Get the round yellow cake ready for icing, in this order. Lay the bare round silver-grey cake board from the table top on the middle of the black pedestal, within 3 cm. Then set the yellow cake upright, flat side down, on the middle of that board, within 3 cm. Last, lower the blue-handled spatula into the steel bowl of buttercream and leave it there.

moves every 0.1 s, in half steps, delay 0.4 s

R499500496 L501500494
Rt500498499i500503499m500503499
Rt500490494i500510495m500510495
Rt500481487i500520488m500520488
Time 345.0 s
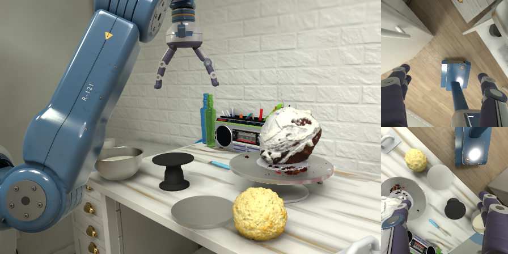C510 R494508452500600495400500501126t500425646i512574647m488574647e475472374 L328525479500600500600500498126t500575645i512426647m488426647e327469392

Rt500477482i500524484m500524484
Rt500482485i500520486m500520486
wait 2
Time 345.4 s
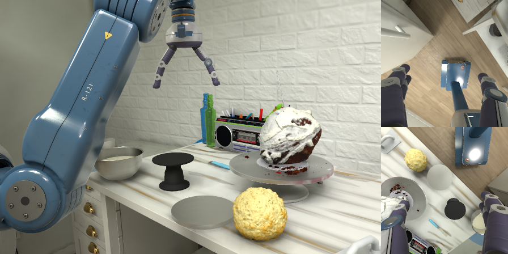C510 R494507451500600495400500501126t500416640i512582642m488582642e475472374 L328524478500600500600500498126t500575645i512426647m488426647e327469392

hold
R499502496
R500518500498502501500
R500536503496502501500
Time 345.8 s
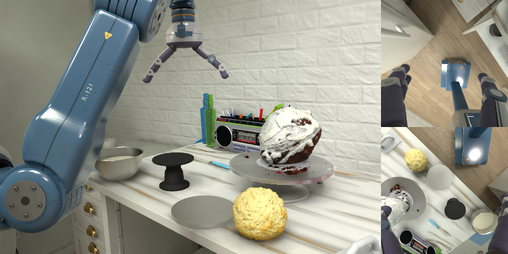C510 R494507452500600495400500501126t500399626i512601629m488601629e475472374 L328524478500600500600500498126t500575645i512426647m488426647e327469392

R500560510493502501500
R500578513490502500500
R503590513488504502500
R503598510488506502500
R505604506491506502500
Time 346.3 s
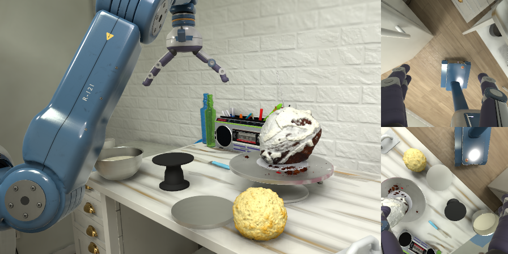C510 R494513453500600493400500502126t500399626i512602629m488602629e476474376 L328524478500600500600500498126t500575645i512426647m488426647e327469392

R508602501493504501500
R512600493496504501500
R513598487496504501500
R515598480
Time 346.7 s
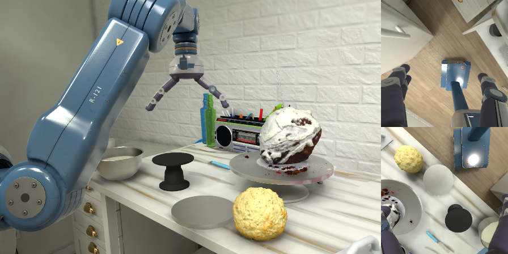C510 R494533456498599484400499505126t500399626i512602629m488602629e481478381 L328524478500600500600500498126t500575645i512426647m488426647e327469392

R516596476497504500500
R515588474500504500500
R514580473
R511570470504500499500
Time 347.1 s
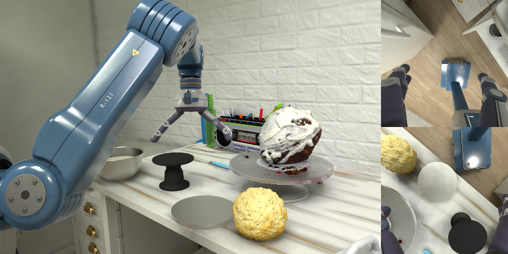C510 R496552456497598481400499507126t500399626i512602629m488602629e486483383 L328524478500600500600500498126t500575645i512426647m488426647e327469392

R513568466507500499500
R513564466507502499500
R513562463507502499500
R512552467506500501500
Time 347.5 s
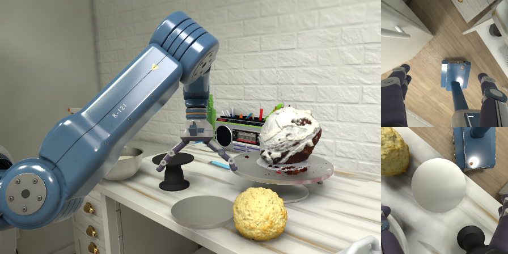C510 R499572453497598480400498509126t500399626i512602629m488602629e495491382 L328524478500600500600500498126t500575645i512426647m488426647e327469392

R510536471503500500500
R505518478
hold
hold
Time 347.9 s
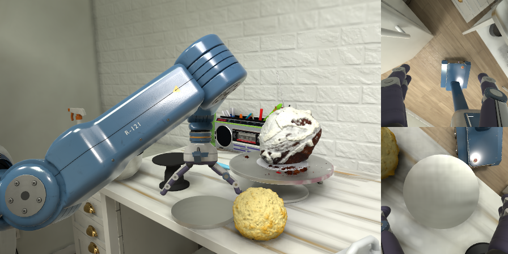C510 R501586448497599485400499509126t500399626i512602629m488602629e507502375 L328524478500600500600500498126t500575645i512426647m488426647e327469392

R503496485
hold
R503500485
R504502486
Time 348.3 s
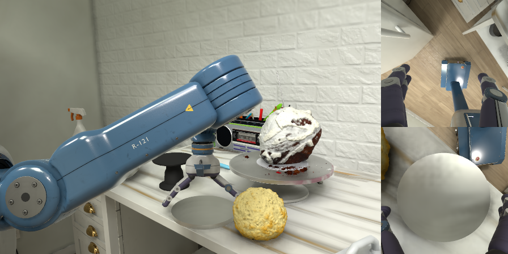C510 R502592446497599487400499509126t500399626i512602629m488602629e511509372 L328524478500600500600500498126t500575645i512426647m488426647e327469392

R504504486
R504504483
R504506483
R503506485
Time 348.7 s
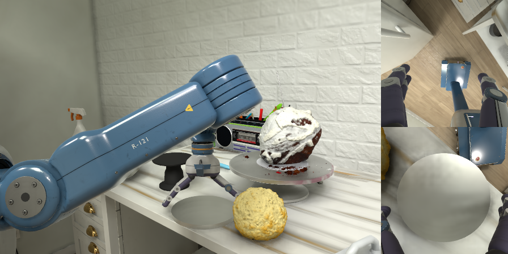C510 R502592446498599487400499509126t500399626i512602629m488602629e511509372 L328524478500600500600500498126t500575645i512426647m488426647e327469392

R503508485
R503508485
R504508486
R503508485
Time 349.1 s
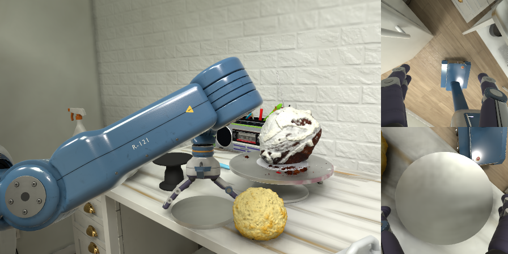C510 R502594446497599487400499509126t500399626i512602629m488602629e511510372 L328524478500600500600500498126t500575645i512426647m488426647e327469392

R503506485
R503506485
R503508485
R503496485t500499500 L501500494
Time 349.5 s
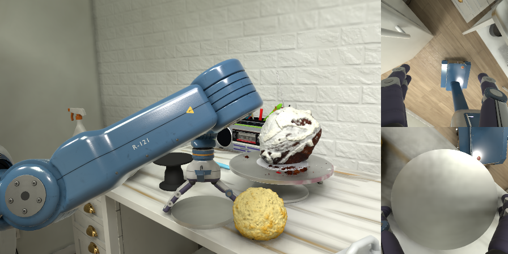C510 R503596446498599487400499509126t500399626i512602629m488602629e511510373 L328524478500600500600500498126t500575645i512426647m488426647e327469392

hold
Rm500499501
hold
Rt500501500
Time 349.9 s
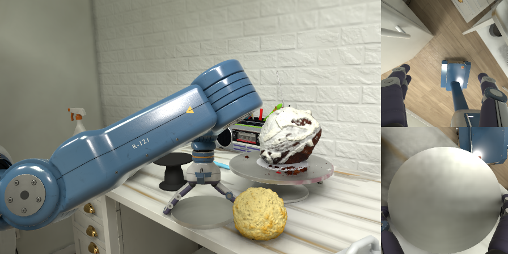C510 R503597446498599487400499509126t500398626i512602629m488603628e511511374 L328524478500600500600500498126t500575645i512426647m488426647e327469392

R503496485
R503494485m500499501
R503490485
R503490485
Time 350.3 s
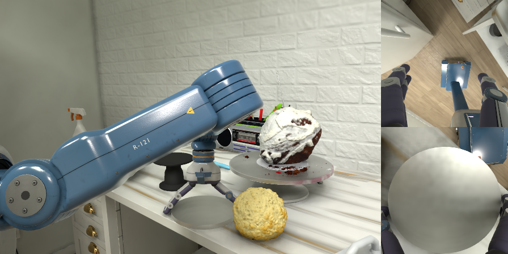C510 R503597446498599487400499509126t500397625i512602629m488603628e511511373 L328525478500600500600500498126t500575645i512426647m488426647e327469392

R503492485
hold
R503496485
hold
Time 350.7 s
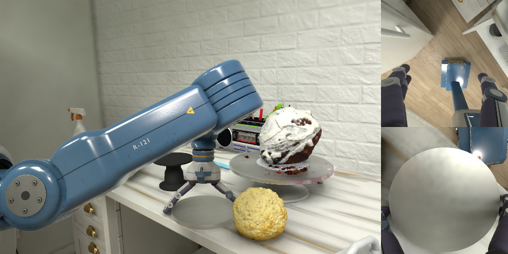C510 R503596446497599487400499509126t500399626i512602629m488602629e511510373 L328525478500600500600500498126t500575645i512426647m488426647e327469392

hold
hold
R503496482
hold
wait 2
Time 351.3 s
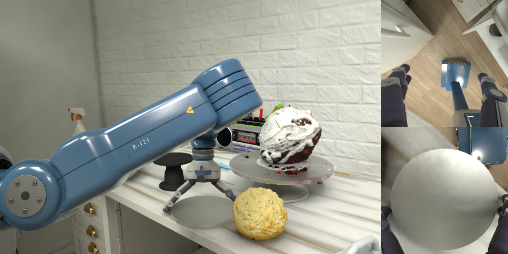C510 R502596446498599487400499509126t500399626i512602629m488602629e511510373 L328525478500600500600500498126t500575645i512426647m488426647e327469392

Rt500505504i500495503m500495503
Rt500512510i500487508m500487508
R503496485t500511510i500487508
Rt500505504i500488508m500502498
Rt500502501i500500501m500499500
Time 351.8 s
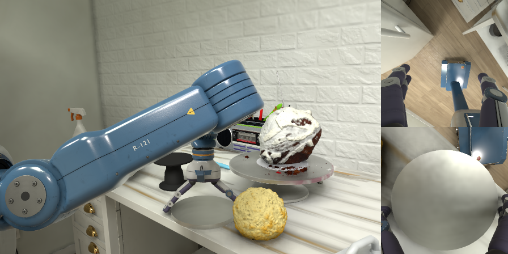C510 R503596446498599487400499509126t500399626i512602629m488602629e511511373 L328525478500600500600500498126t500575645i512426647m488426647e327469392

Rt500508504i500497502m500495503
Rt500513508i500492505m500490507
Ri500491505
Ri500490506m500489507
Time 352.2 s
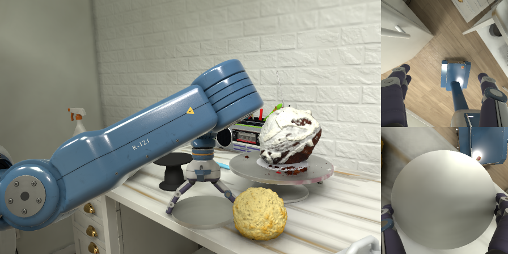C510 R502595446498599487400499509126t500403631i512594634m488596633e511510373 L328525478500600500600500498126t500575645i512426647m488426647e327469392

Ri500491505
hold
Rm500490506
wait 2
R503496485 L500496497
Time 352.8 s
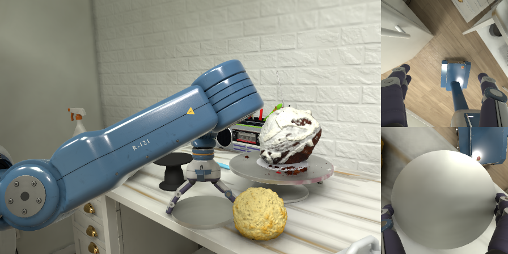C510 R503595446497599487400499509126t500404631i512594634m488595634e511511373 L328525478500600500600500498126t500575645i512426647m488426647e327469392

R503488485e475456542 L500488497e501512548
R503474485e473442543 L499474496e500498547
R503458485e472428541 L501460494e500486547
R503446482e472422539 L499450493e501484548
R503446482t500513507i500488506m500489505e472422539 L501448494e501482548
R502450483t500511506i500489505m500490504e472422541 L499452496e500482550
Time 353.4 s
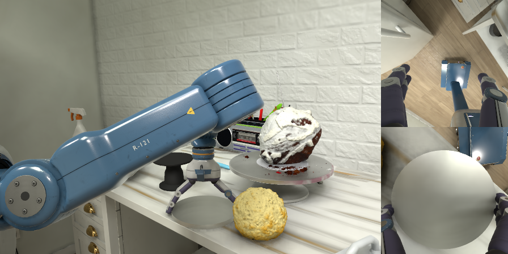C510 R503595446497599487400499509126t500404631i512594634m488595634e512510372 L328524478500600500600500498126t500575645i512426647m488426647e327468392

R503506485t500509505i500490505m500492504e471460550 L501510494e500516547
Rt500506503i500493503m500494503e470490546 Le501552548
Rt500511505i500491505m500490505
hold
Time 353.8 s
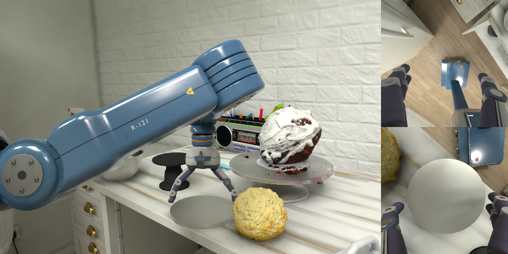C510 R503585446498599487400499509126t500417639i512585639m488585640e512502372 L328514478500600500600500498126t500575645i512426647m488426647e327460392

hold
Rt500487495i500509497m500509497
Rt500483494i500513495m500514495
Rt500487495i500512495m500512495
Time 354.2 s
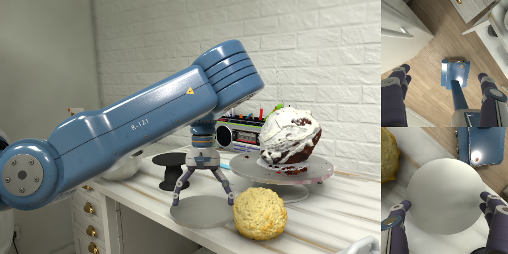C510 R503587446498599487400499509126t500428644i512574645m488575644e512503372 L328516478500600500600500498126t500575645i512426647m488426647e327461392

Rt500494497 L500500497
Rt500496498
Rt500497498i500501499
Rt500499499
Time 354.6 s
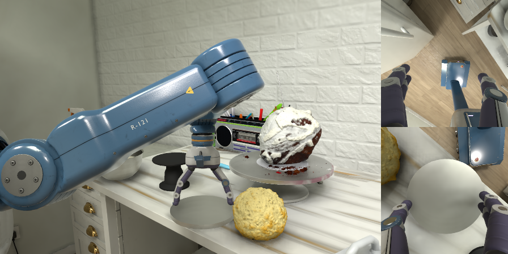C510 R502586446498599487400499509126t500420643i512579644m488579643e512503372 L328516478500600500600500498126t500575645i512426647m488426647e327461392

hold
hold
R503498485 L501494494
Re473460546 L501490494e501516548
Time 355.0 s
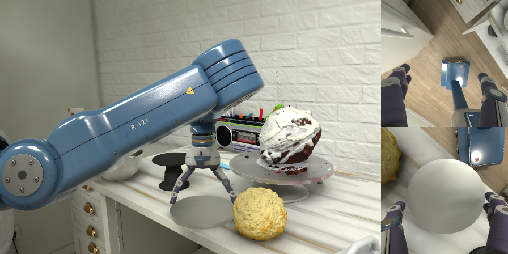C510 R502586446498599487400499509126t500416640i512583642m488583641e511503372 L328516478500600500600500498126t500575645i512426647m488426647e327461392

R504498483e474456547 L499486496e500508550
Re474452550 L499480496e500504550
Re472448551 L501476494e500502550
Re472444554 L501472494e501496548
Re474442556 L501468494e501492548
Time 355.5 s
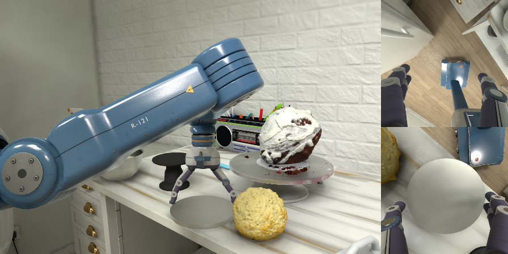C510 R503586446498599487400499509126t500416640i512583641m488583641e511502372 L328514478500600500600500498126t500575645i512426647m488426647e327461392

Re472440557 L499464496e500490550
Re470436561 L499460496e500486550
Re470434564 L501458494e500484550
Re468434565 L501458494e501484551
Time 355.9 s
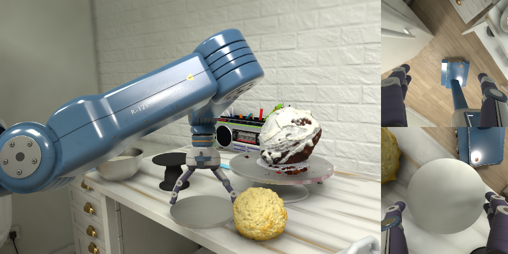C510 R503586446498599487400499509126t500416640i512583641m488583641e512499374 L328509478500600500600500498126t500575645i512426647m488426647e327456392

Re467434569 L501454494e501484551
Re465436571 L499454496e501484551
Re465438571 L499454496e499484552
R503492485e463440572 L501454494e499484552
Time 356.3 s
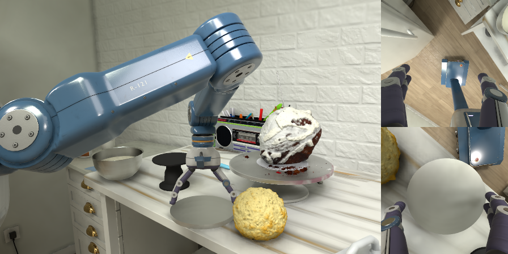C510 R503587446498599487400499509126t500416640i512583641m488583641e512492377 L328501478500600500600500498126t500575645i512426647m488426647e327447392

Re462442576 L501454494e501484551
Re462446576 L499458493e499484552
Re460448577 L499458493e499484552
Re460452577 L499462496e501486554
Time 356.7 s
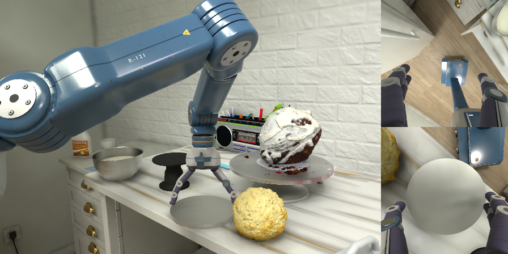C510 R503587446497599487400499509126t500416640i512583641m488583641e510482382 L328490478500600500600500498126t500575645i512426647m488426647e327436392

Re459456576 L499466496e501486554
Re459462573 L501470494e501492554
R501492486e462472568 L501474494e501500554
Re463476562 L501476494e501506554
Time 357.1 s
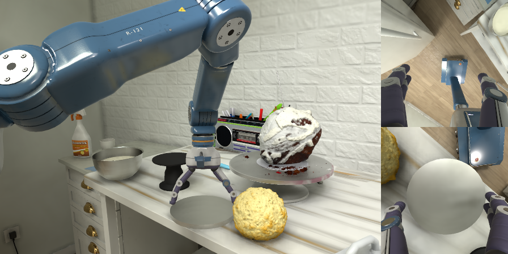C510 R503587446497599487400498509126t500416640i512583641m488583641e509476387 L328482478500600500600500498126t500575645i512426647m488426647e327429391

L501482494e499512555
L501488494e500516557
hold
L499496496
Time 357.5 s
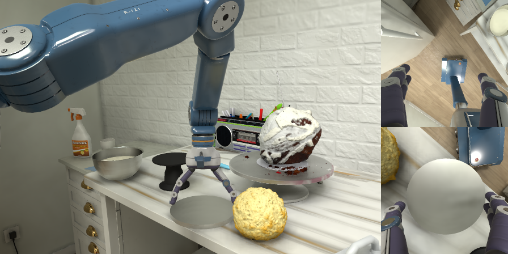C510 R503587446497599487400498509126t500416640i512583641m488583641e507470392 L328476478500600500600500498126t500575645i512426647m488426647e327422391

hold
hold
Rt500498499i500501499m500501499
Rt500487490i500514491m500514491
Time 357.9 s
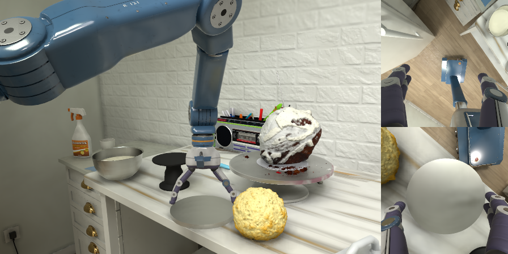C510 R503587446497599487400498509126t500416640i512583641m488583641e506468394 L328475478500600500600500498126t500575645i512426647m488426647e327420391

Rt500482485i500520487m500520487
Ri500517489m500517489
Rt500492493
hold
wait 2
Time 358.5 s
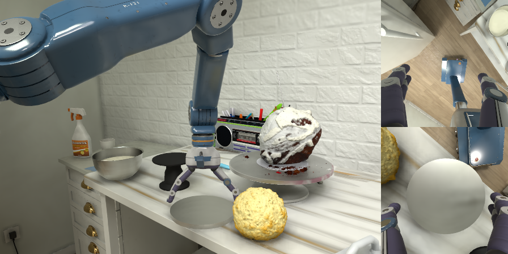C510 R503586446497599487400498509126t500406633i512594635m488594635e506468394 L328474478500600500600500498126t500575645i512426647m488426647e327420391

hold
R503494485
R501504486506500498500
R498514486513500497500
R498518486516500500500
R497514484514500501500
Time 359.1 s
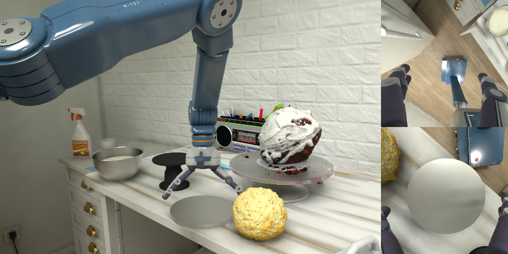C510 R503586446497599487400498509126t500398626i512602629m488602629e506468394 L328474478500600500600500498126t500575645i512426647m488426647e327420391

R497506484510500500500
hold
hold
hold
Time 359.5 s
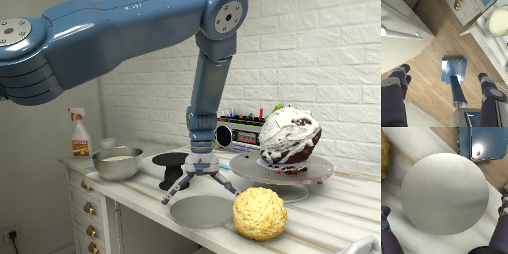C510 R502591446498600497400498508126t500398626i512602629m488602629e509471390 L328474478500600500600500498126t500575645i512426647m488426647e327420391

R502494483
R503496485
R504500483
R503500485
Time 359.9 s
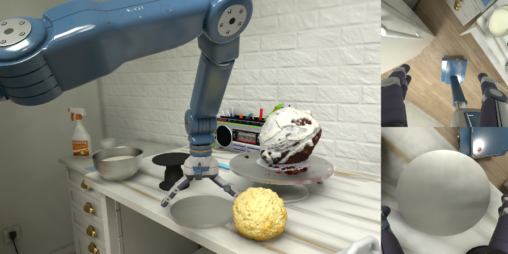C510 R501592447499600500400499508126t500398626i512602629m488602629e510472389 L328474478500600500600500498126t500575645i512426647m488426647e327420391

R503500485
R502502483
R502502483
R502502483
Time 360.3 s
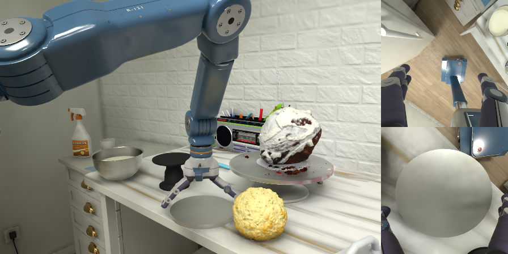C510 R502593447499600499400499508126t500398626i512602629m488602629e510472390 L328474478500600500600500498126t500575645i512426647m488426647e327420391

R501502486
R500504484
R500504484
R502504483
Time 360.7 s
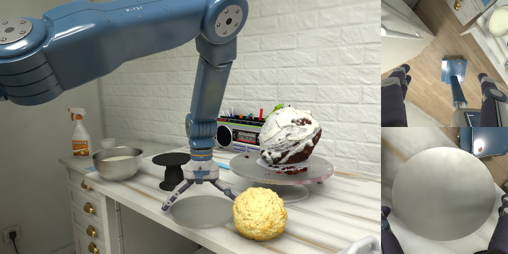C510 R502595447498600499400499508126t500398626i512602629m488602629e509472392 L328474478500600500600500498126t500575645i512426647m488426647e327420391

R503502485
R503502485
R502492483 L501500494
hold
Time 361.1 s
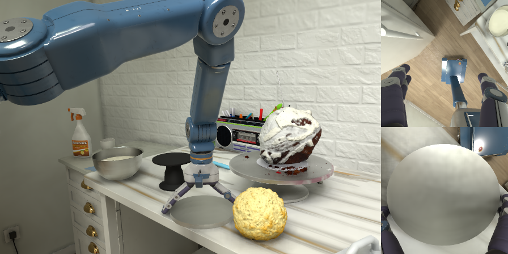C510 R502597447498600499400499508126t500398625i512602629m488602629e507472395 L328474478500600500600500498126t500575645i512426647m488426647e327420391

hold
hold
hold
hold
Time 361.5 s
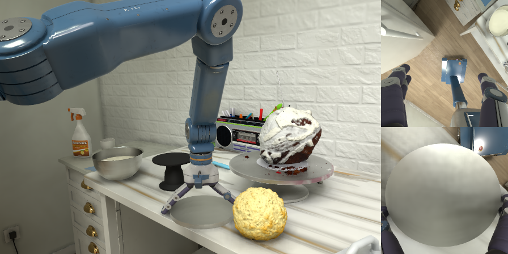C510 R501597447499600499400499508126t500398625i512603628m488603628e507472395 L328475478500600500600500498126t500575645i512426647m488426647e327420391

R503488485
R503484485
hold
R502490483
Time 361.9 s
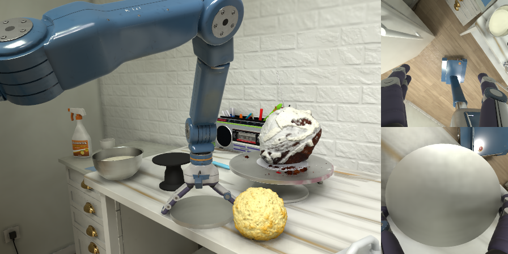C510 R501597447499600499400499508126t500398625i512603628m488603628e507472395 L328475478500600500600500498126t500575645i512426647m488426647e327420391

hold
hold
Rt500506505i500493504m500493504
Rt500512511i500486509m500486509
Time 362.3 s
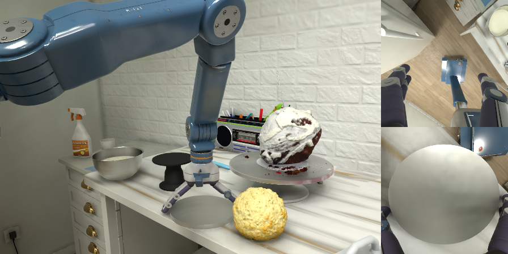C510 R502596447498600499400499508126t500398625i512603628m488603628e508472394 L328475478500600500600500498126t500575645i512426647m488426647e327420391

Rt500512510
Rt500500499i500501499m500501499
Rt500505502i500498501m500498501
Rt500512507i500493505m500493505
Rt500516510i500487508m500487508
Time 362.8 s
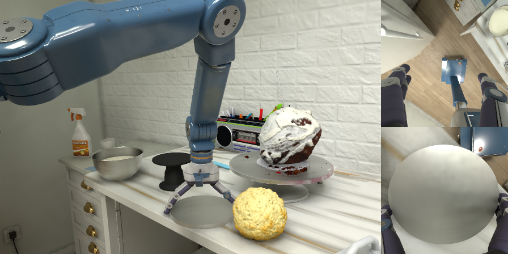C510 R502596447498600499400499508126t500402630i512596633m488596633e508472394 L328475478500600500600500498126t500575645i512426647m488426647e327420391

hold
Rt500515509i500487508
hold
hold
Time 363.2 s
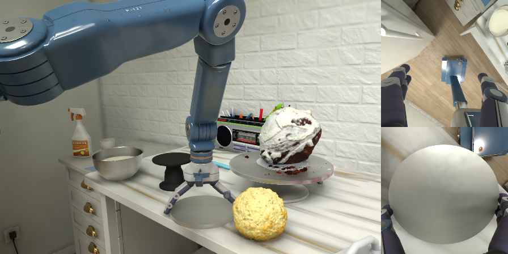C510 R502596447498600499400499508126t500404630i512596633m488596633e508472394 L328475478500600500600500498126t500575645i512426647m488426647e327420391

hold
R502492483
R502490483
R503488485
R501484486
R500480484
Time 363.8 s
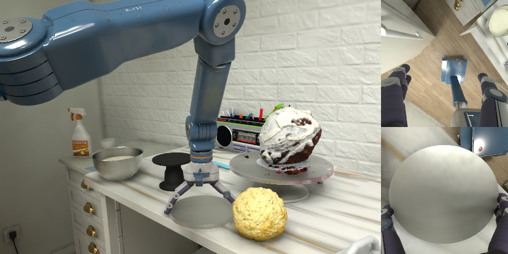C510 R502596447498600500400499508126t500404631i512595633m488595633e508472393 L328475478500600500600500498126t500575645i512426647m488426647e327420391

R500478482
R503478482
R503478482
R502480483
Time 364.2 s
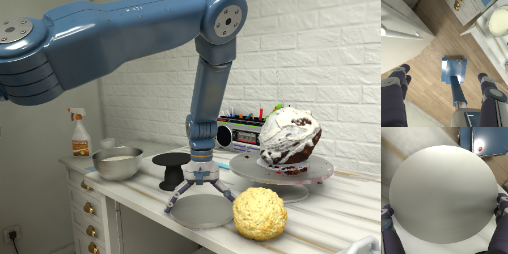C510 R502595447498600500400499508126t500404631i512595633m488595633e508472392 L328475478500600500600500498126t500575645i512426647m488426647e327420391

R502482483
R502486483
hold
hold
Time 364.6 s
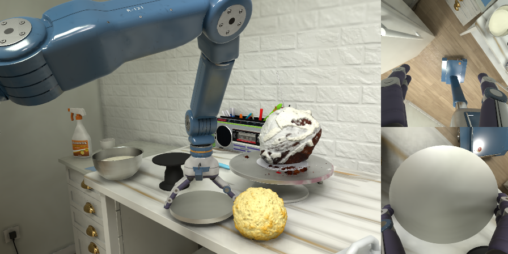C510 R502592447498600500400498508126t500404631i512595633m488595633e510472389 L328475478500600500600500498126t500575645i512426647m488426647e327420391

hold
R501476486497502500500
R500456487
R498436491498502501500
R496424495498504501500
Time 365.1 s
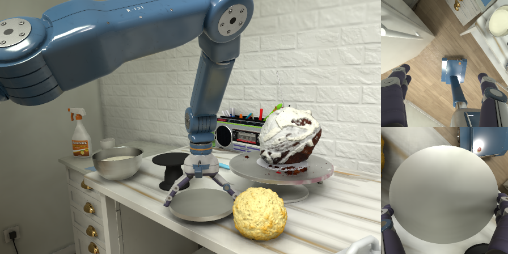C510 R502590447499600500400499508126t500404631i512595633m488595633e510472388 L328475478500600500600500498126t500575645i512426647m488426647e327420391

R494412502
R489412512498504501500
R481424534500506500500
R472442557499506498500
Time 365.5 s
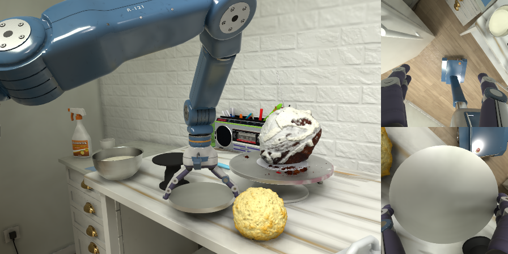C510 R501584448499600499400499509126t500404631i512595633m488595633e511470384 L328475478500600500600500498126t500575645i512426647m488426647e327420391

R464468576499506498500
R459490591
R457504598503504500500
R455508597503504500500
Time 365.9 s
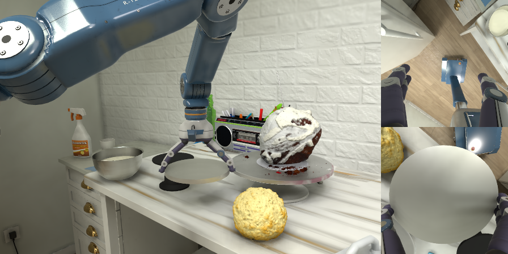C510 R498567455498600499401498512126t500404631i512595633m488595633e507461385 L329474478500600500600500498126t500575645i512426647m488426647e327420391

R457506593503504500500
R459506586503504500500
R465510568
R472514551501502502500
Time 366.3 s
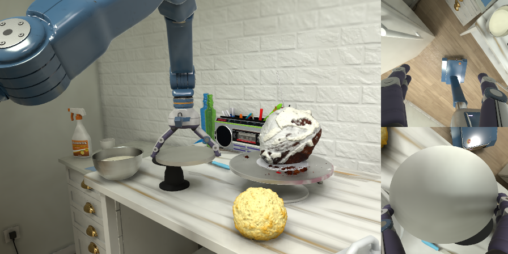C510 R490564475500600498401500516126t500404631i512595633m488595633e485452409 L328475478500600500600500498126t500575645i512426647m488426647e327420391

R486522527501502502500
R498526504
R505522493
R505514491
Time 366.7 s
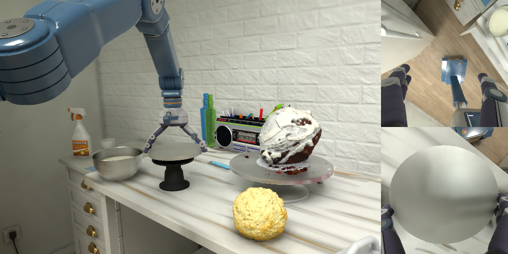C510 R481565494500600499402500518126t500404631i512595633m488595633e469459424 L328475478500600500600500498126t500575645i512426647m488426647e327420391

R504506492t500514508m500488507
hold
hold
hold
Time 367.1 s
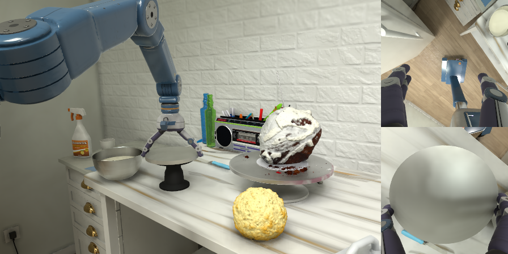C510 R479571499499600499402499519126t500404631i512595633m488595633e466465428 L328475478500600500600500498126t500575645i512426647m488426647e327420391

hold
hold
hold
hold
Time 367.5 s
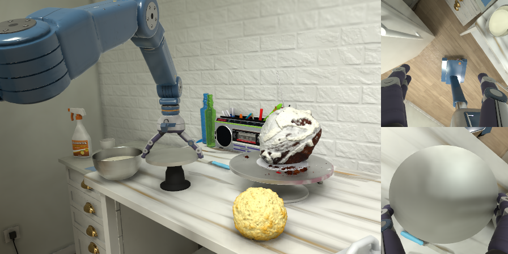C510 R479572499498600500402499519126t500404630i512595633m488595633e466466428 L328475478500600500600500498126t500575645i512426647m488426647e327420391

hold
hold
hold
hold
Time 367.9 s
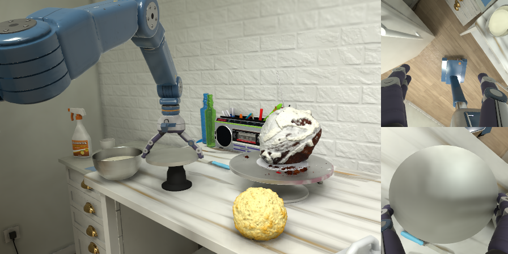C510 R479572499498600500402498519126t500404630i512595633m488595633e466466428 L328475478500600500600500498126t500575645i512426647m488426647e327420391

hold
hold
hold
Rt500512507i500489507m500490506
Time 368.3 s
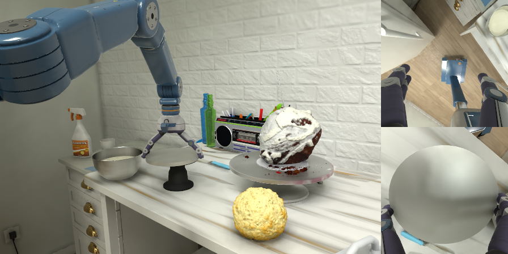C510 R479572499498600500402498519126t500404630i512595633m488595633e466466428 L328475478500600500600500498126t500575645i512426647m488426647e327420391

Rt500505503i500496503m500496503
Rt500499500i500501500m500501500
Rt500497498i500503498m500504498
Ri500504497m500504497
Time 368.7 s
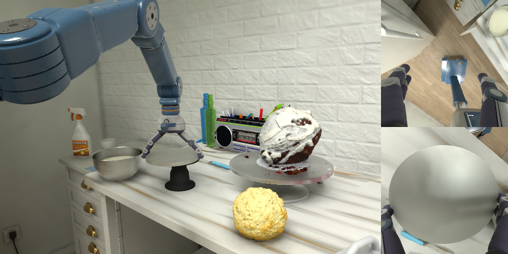C510 R479572499498600500402498519126t500404630i512595633m488595633e466466428 L328475478500600500600500498126t500575645i512426647m488426647e327420391

Rt500499498m500503498
hold
Rt500498498i500502498m500503498
Ri500502498
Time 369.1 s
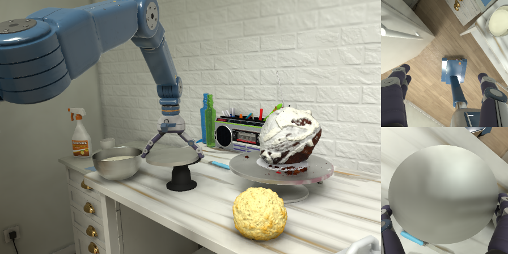C510 R479572499498600499402499519126t500402629i512597632m488597632e466466428 L328475478500600500600500498126t500575645i512426647m488426647e327420391

Rt500498499i500503498
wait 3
R502484493
R502468493
R504456492
R504456492
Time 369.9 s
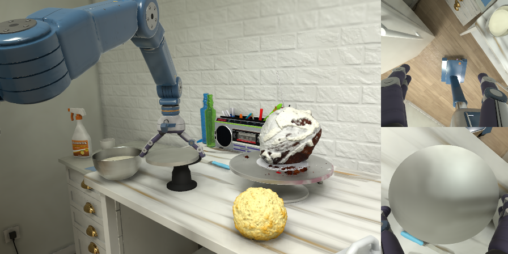C510 R479572499499600499402499519126t500398626i512602628m488602629e466466428 L328475478500600500600500498126t500575645i512426647m488426647e327420391

R502468493
R502486493
hold
hold
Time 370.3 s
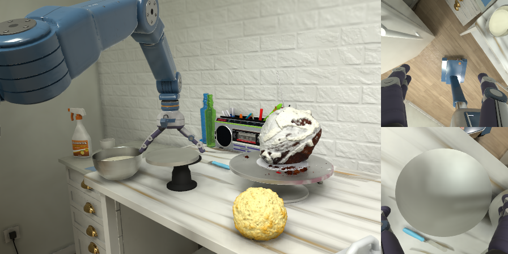C510 R479566499499600500402499519126t500398626i512603628m488602629e466462426 L328475478500600500600500498126t500575645i512426647m488426647e327420391

R502502493500508500500
R504504492502516499500
R504506492502524499500
R504508492500532500500
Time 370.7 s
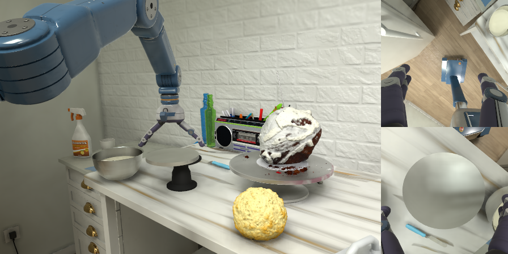C510 R479563499499600500402499519126t500398626i512603628m488602629e466461426 L328475478500600500600500498126t500575645i512426647m488426647e327420391

R502512493499536498500
R502514493499538498500
R502512493502536499500
R504510492502532499500
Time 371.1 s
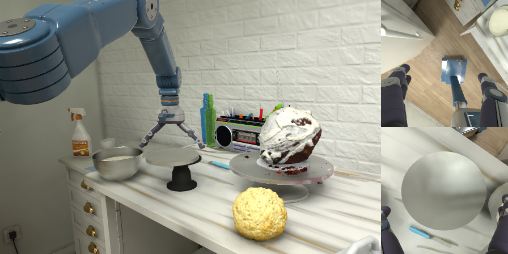C510 R479564499499600500405499531126t500398626i512603628m488602629e466462426 L328475478500600500600500498126t500575645i512426647m488426647e327420391

R502508490500524500500
R504508492500516500500
R504512492
R504516492
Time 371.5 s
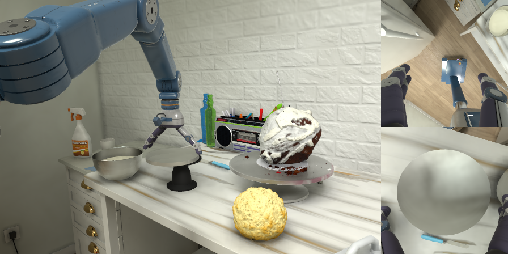C510 R479567499499600500415499553126t500398626i512603628m488602629e466463427 L328475478500600500600500498126t500575645i512426647m488426647e327420391

R502510493
R502502493
hold
hold
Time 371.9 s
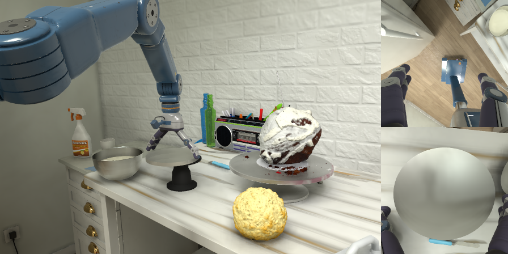C510 R480571498499600500422499563126t500398626i512603628m488602629e466465428 L328475478500600500600500498126t500575645i512426647m488426647e327420391

Rt500512510i500486508m500487508
hold
Rt500512510i500487508m500488507
Rt500503502i500501500m500501499
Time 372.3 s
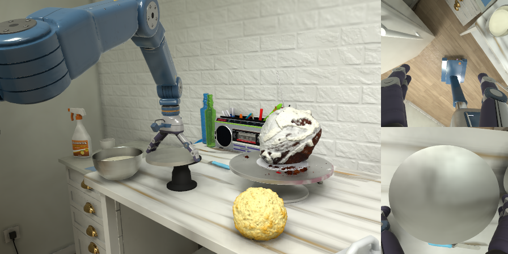C510 R479572498499600500422499562126t500398626i512603628m488602629e466466428 L328475478500600500600500498126t500575645i512426647m488426647e327420391

Rt500510506i500497503m500498502
Rt500516509i500490507m500491506
R504498492502502499500t500516509i500486508m500488508
Rt500515509i500485509m500486509
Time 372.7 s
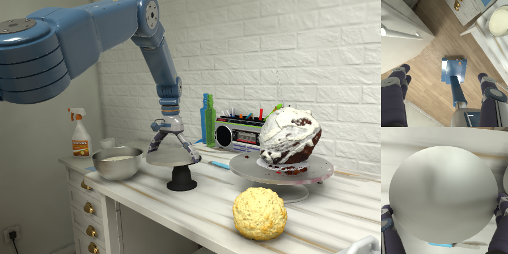C510 R479572498499600500422499562126t500403631i512595633m488595633e466466428 L328475478500600500600500498126t500575645i512426647m488426647e327420391

R502500493500502500500
R502500493m500487508
hold
hold
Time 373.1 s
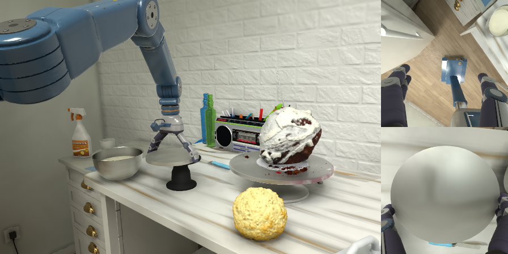C510 R480572498500600500422499563126t500405632i512596633m488596633e466465428 L328475478500600500600500498126t500575645i512426647m488426647e327420391

hold
hold
hold
hold
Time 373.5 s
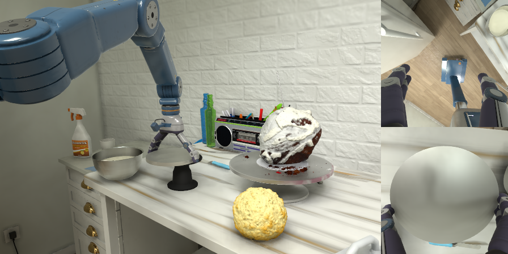C510 R480572498499600500422499563126t500404631i512596633m488596633e466466428 L328474478500600500600500498126t500575645i512426647m488426647e327420391

hold
hold
R502494493
R504490492
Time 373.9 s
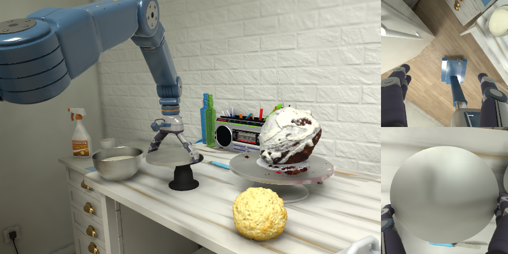C510 R480571498499600500422499563126t500404631i512596633m488596633e466465428 L328475478500600500600500498126t500575645i512426647m488426647e327420391

R509488492
R514490491
R518492490
R519496489
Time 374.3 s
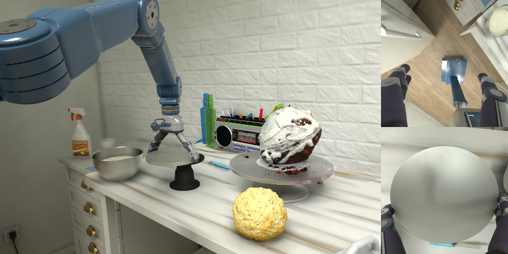C510 R480571498499600500422499563126t500405631i512595633m488596633e466465428 L328475478500600500600500498126t500575645i512426647m488426647e327420391

R515500490
R509502492
R505504493
R502504493
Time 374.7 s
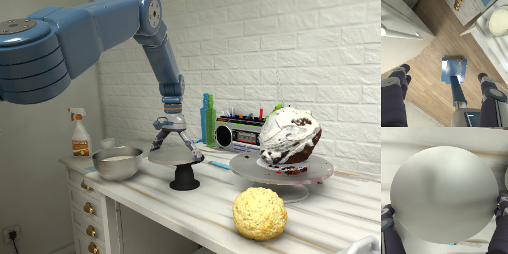C510 R482570498499600500422499563126t500405631i512595633m488596633e468465427 L328475478500600500600500498126t500575645i512426647m488426647e327420391

hold
hold
Rt500511507i500490506m500490506
Rt500504502i500497502m500497502
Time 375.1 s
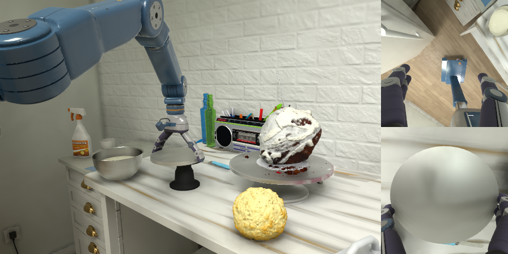C510 R483571498499600500422499563126t500405631i512595633m488596633e469466427 L328475478500600500600500498126t500575645i512426647m488426647e327420391

Rt500499499i500501499m500501499
Rt500497498i500504498m500504498
Rt500496496i500505497m500504497
Rm500503498
Rt500497497
Ri500501499m500502499
R504498492i500501499
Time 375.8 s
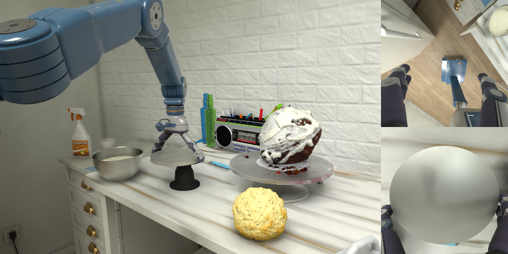C510 R483572498499600500422499563126t500401629i512600631m488599631e468466427 L328475478500600500600500498126t500575645i512426647m488426647e327420391

Rm500501499
R504494492
R504480492
R501464492
R501456492
R504458492
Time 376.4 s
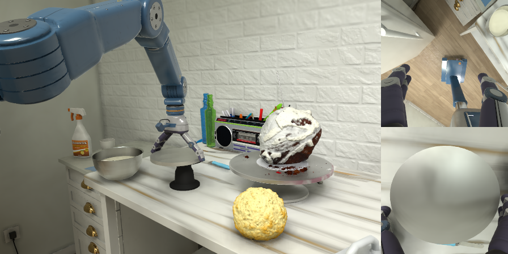C510 R483572498499600500422499563126t500399626i512602629m488602629e469466427 L328475478500600500600500498126t500575645i512426647m488426647e327420391

R504472492
hold
hold
hold
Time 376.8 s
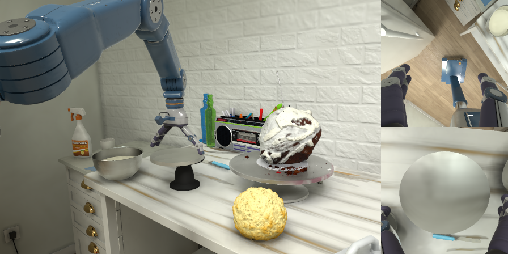C510 R483564498499600500422499563126t500399626i512602629m488601629e469461425 L328475478500600500600500498126t500575645i512426647m488426647e327420391

R502496493
hold
hold
R502496493
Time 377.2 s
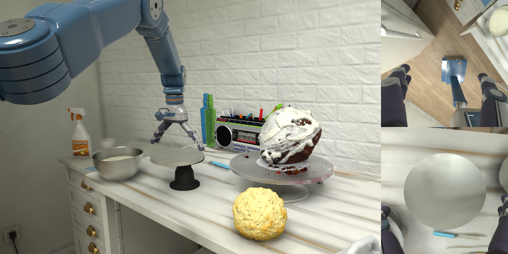C510 R483563498499600500422499563126t500399626i512602629m488601629e469461425 L328475478500600500600500498126t500575645i512426647m488426647e327420391

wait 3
R512492477497498500500t500512510i500487508m500487508
R526486460493496504500
R541480440489494506500t500512510i500487508m500487508
R552480425487492506500t500502501i500499500m500499500
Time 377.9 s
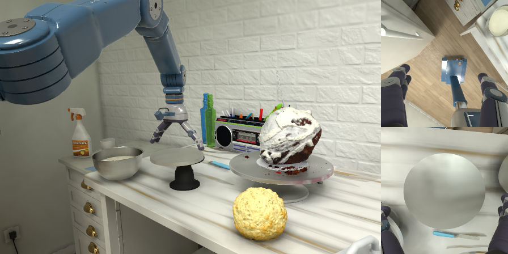C510 R483563498499600500422499563126t500399626i512602629m488601629e469461425 L328475478500600500600500498126t500575645i512426647m488426647e327420391

R561480413482490507500t500508505i500494503m500494503
R566482407481488508500t500503502i500498502m500498502
R568486407481488508500t500509505i500492504m500492504
R571492407479490507500t500515507i500488506m500488506
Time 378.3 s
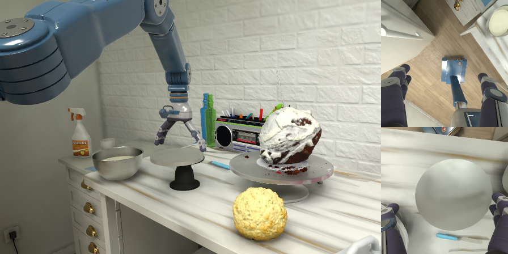C510 R487561492496600496420500560126t500409635i512590636m488590637e474459421 L328475478500600500600500498126t500575645i512426647m488426647e327420391

R573494406479490507500t500500501i500499500m500499500
R573494406479490507500t500503502i500497502m500497502
R573496406479488507500t500490495i500506497m500507497
R573496403479488507500m500505498
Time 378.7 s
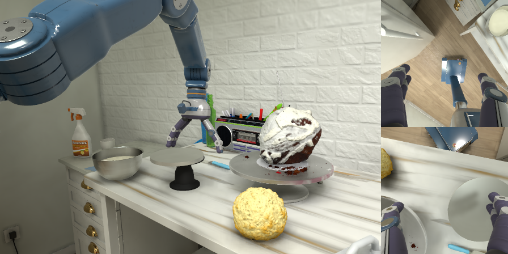C510 R499558474491598484415501552126t500415639i512586639m488586639e486457412 L328475478500600500600500498126t500575645i512426647m488426647e327420391

R571494404479488507500
R570496406478490508500
R569506404478488508500
R561520408481488508500i500501500
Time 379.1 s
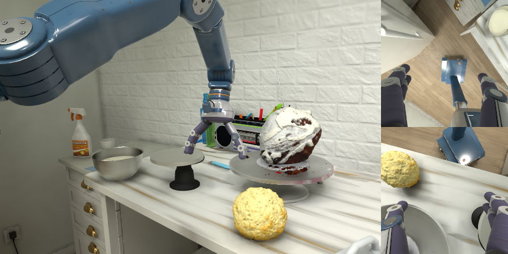C510 R514558456486594470411501545126t500419642i512581641m488581641e498461402 L328475478500600500600500498126t500575645i512426647m488426647e327420391

R548538416485492504500
R530550433
R516548450
R506534466
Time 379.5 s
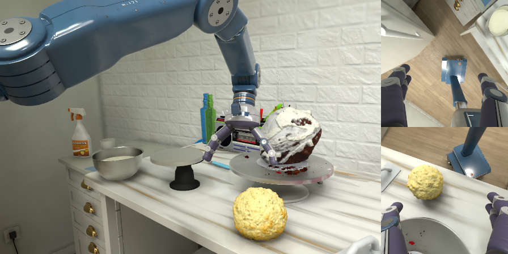C510 R529560436483588455406500535126t500413638i512585639m488586639e507470394 L328475478500600500600500498126t500575645i512426647m488426647e327420391

R502516477
hold
hold
hold
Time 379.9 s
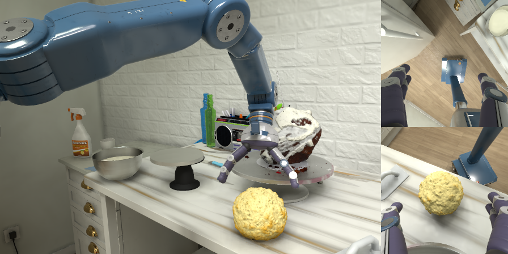C510 R535569426483585451405500532126t500412638i512586639m488586639e510475392 L328475478500600500600500498126t500575645i512426647m488426647e327420391

R499506477t500512507i500489507m500489507
R499522467
R496530461t500511506i500488506m500488506
R495530463t500508503i500488503m500487503
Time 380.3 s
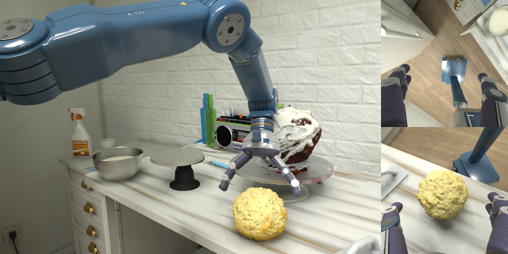C510 R535572425483585450405500532126t500412638i512586639m488586639e510476392 L328475478500600500600500498126t500575645i512426647m488426647e327420391

R494524468t500506501i500489501m500488501
R495516473t500505500i500487500m500488500
R496504480t500505500i500488500m500489500
Rt500510500i500487500m500488500
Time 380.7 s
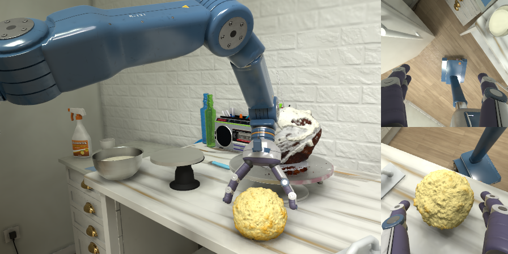C510 R535579421483585450405500532126t500424644i512575646m488574646e511478391 L328475478500600500600500498126t500575645i512426647m488426647e327420391

Rt500511501i500488501m500488501
R501492486t500505502i500497501m500497501
Rt500507502i500493501m500494501
Rt500511503i500490502m500490502
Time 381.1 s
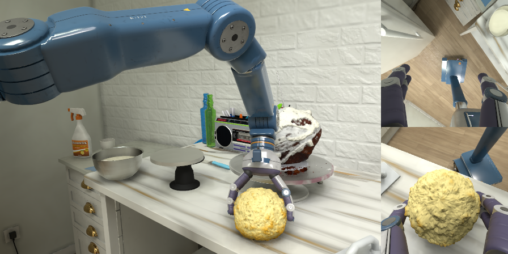C510 R534583419483585450405500532115t500430645i512562646m488562646e512480390 L328475478500600500600500498126t500575645i512426647m488426647e327420391

Rt500513503i500488502m500488502
Rm500489501
Ri500489501
hold
Rm500490501
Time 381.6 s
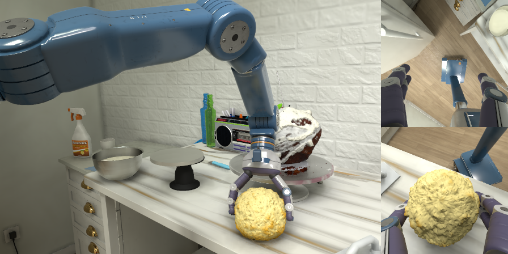C510 R534583419483585450405500532110t500433645i512559646m488559647e512480390 L328475478500600500600500498126t500575645i512426647m488426647e327420391

Rt500512502i500489501
Rm500490501
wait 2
R498480488
R497466490t500511502
R494456489t500512502i500489501m500490501
R494452489
R494460489m500490501
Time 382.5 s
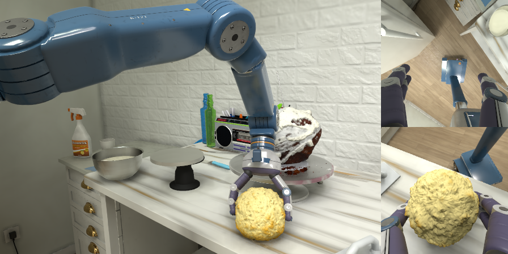C510 R534583419483585450405500532107t500434646i512558646m488558646e512480390 L328475478500600500600500498126t500575645i512426647m488426647e327420391

hold
R498486486
hold
R498486486500502500500
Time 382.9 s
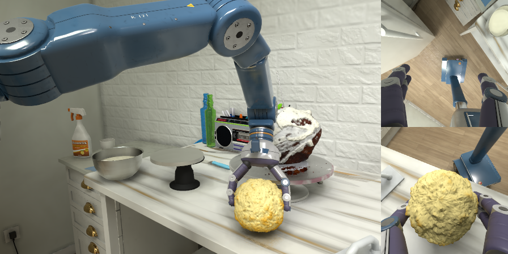C510 R533576420483585451405500532106t500434646i512558646m488558646e513478386 L329474478500600500600500498126t500575645i512426647m488426647e327420391

R494472489500508500500m500490501
R489456493500516500500
R482440497497524500500
R476428502497530500500i500489501
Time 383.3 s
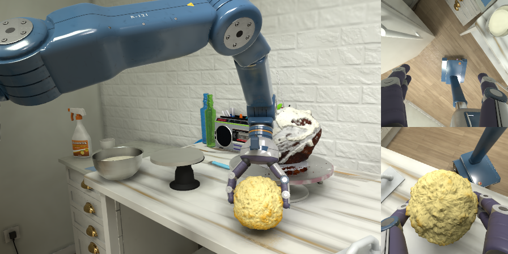C510 R533576420483585451405500532106t500434646i512557646m488558646e513478385 L329475478500600500600500498126t500575645i512426647m488426647e327420391

R471424509500534500500
R467424514500536500500
R464432519498538501500
R462442526497538500500
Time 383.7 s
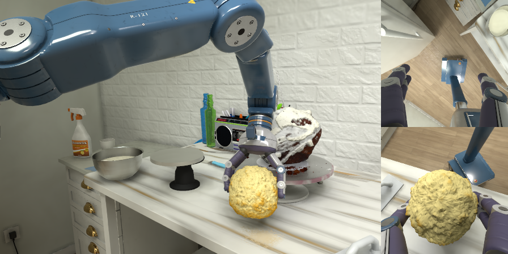C510 R530568422477585453410500544106t500434646i512557646m488557647e514476382 L328475478500600500600500498126t500575645i512426647m488426647e327420391

R458452534497538500500
R455460540500538500500
R452472545500538500500
R451478548500538500500
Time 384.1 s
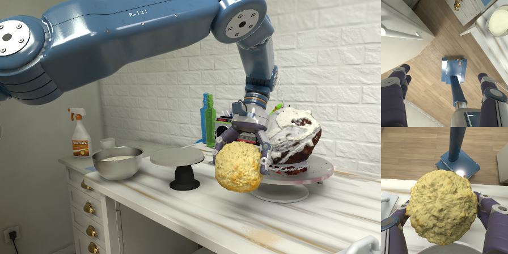C510 R523555430466585461425500566106t500434646i512557647m488557647e514473379 L328474478500600500600500498126t500575645i512426647m488426647e327420391

R453482552500538500500
R454484554501540502500
R456488557500540500500
R459488560502540499500
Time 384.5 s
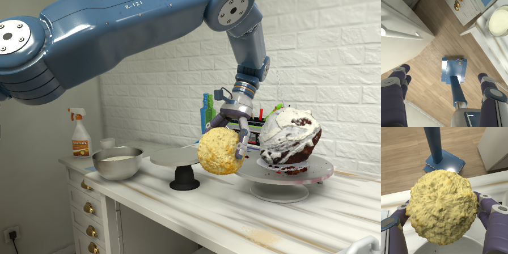C510 R514549442457586470445501583105t500434646i512557647m488557647e510467384 L328475478500600500600500498126t500575645i512426647m488426647e327420391

R459490563502538499500
R461492563503538500500
R462494568503538500500
R464494569502538499500
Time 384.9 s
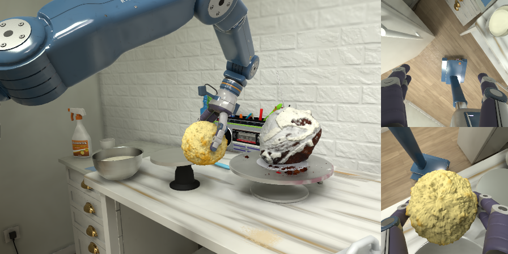C510 R504548457451586483470502595105t500434646i512557647m488557647e505463392 L328475478500600500600500498126t500575645i512426647m488426647e327420391

R465496571500540500500
R467496569500540500500
R468498568502538499500
R472498560503534500500
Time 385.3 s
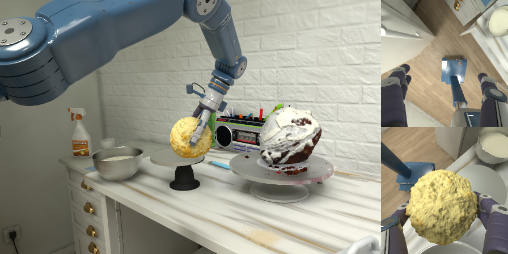C510 R495547474449586497496501600105t500434646i512557647m488557647e498461401 L328475478500600500600500498126t500575645i512426647m488426647e327420391

R479502546503530500500
R485508528502522499500
R492518512502514499500
R498520501
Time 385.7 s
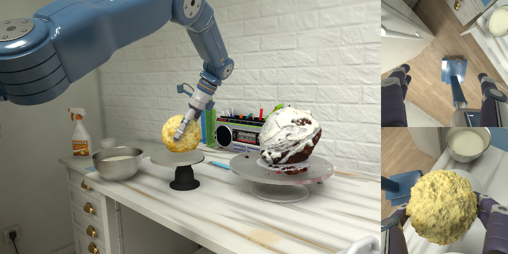C510 R487548493450586512526501597105t500435646i512557647m488557647e489462412 L328475478500600500600500498126t500575645i512426647m488426647e327420391

R502512493
hold
hold
hold
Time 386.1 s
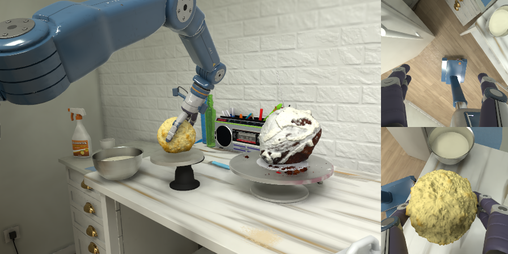C510 R485552498452586517536501593105t500435646i512557647m488557647e486463415 L328475478500600500600500498126t500575645i512426647m488426647e327420391

hold
hold
R504496489
hold
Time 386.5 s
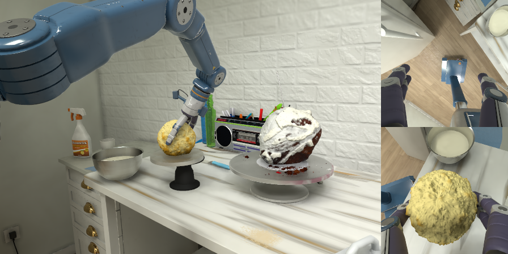C510 R485553499452586518535501593105t500434646i512557647m488557647e486464416 L328475478500600500600500498126t500575645i512426647m488426647e327420391

hold
hold
hold
R502496490
hold
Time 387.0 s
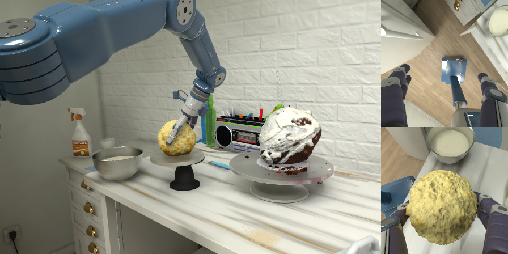C510 R485553498452586518535500594105t500434646i512557647m488557647e486464416 L328475478500600500600500498126t500575645i512426647m488426647e327420391

R502498490
hold
R502498490
hold
R502498490
R502498490
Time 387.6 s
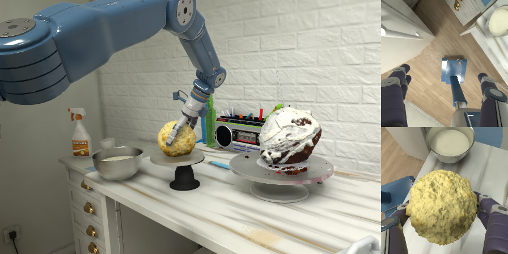C510 R485554498452586518535501594105t500434646i512557647m488557647e486465416 L328475478500600500600500498126t500575645i512426647m488426647e327420391

R502498490
R502494490 L499500493
hold
hold
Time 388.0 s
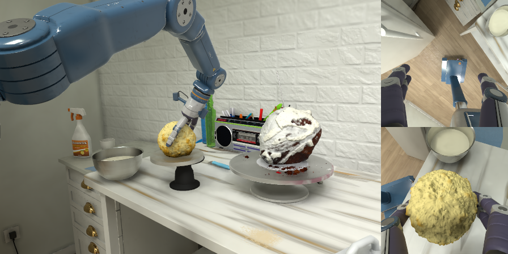C510 R485555498452586518535501594105t500434646i512557647m488557647e486465416 L328475478500600500600500498126t500575645i512426647m488426647e327420391

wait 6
R502496490t500511502i500491501m500491501
Rt500505502i500498502m500498502
Rt500499502i500507502m500508502
Rt500492500i500510501m500510501
Rt500494500i500513499m500512499
hold
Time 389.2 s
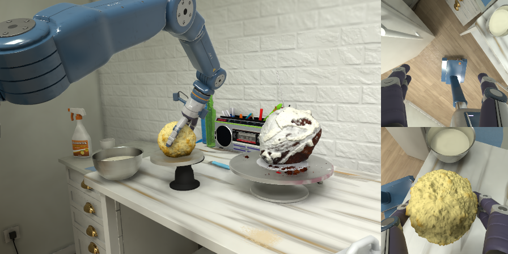C510 R485555498452586518535501594106t500434646i512557647m488557647e486465416 L328475478500600500600500498126t500575645i512426647m488426647e327420391

Rt500498500m500506499
Rt500498500
hold
R508486488t500511500i500488500m500488500
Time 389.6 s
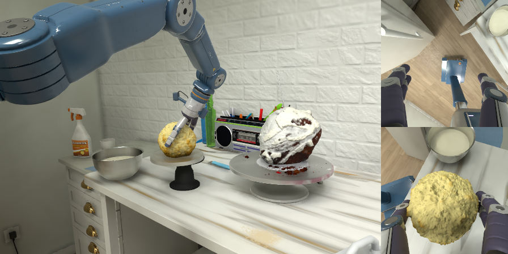C510 R485554498452586518535500594126t500427646i512570647m488570647e486465416 L328475478500600500600500498126t500575645i512426647m488426647e327420391

R518464485
R529440481t500510499i500489499m500490499
R540418480t500508499i500490499m500490499
R547418484500506500500t500507500i500489500m500489500
R550428495504516502500t500506500i500488500m500488500
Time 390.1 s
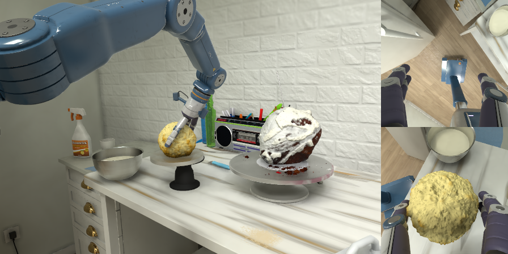C510 R485554498452586518535500594126t500427646i512571647m488571647e486465416 L328475478500600500600500498126t500575645i512426647m488426647e327420391

R549446509508526504500t500506500i500488499m500488500
R548460520510532502500t500507499i500488494m500488495
R545470525511536504500t500508500i500488489m500488491
R540476526513536503500t500508499i500492491m500489486
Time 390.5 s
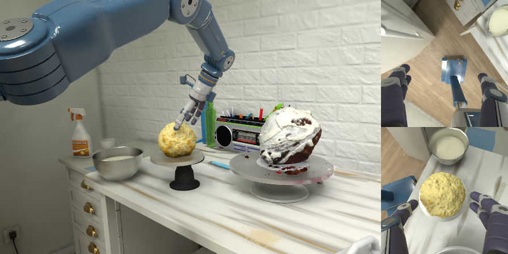C510 R493540497452586519537500593098t500440646i512555646m488556647e490460411 L328475478500600500600500498126t500575645i512426647m488426647e327420391

R537478529513538503500t500509496i500496493m500496493
R533482530513538503500t500510493i500497495m500497494
R530486533514538504500t500510489
R528488534514536504500t500505493
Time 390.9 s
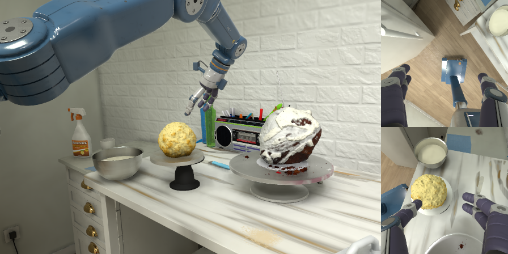C510 R502531502455583534555495584074t500449646i512539641m488540642e492460408 L328475478500600500600500498126t500575645i512426647m488426647e327420391

R526492538513536503500t500503494
R523494541513536503500t500503495
R523494543513538503500t500502501i500498499m500498499
R522494542513536503500t500499502i500500499m500500499
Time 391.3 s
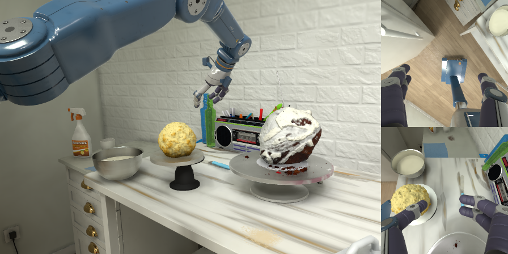C510 R510527512464577552575490566055t500461639i512533633m488533633e493461407 L328475478500600500600500498126t500575645i512426647m488426647e327420391

R520496540513536503500t500501500
R518498540514536504500t500501497i500501500m500501500
R517502536513536503500
R513504531511534504500
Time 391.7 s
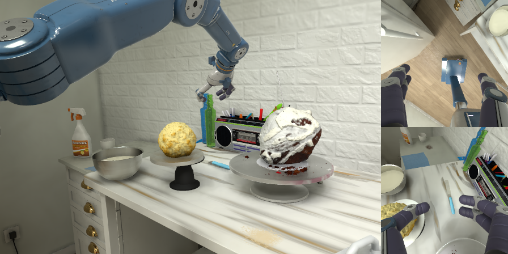C510 R516526523478571566589488544050t500465632i512533632m488533632e491462410 L328475478500600500600500498126t500575645i512426647m488426647e327420391

R509504524510530502500
R507502515507524502500
R504500505506514501500
hold
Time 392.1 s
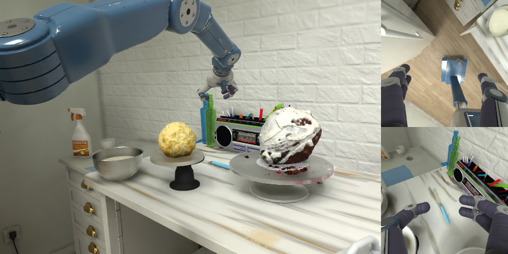C510 R521526536496564577598488516050t500466631i512533632m488533631e486467417 L328475478500600500600500498126t500575645i512426647m488426647e327420391

R497504481500502500500
R495506478
hold
R493514479 L499500496
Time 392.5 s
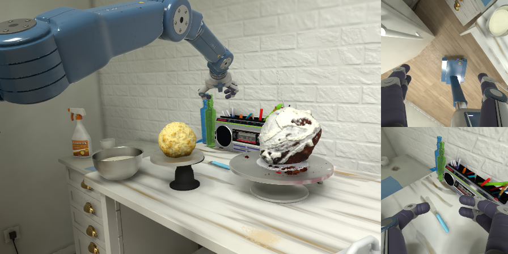C510 R522526542505560580599489502050t500466631i512533632m488533631e484470420 L328475478500600500600500498126t500575645i512426647m488426647e327420391

R493520479e481568531 L499508496e499536555
R493528479e481578531 L501518494e501546554
R493538479e483588530 L501526494e501558554
R493546479e481596531 L501534494e501566554
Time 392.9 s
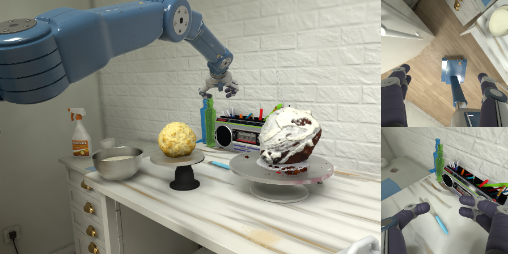C510 R523525542506560580599488501050t500466631i512533632m488533631e484470420 L328475478500600500600500498126t500575645i512426647m488426647e327420391

R493554479e483602530 L501544494e501570554
R495558481e481606531 L499552496e501570554
R495556481500502500500e483604530 L499550496e501568554
R495546481e482598528 L501544494e501568554
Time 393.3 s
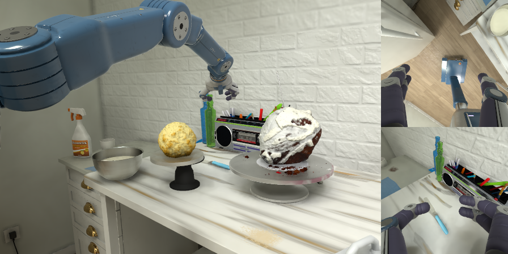C510 R523530542506560580599488501050t500466631i512533632m488533631e484476420 L328479478500600500600500498126t500575645i512426647m488426647e327425391

R496542483e482600528 L501540494e501570554
R496542483e483602530 L501540494e501570554
R496544483e483602530 L499542496e499568552
R497540484e483596527 L499538496e501566551
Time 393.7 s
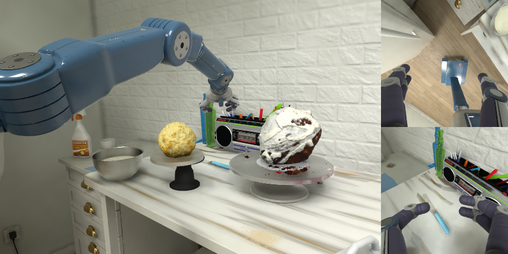C510 R523541542507560580599488500050t500466631i512533632m488533631e483485421 L328490478500600500600500498126t500575645i512426647m488426647e327435391

R499542483e483598527 L501540494e501566551
R499538483e485598526 L501540494e501566551
R499536483e485596526 L501538494e501566551
R497534484e485592526 L499536496e501566551
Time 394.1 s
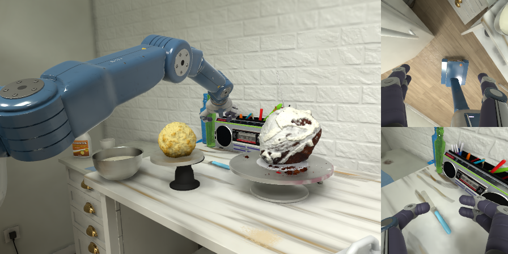C510 R523549542507560580599488500050t500466631i512533632m488533631e483493421 L328498478500600500600500498126t500575645i512426647m488426647e327441392

R497538484502500499500e485594526 L499540496e500566550
R497536484e485594526 L499538496e500566550
R497538484e485596526 L501540494e500566550
R497538484e483596527 L501540494e501566548
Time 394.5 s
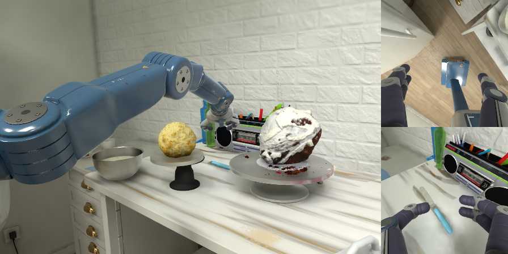C510 R523558542506560580599489501050t500466631i512533632m488533631e483502421 L328507478500600500600500498126t500575645i512426647m488426647e327450392

R497538484e485596526 L501538494e501566548
R498538486e485598526 L499540496e500568550
R498540486e485598526 L499542496e500568550
R497542484e485596526 L499542496e501566548
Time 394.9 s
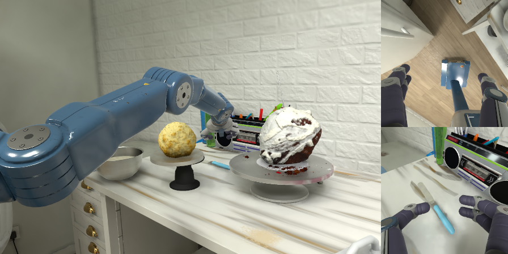C510 R523566542506560580599488501050t500466631i512533632m488533631e483510421 L328516478500600500600500498126t500575645i512426647m488426647e327459392

R497542484e485594526 L502542496e501566548
R497538484e485594526 L501540494e501566548
R497530484e485590523 L501532494e501566548
R497522484e485584523 L499522496e500562547
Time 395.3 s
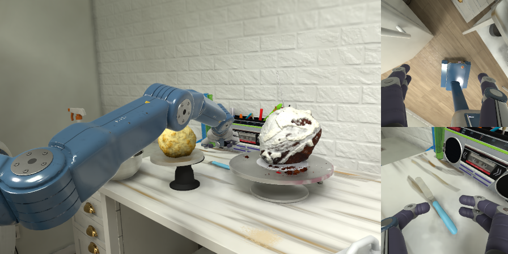C510 R523576542506560580599488501050t500466631i512533632m488533631e483522421 L328526478500600500600500498126t500575645i512426647m488426647e327470392

R497510487e486570524 L499512496e501546548
hold
R497498484
hold
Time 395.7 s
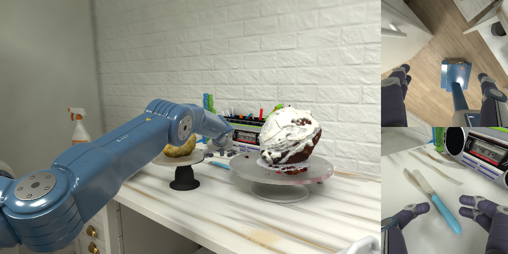C510 R523584542506560580599488501050t500466631i512533632m488533631e483529421 L328533478500600500600500498126t500575645i512426647m488426647e327477392

hold
hold
R498514488501504502500
R500528490503506503500
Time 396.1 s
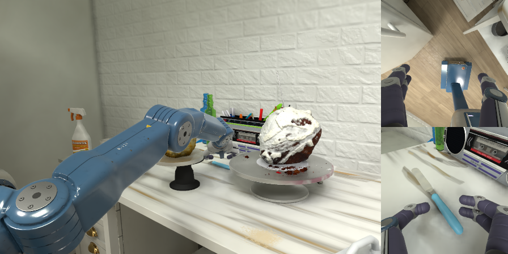C510 R523585542506560580599488501050t500466631i512533632m488533631e483531421 L328534478500600500600500498126t500575645i512426647m488426647e327480392

R500534490501504504500
R497528487500502503500
R489518478497498503500
R483504470496492501500
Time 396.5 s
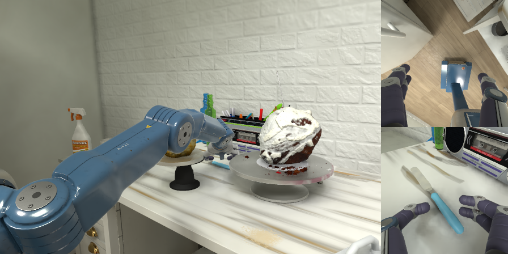C510 R523587542507559580599489499050t500466631i512533632m488533631e483531421 L328535478500600500600500498126t500575645i512426647m488426647e327480392

R482498468494488499500
R481496471494486499500
R484498472496486501500
R484498472496486501500
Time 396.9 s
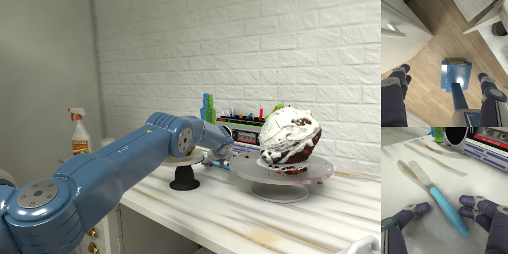C510 R522593542504561579600491501050t500466631i512533632m488533631e483534422 L328535478500600500600500498126t500575645i512426647m488426647e327480392

R485496473497486500500
R487496475497486500500
R487498475499486498500
R487498475499486498500
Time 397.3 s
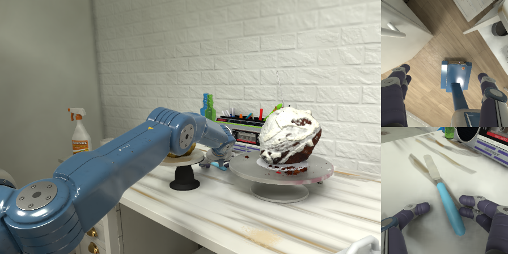C510 R519593539497564577599492511050t500466631i512533632m488533631e484533421 L328535478500600500600500498126t500575645i512426647m488426647e327480392

R487496475500486500500
R487496475500486500500
R485498476500486500500
R486498477500486500500
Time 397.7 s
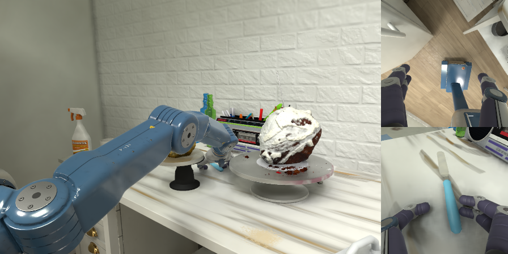C510 R516593536489565575597491522050t500466631i512533632m488533631e485531420 L328535478500600500600500498126t500575645i512426647m488426647e327480392

R489496481500488500500
R491496486502492499500
R498496504505500496500
R503496519507510496500
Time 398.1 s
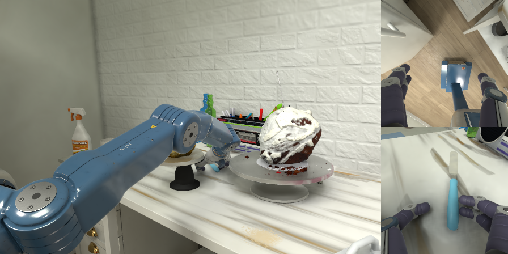C510 R513593533481565573594492532050t500466631i512533632m488533631e487531418 L328535478500600500600500498126t500575645i512426647m488426647e327480392

R499498521509514495500
R494498518509516495500
R492496512509516495500
R494494508507514496500
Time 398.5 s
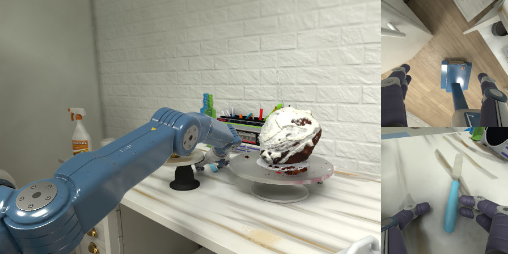C510 R512593535479564574593490536050t500466631i512533632m488533631e486533419 L328535478500600500600500498126t500575645i512426647m488426647e327480392

R494494499
R498498491502504499500
hold
R498496486
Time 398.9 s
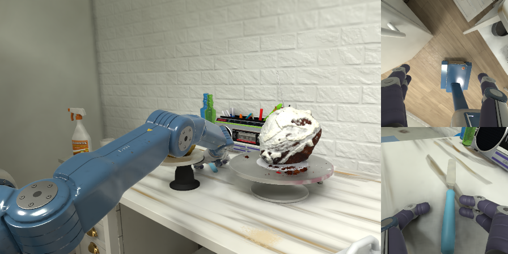C510 R512593542490560579596485524050t500466631i512533632m488533631e483534422 L328535478500600500600500498126t500575645i512426647m488426647e327480392

Rt500505498i500495499m500495499
R498496488502500496500
R501498492
R502498493502502493500t500504500i500496500m500496500
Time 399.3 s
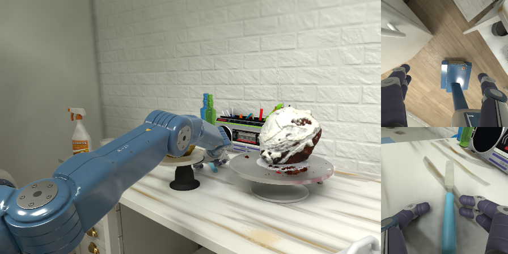C510 R512593543491560580596484523050t500466631i512533632m488533631e482534423 L328535478500600500600500498126t500575645i512426647m488426647e327480392

R501500492502502493500t500504499i500499499m500499499
R498500488502502496500t500501500m500499500
R497502487t500502499i500499499m500499499
R496504485t500503499i500497499m500497499
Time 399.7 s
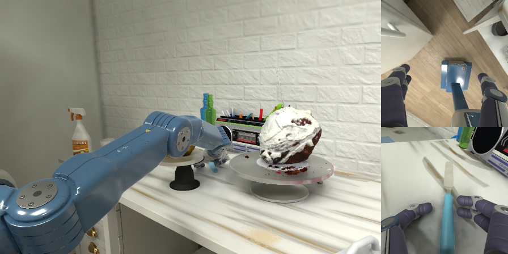C510 R513593544492559580596482523041t500470629i512528631m488529631e482535423 L328535478500600500600500498126t500575645i512426647m488426647e327480392

R497504484t500505498i500496499m500496499
R496496483t500504499i500496499 L501500494
R497496484t500497501i500501501m500501501
Rt500495502
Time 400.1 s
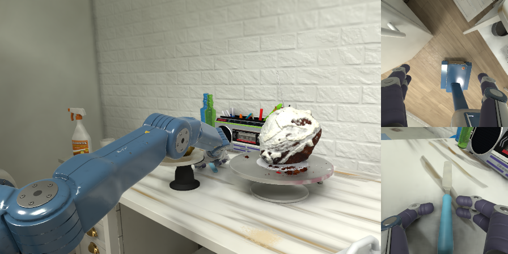C510 R513593545494559581595480522036t500473629i512527630m488527630e481536424 L328535478500600500600500498126t500575645i512426647m488426647e327480392

Rt500496502
hold
hold
hold
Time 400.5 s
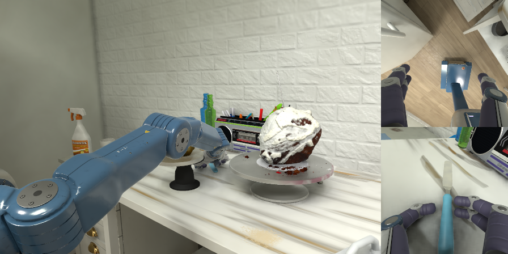C510 R513594545494559580596480522032t500475628i512524630m488525630e481536424 L328535478500600500600500498126t500575645i512426647m488426647e327480392

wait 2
Rt500507500i500495500m500495500
hold
Ri500495500
Ri500495500m500495500
Ri500495500m500495500
Rt500497499i500495500m500495500
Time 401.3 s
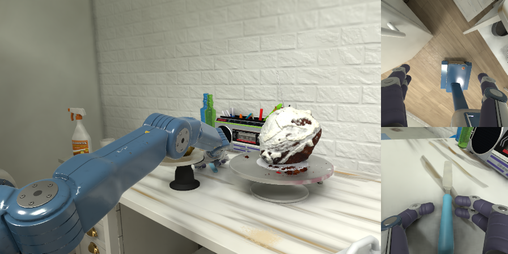C510 R513594545494559581595480522031t500476630i512524630m488524630e481536424 L328535478500600500600500498126t500575645i512426647m488426647e327480392

Rt500496500i500495500m500495500
Ri500495500m500495500
Ri500495500m500495500
Ri500495500m500495500
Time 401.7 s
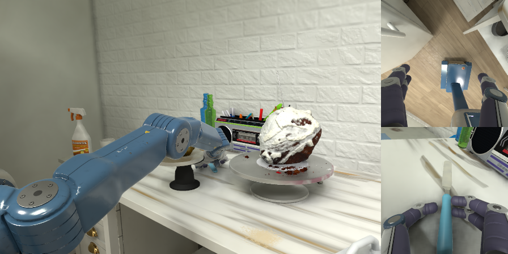C510 R513594545494559581595480522021t500480630i512518630m488518630e481536424 L328535478500600500600500498126t500575645i512426647m488426647e327480392

Ri500495500m500495500
Ri500495500m500495500
Ri500495500m500495500
Ri500495500m500495500
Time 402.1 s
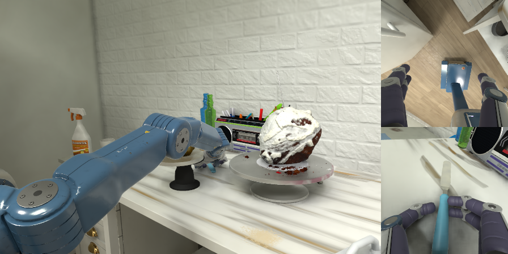C510 R513593545494559581595480522020t500476630i512512630m488513631e481536424 L328535478500600500600500498126t500575645i512426647m488426647e327480392

Rm500495500
Rt500507499i500499499m500498499
Rt500510497i500498498m500497498
Rt500511496i500497497m500495496
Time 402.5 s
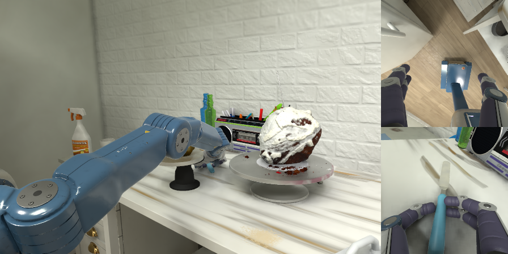C510 R513593544494559581595480522014t500476630i512506631m488508631e481536424 L328535478500600500600500498126t500575645i512426647m488426647e327480392

Rt500508497i500497498
Rt500508498i500497499m500493497
hold
Rt500507497
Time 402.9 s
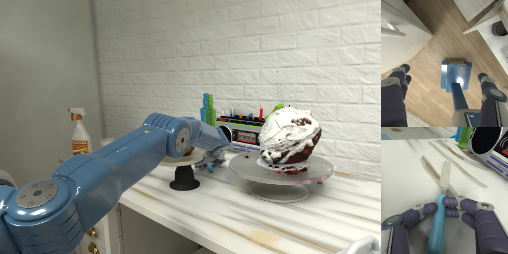C510 R513593544494559581595480522008t500481629i512503629m488508631e481536424 L328535478500600500600500498126t500575645i512426647m488426647e327480392

R498500486
L500500497
hold
hold
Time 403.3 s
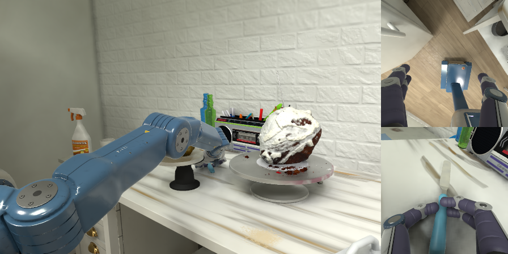C510 R513593544494559581595480522006t500482630i512501628m488509631e481536424 L328535478500600500600500498126t500575645i512426647m488426647e327480392

R498498486
R498496486
R497492484
R497486481t500504498i500501501m500493497
R499480483t500502499i500502502
R499478483
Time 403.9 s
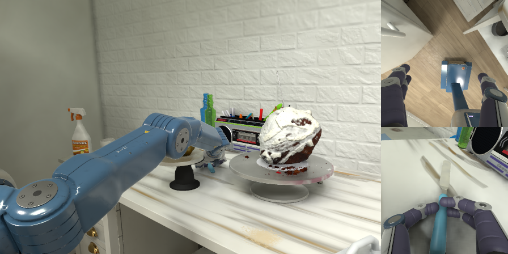C510 R513593544494559580595480522006t500482630i512500628m488509632e481536424 L328535478500600500600500498126t500575645i512426647m488426647e327480392

R499476483
R500476482i500501500
R497478481
R499482483
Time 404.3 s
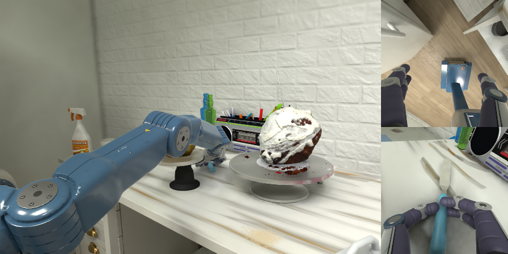C510 R513591544494559581595480522006t500482630i512501629m488509632e481534423 L328535478500600500600500498126t500575645i512426647m488426647e327480392

hold
R498494486
hold
hold
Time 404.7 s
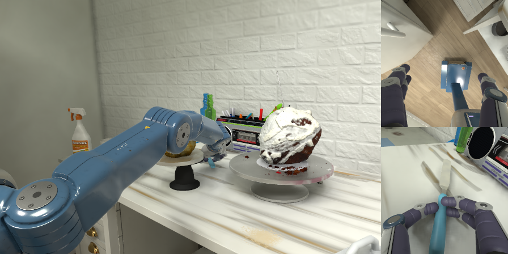C510 R514587544494559581595480522007t500481630i512502629m488509632e482532422 L328535478500600500600500498126t500575645i512426647m488426647e327480392

R497478481
R499456477
R500428472
R499408470
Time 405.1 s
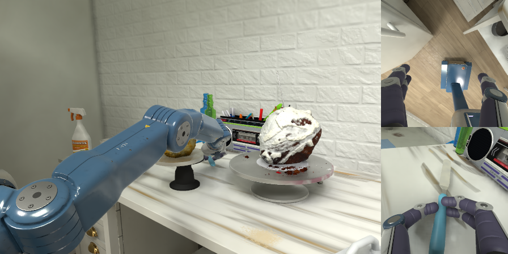C510 R514586544494559581595480522007t500481630i512503629m488509632e482531422 L328535478500600500600500498126t500575645i512426647m488426647e327480392

R494396468m500493496
R489392468m500494496
R482390466497500500500m500493496
R475390466496500498500t500504498i500499499m500492495
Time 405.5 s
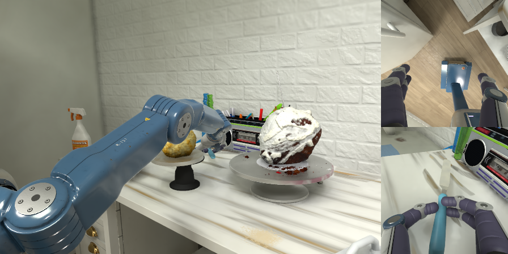C510 R514576541494559581595480522007t500481630i512503629m488509632e483525419 L328535478500600500600500498126t500575645i512426647m488426647e327480392

R466394466t500505498
R454404463497500500500t500506497i500498499m500491494
R434422461493498498500
R416442461489496499500i500498499m500490494
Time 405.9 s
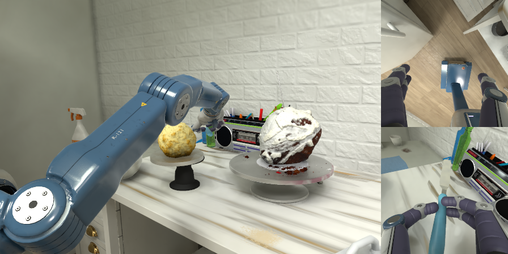C510 R510550536494560580595479522007t500481630i512502629m488509632e482510411 L328535478500600500600500498126t500575645i512426647m488426647e327480392

R401466462487496497500t500506497
R397488463487496497500
R395498465489496499500
R393500464487496500500
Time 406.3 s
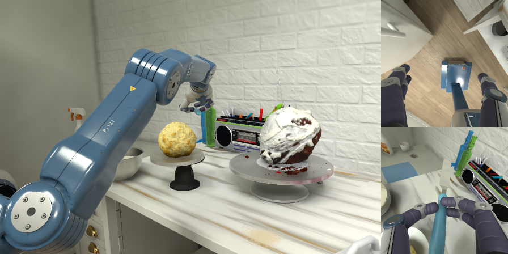C510 R497533530494563577595479525006t500481630i512501628m488509632e476498403 L328535478500600500600500498126t500575645i512426647m488426647e327480392

R394504463487494500500
R394510460487494497500
R401520452487494497500
R408530446486494499500
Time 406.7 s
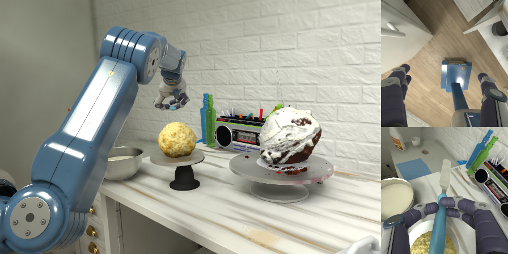C510 R477532524493569572594480529006t500482630i512500628m488509632e469491398 L328535478500600500600500498126t500575645i512426647m488426647e327480392

R419544437483494498500
R429552434483494498500
R437556433483494498500
R444556435483494498500
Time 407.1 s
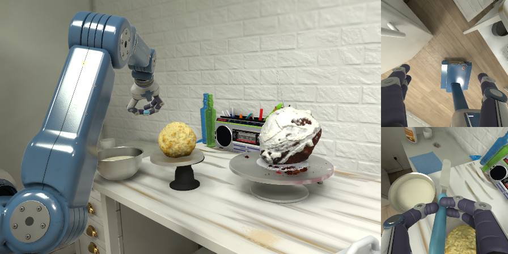C510 R455536516492575565592481534006t500482630i512500628m488509632e456483393 L328535478500600500600500498126t500575645i512426647m488426647e327480392

R457546445486496499500
R467536457489496499500
R482518476
Rt500505498i500501501m500491494
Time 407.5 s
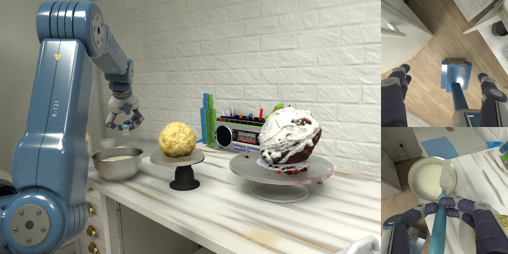C510 R441547503491583556591483539006t500482630i512500628m488509632e445479387 L328535478500600500600500498126t500575645i512426647m488426647e327480392

R499498496t500503499i500502501m500492495
Rm500493495
R500500497498500501500i500502501
R502516496496500501500
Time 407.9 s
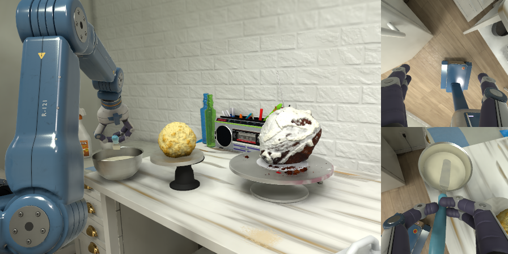C510 R435554496491586550590485542006t500482630i512500628m488509632e439478385 L328535478500600500600500498126t500575645i512426647m488426647e327480392

R502532496493500498500m500493496
R500538503493500498500
R496536514493500498500
R494530524
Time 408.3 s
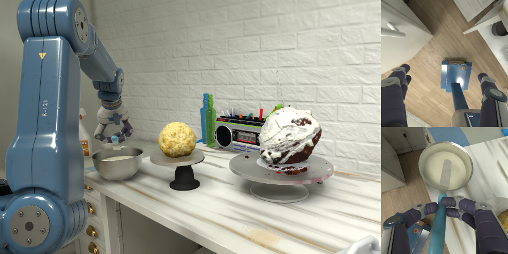C510 R435555496490586549590486542007t500481630i512502629m488509631e439478385 L328535478500600500600500498126t500575645i512426647m488426647e327480392

R493524526
R492522528
R490520529
R492516525
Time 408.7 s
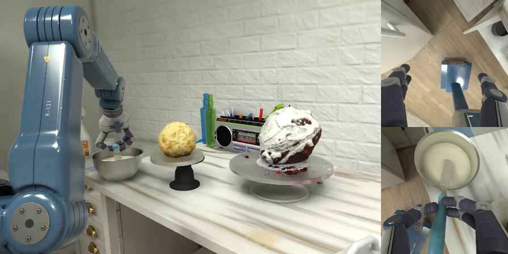C510 R434563499492589545589487543007t500481630i512502629m488509631e438481393 L328535478500600500600500498126t500575645i512426647m488426647e327480392

R493512519
R494508515
R496508514
R496506514
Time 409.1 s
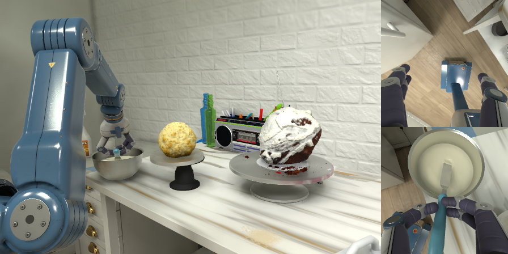C510 R433568506492589544589487543007t500481630i512502629m488509631e436485400 L328535478500600500600500498126t500575645i512426647m488426647e327480392

R495506512
R497504505
hold
hold
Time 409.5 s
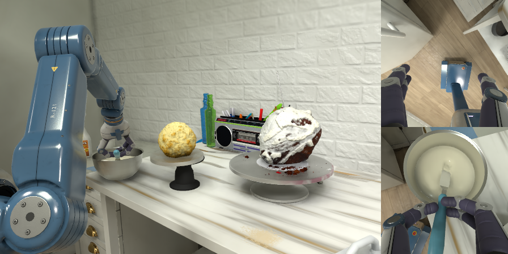C510 R432570509492589545589487543007t500481630i512502629m488509631e436487403 L328535478500600500600500498126t500575645i512426647m488426647e327480392

hold
hold
hold
Rt500503499m500494496
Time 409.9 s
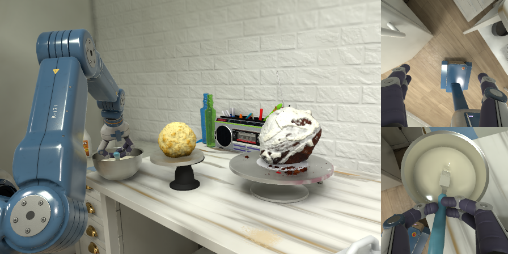C510 R431571511492589545589487543007t500481630i512502629m488508631e436488405 L328535478500600500600500498126t500575645i512426647m488426647e327480392

Rt500501499m500497498
Rt500499500m500501500
Rt500497500i500503500m500503500
Rt500496499i500505500m500505500
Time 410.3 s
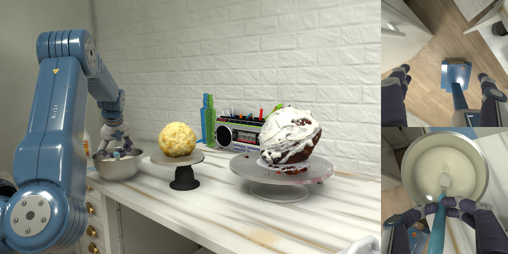C510 R431571511491589545589487543007t500481630i512502629m488508631e436488405 L328535478500600500600500498126t500575645i512426647m488426647e327480392

Rt500490500i500519501m500515500
Rt500485502i500525502m500518500
Rt500491499i500521501m500517499
Rt500496499i500513501
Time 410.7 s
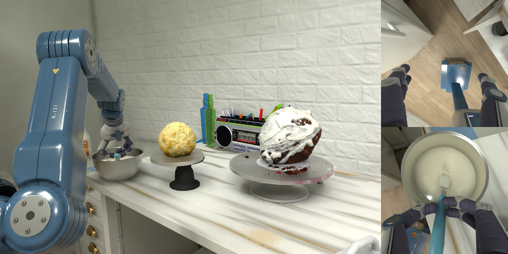C510 R431571511491589545589487543010t500479631i512504629m488510631e436488405 L328535478500600500600500498126t500575645i512426647m488426647e327480392

Ri500506500
Rt500501500m500502500
hold
Rt500501500
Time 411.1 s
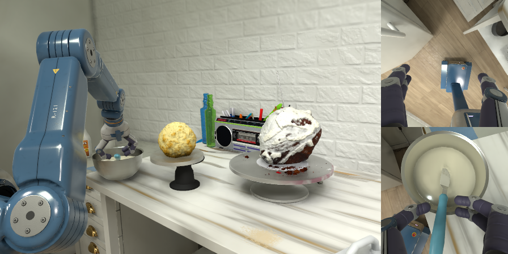C510 R431571511491589545589487543043t500467631i512527631m488527631e436488405 L328535478500600500600500498126t500575645i512426647m488426647e327480392

hold
hold
R499496496
R501494494
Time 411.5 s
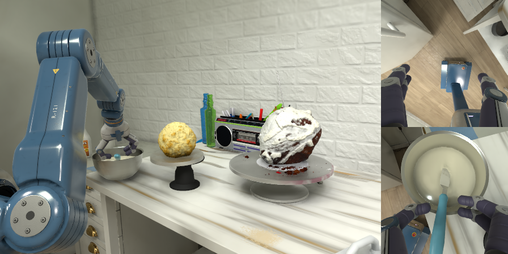C510 R431571511491589545589487543046t500468630i512530631m488530630e436488405 L328535478500600500600500498126t500575645i512426647m488426647e327480392

R501494494
R501494494
R501494494
R501492494
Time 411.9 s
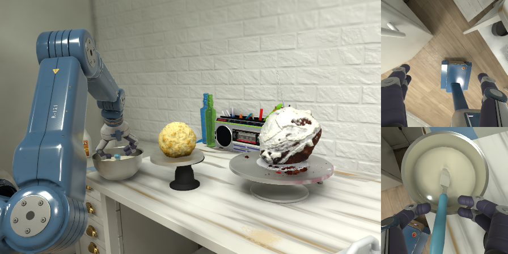C510 R431571511491589545589487543045t500468630i512530631m488530630e436488405 L328535478500600500600500498126t500575645i512426647m488426647e327480392

R499494493
R499492493
R499480498
R498462504
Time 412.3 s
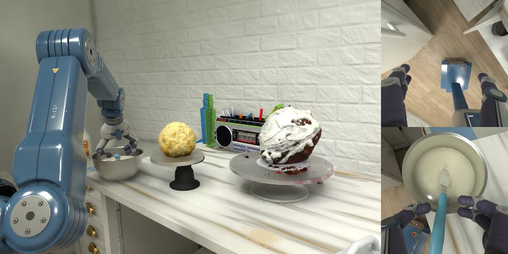C510 R431570511492589545589487543045t500468630i512530631m488530630e436488404 L328535478500600500600500498126t500575645i512426647m488426647e327480392

R495440509
R495420512
R495418512
R496430511
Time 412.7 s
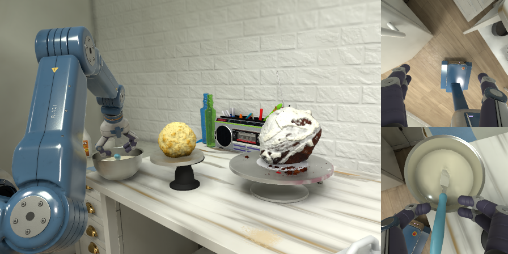C510 R431567511491589545589487543045t500468630i512531631m488530630e436487403 L328535478500600500600500498126t500575645i512426647m488426647e327480392

R497454505
R498480501
R499494496
hold
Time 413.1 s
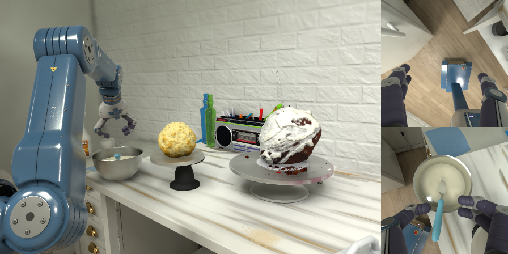C510 R430552514492589545589487543045t500468630i512531631m488530630e435487403 L328535478500600500600500498126t500575645i512426647m488426647e327480392

hold
hold
hold
hold
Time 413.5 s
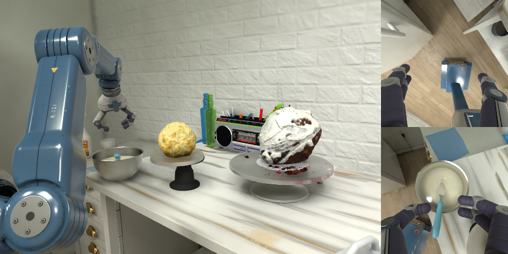C510 R430548515492589545589487543045t500468630i512531631m488530630e435487403 L328535478500600500600500498126t500575645i512426647m488426647e327480392

hold
hold
hold
hold
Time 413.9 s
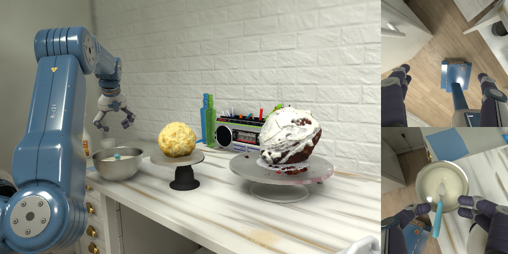C510 R430548515491589545589487543045t500468630i512531631m488530630e435487403 L328535478500600500600500498126t500575645i512426647m488426647e327480392

hold
hold
hold
hold
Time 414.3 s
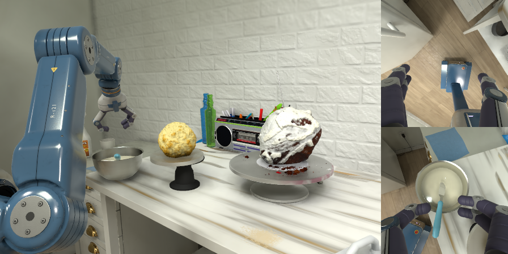C510 R430548515491589545589487543045t500468630i512531631m488530630e435487403 L328535478500600500600500498126t500575645i512426647m488426647e327480392

hold
hold
hold
hold
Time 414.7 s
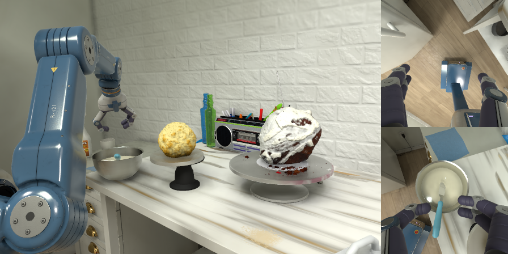C510 R430548515491589545589487543045t500468630i512531631m488530630e435487403 L328535478500600500600500498126t500575645i512426647m488426647e327480392

done
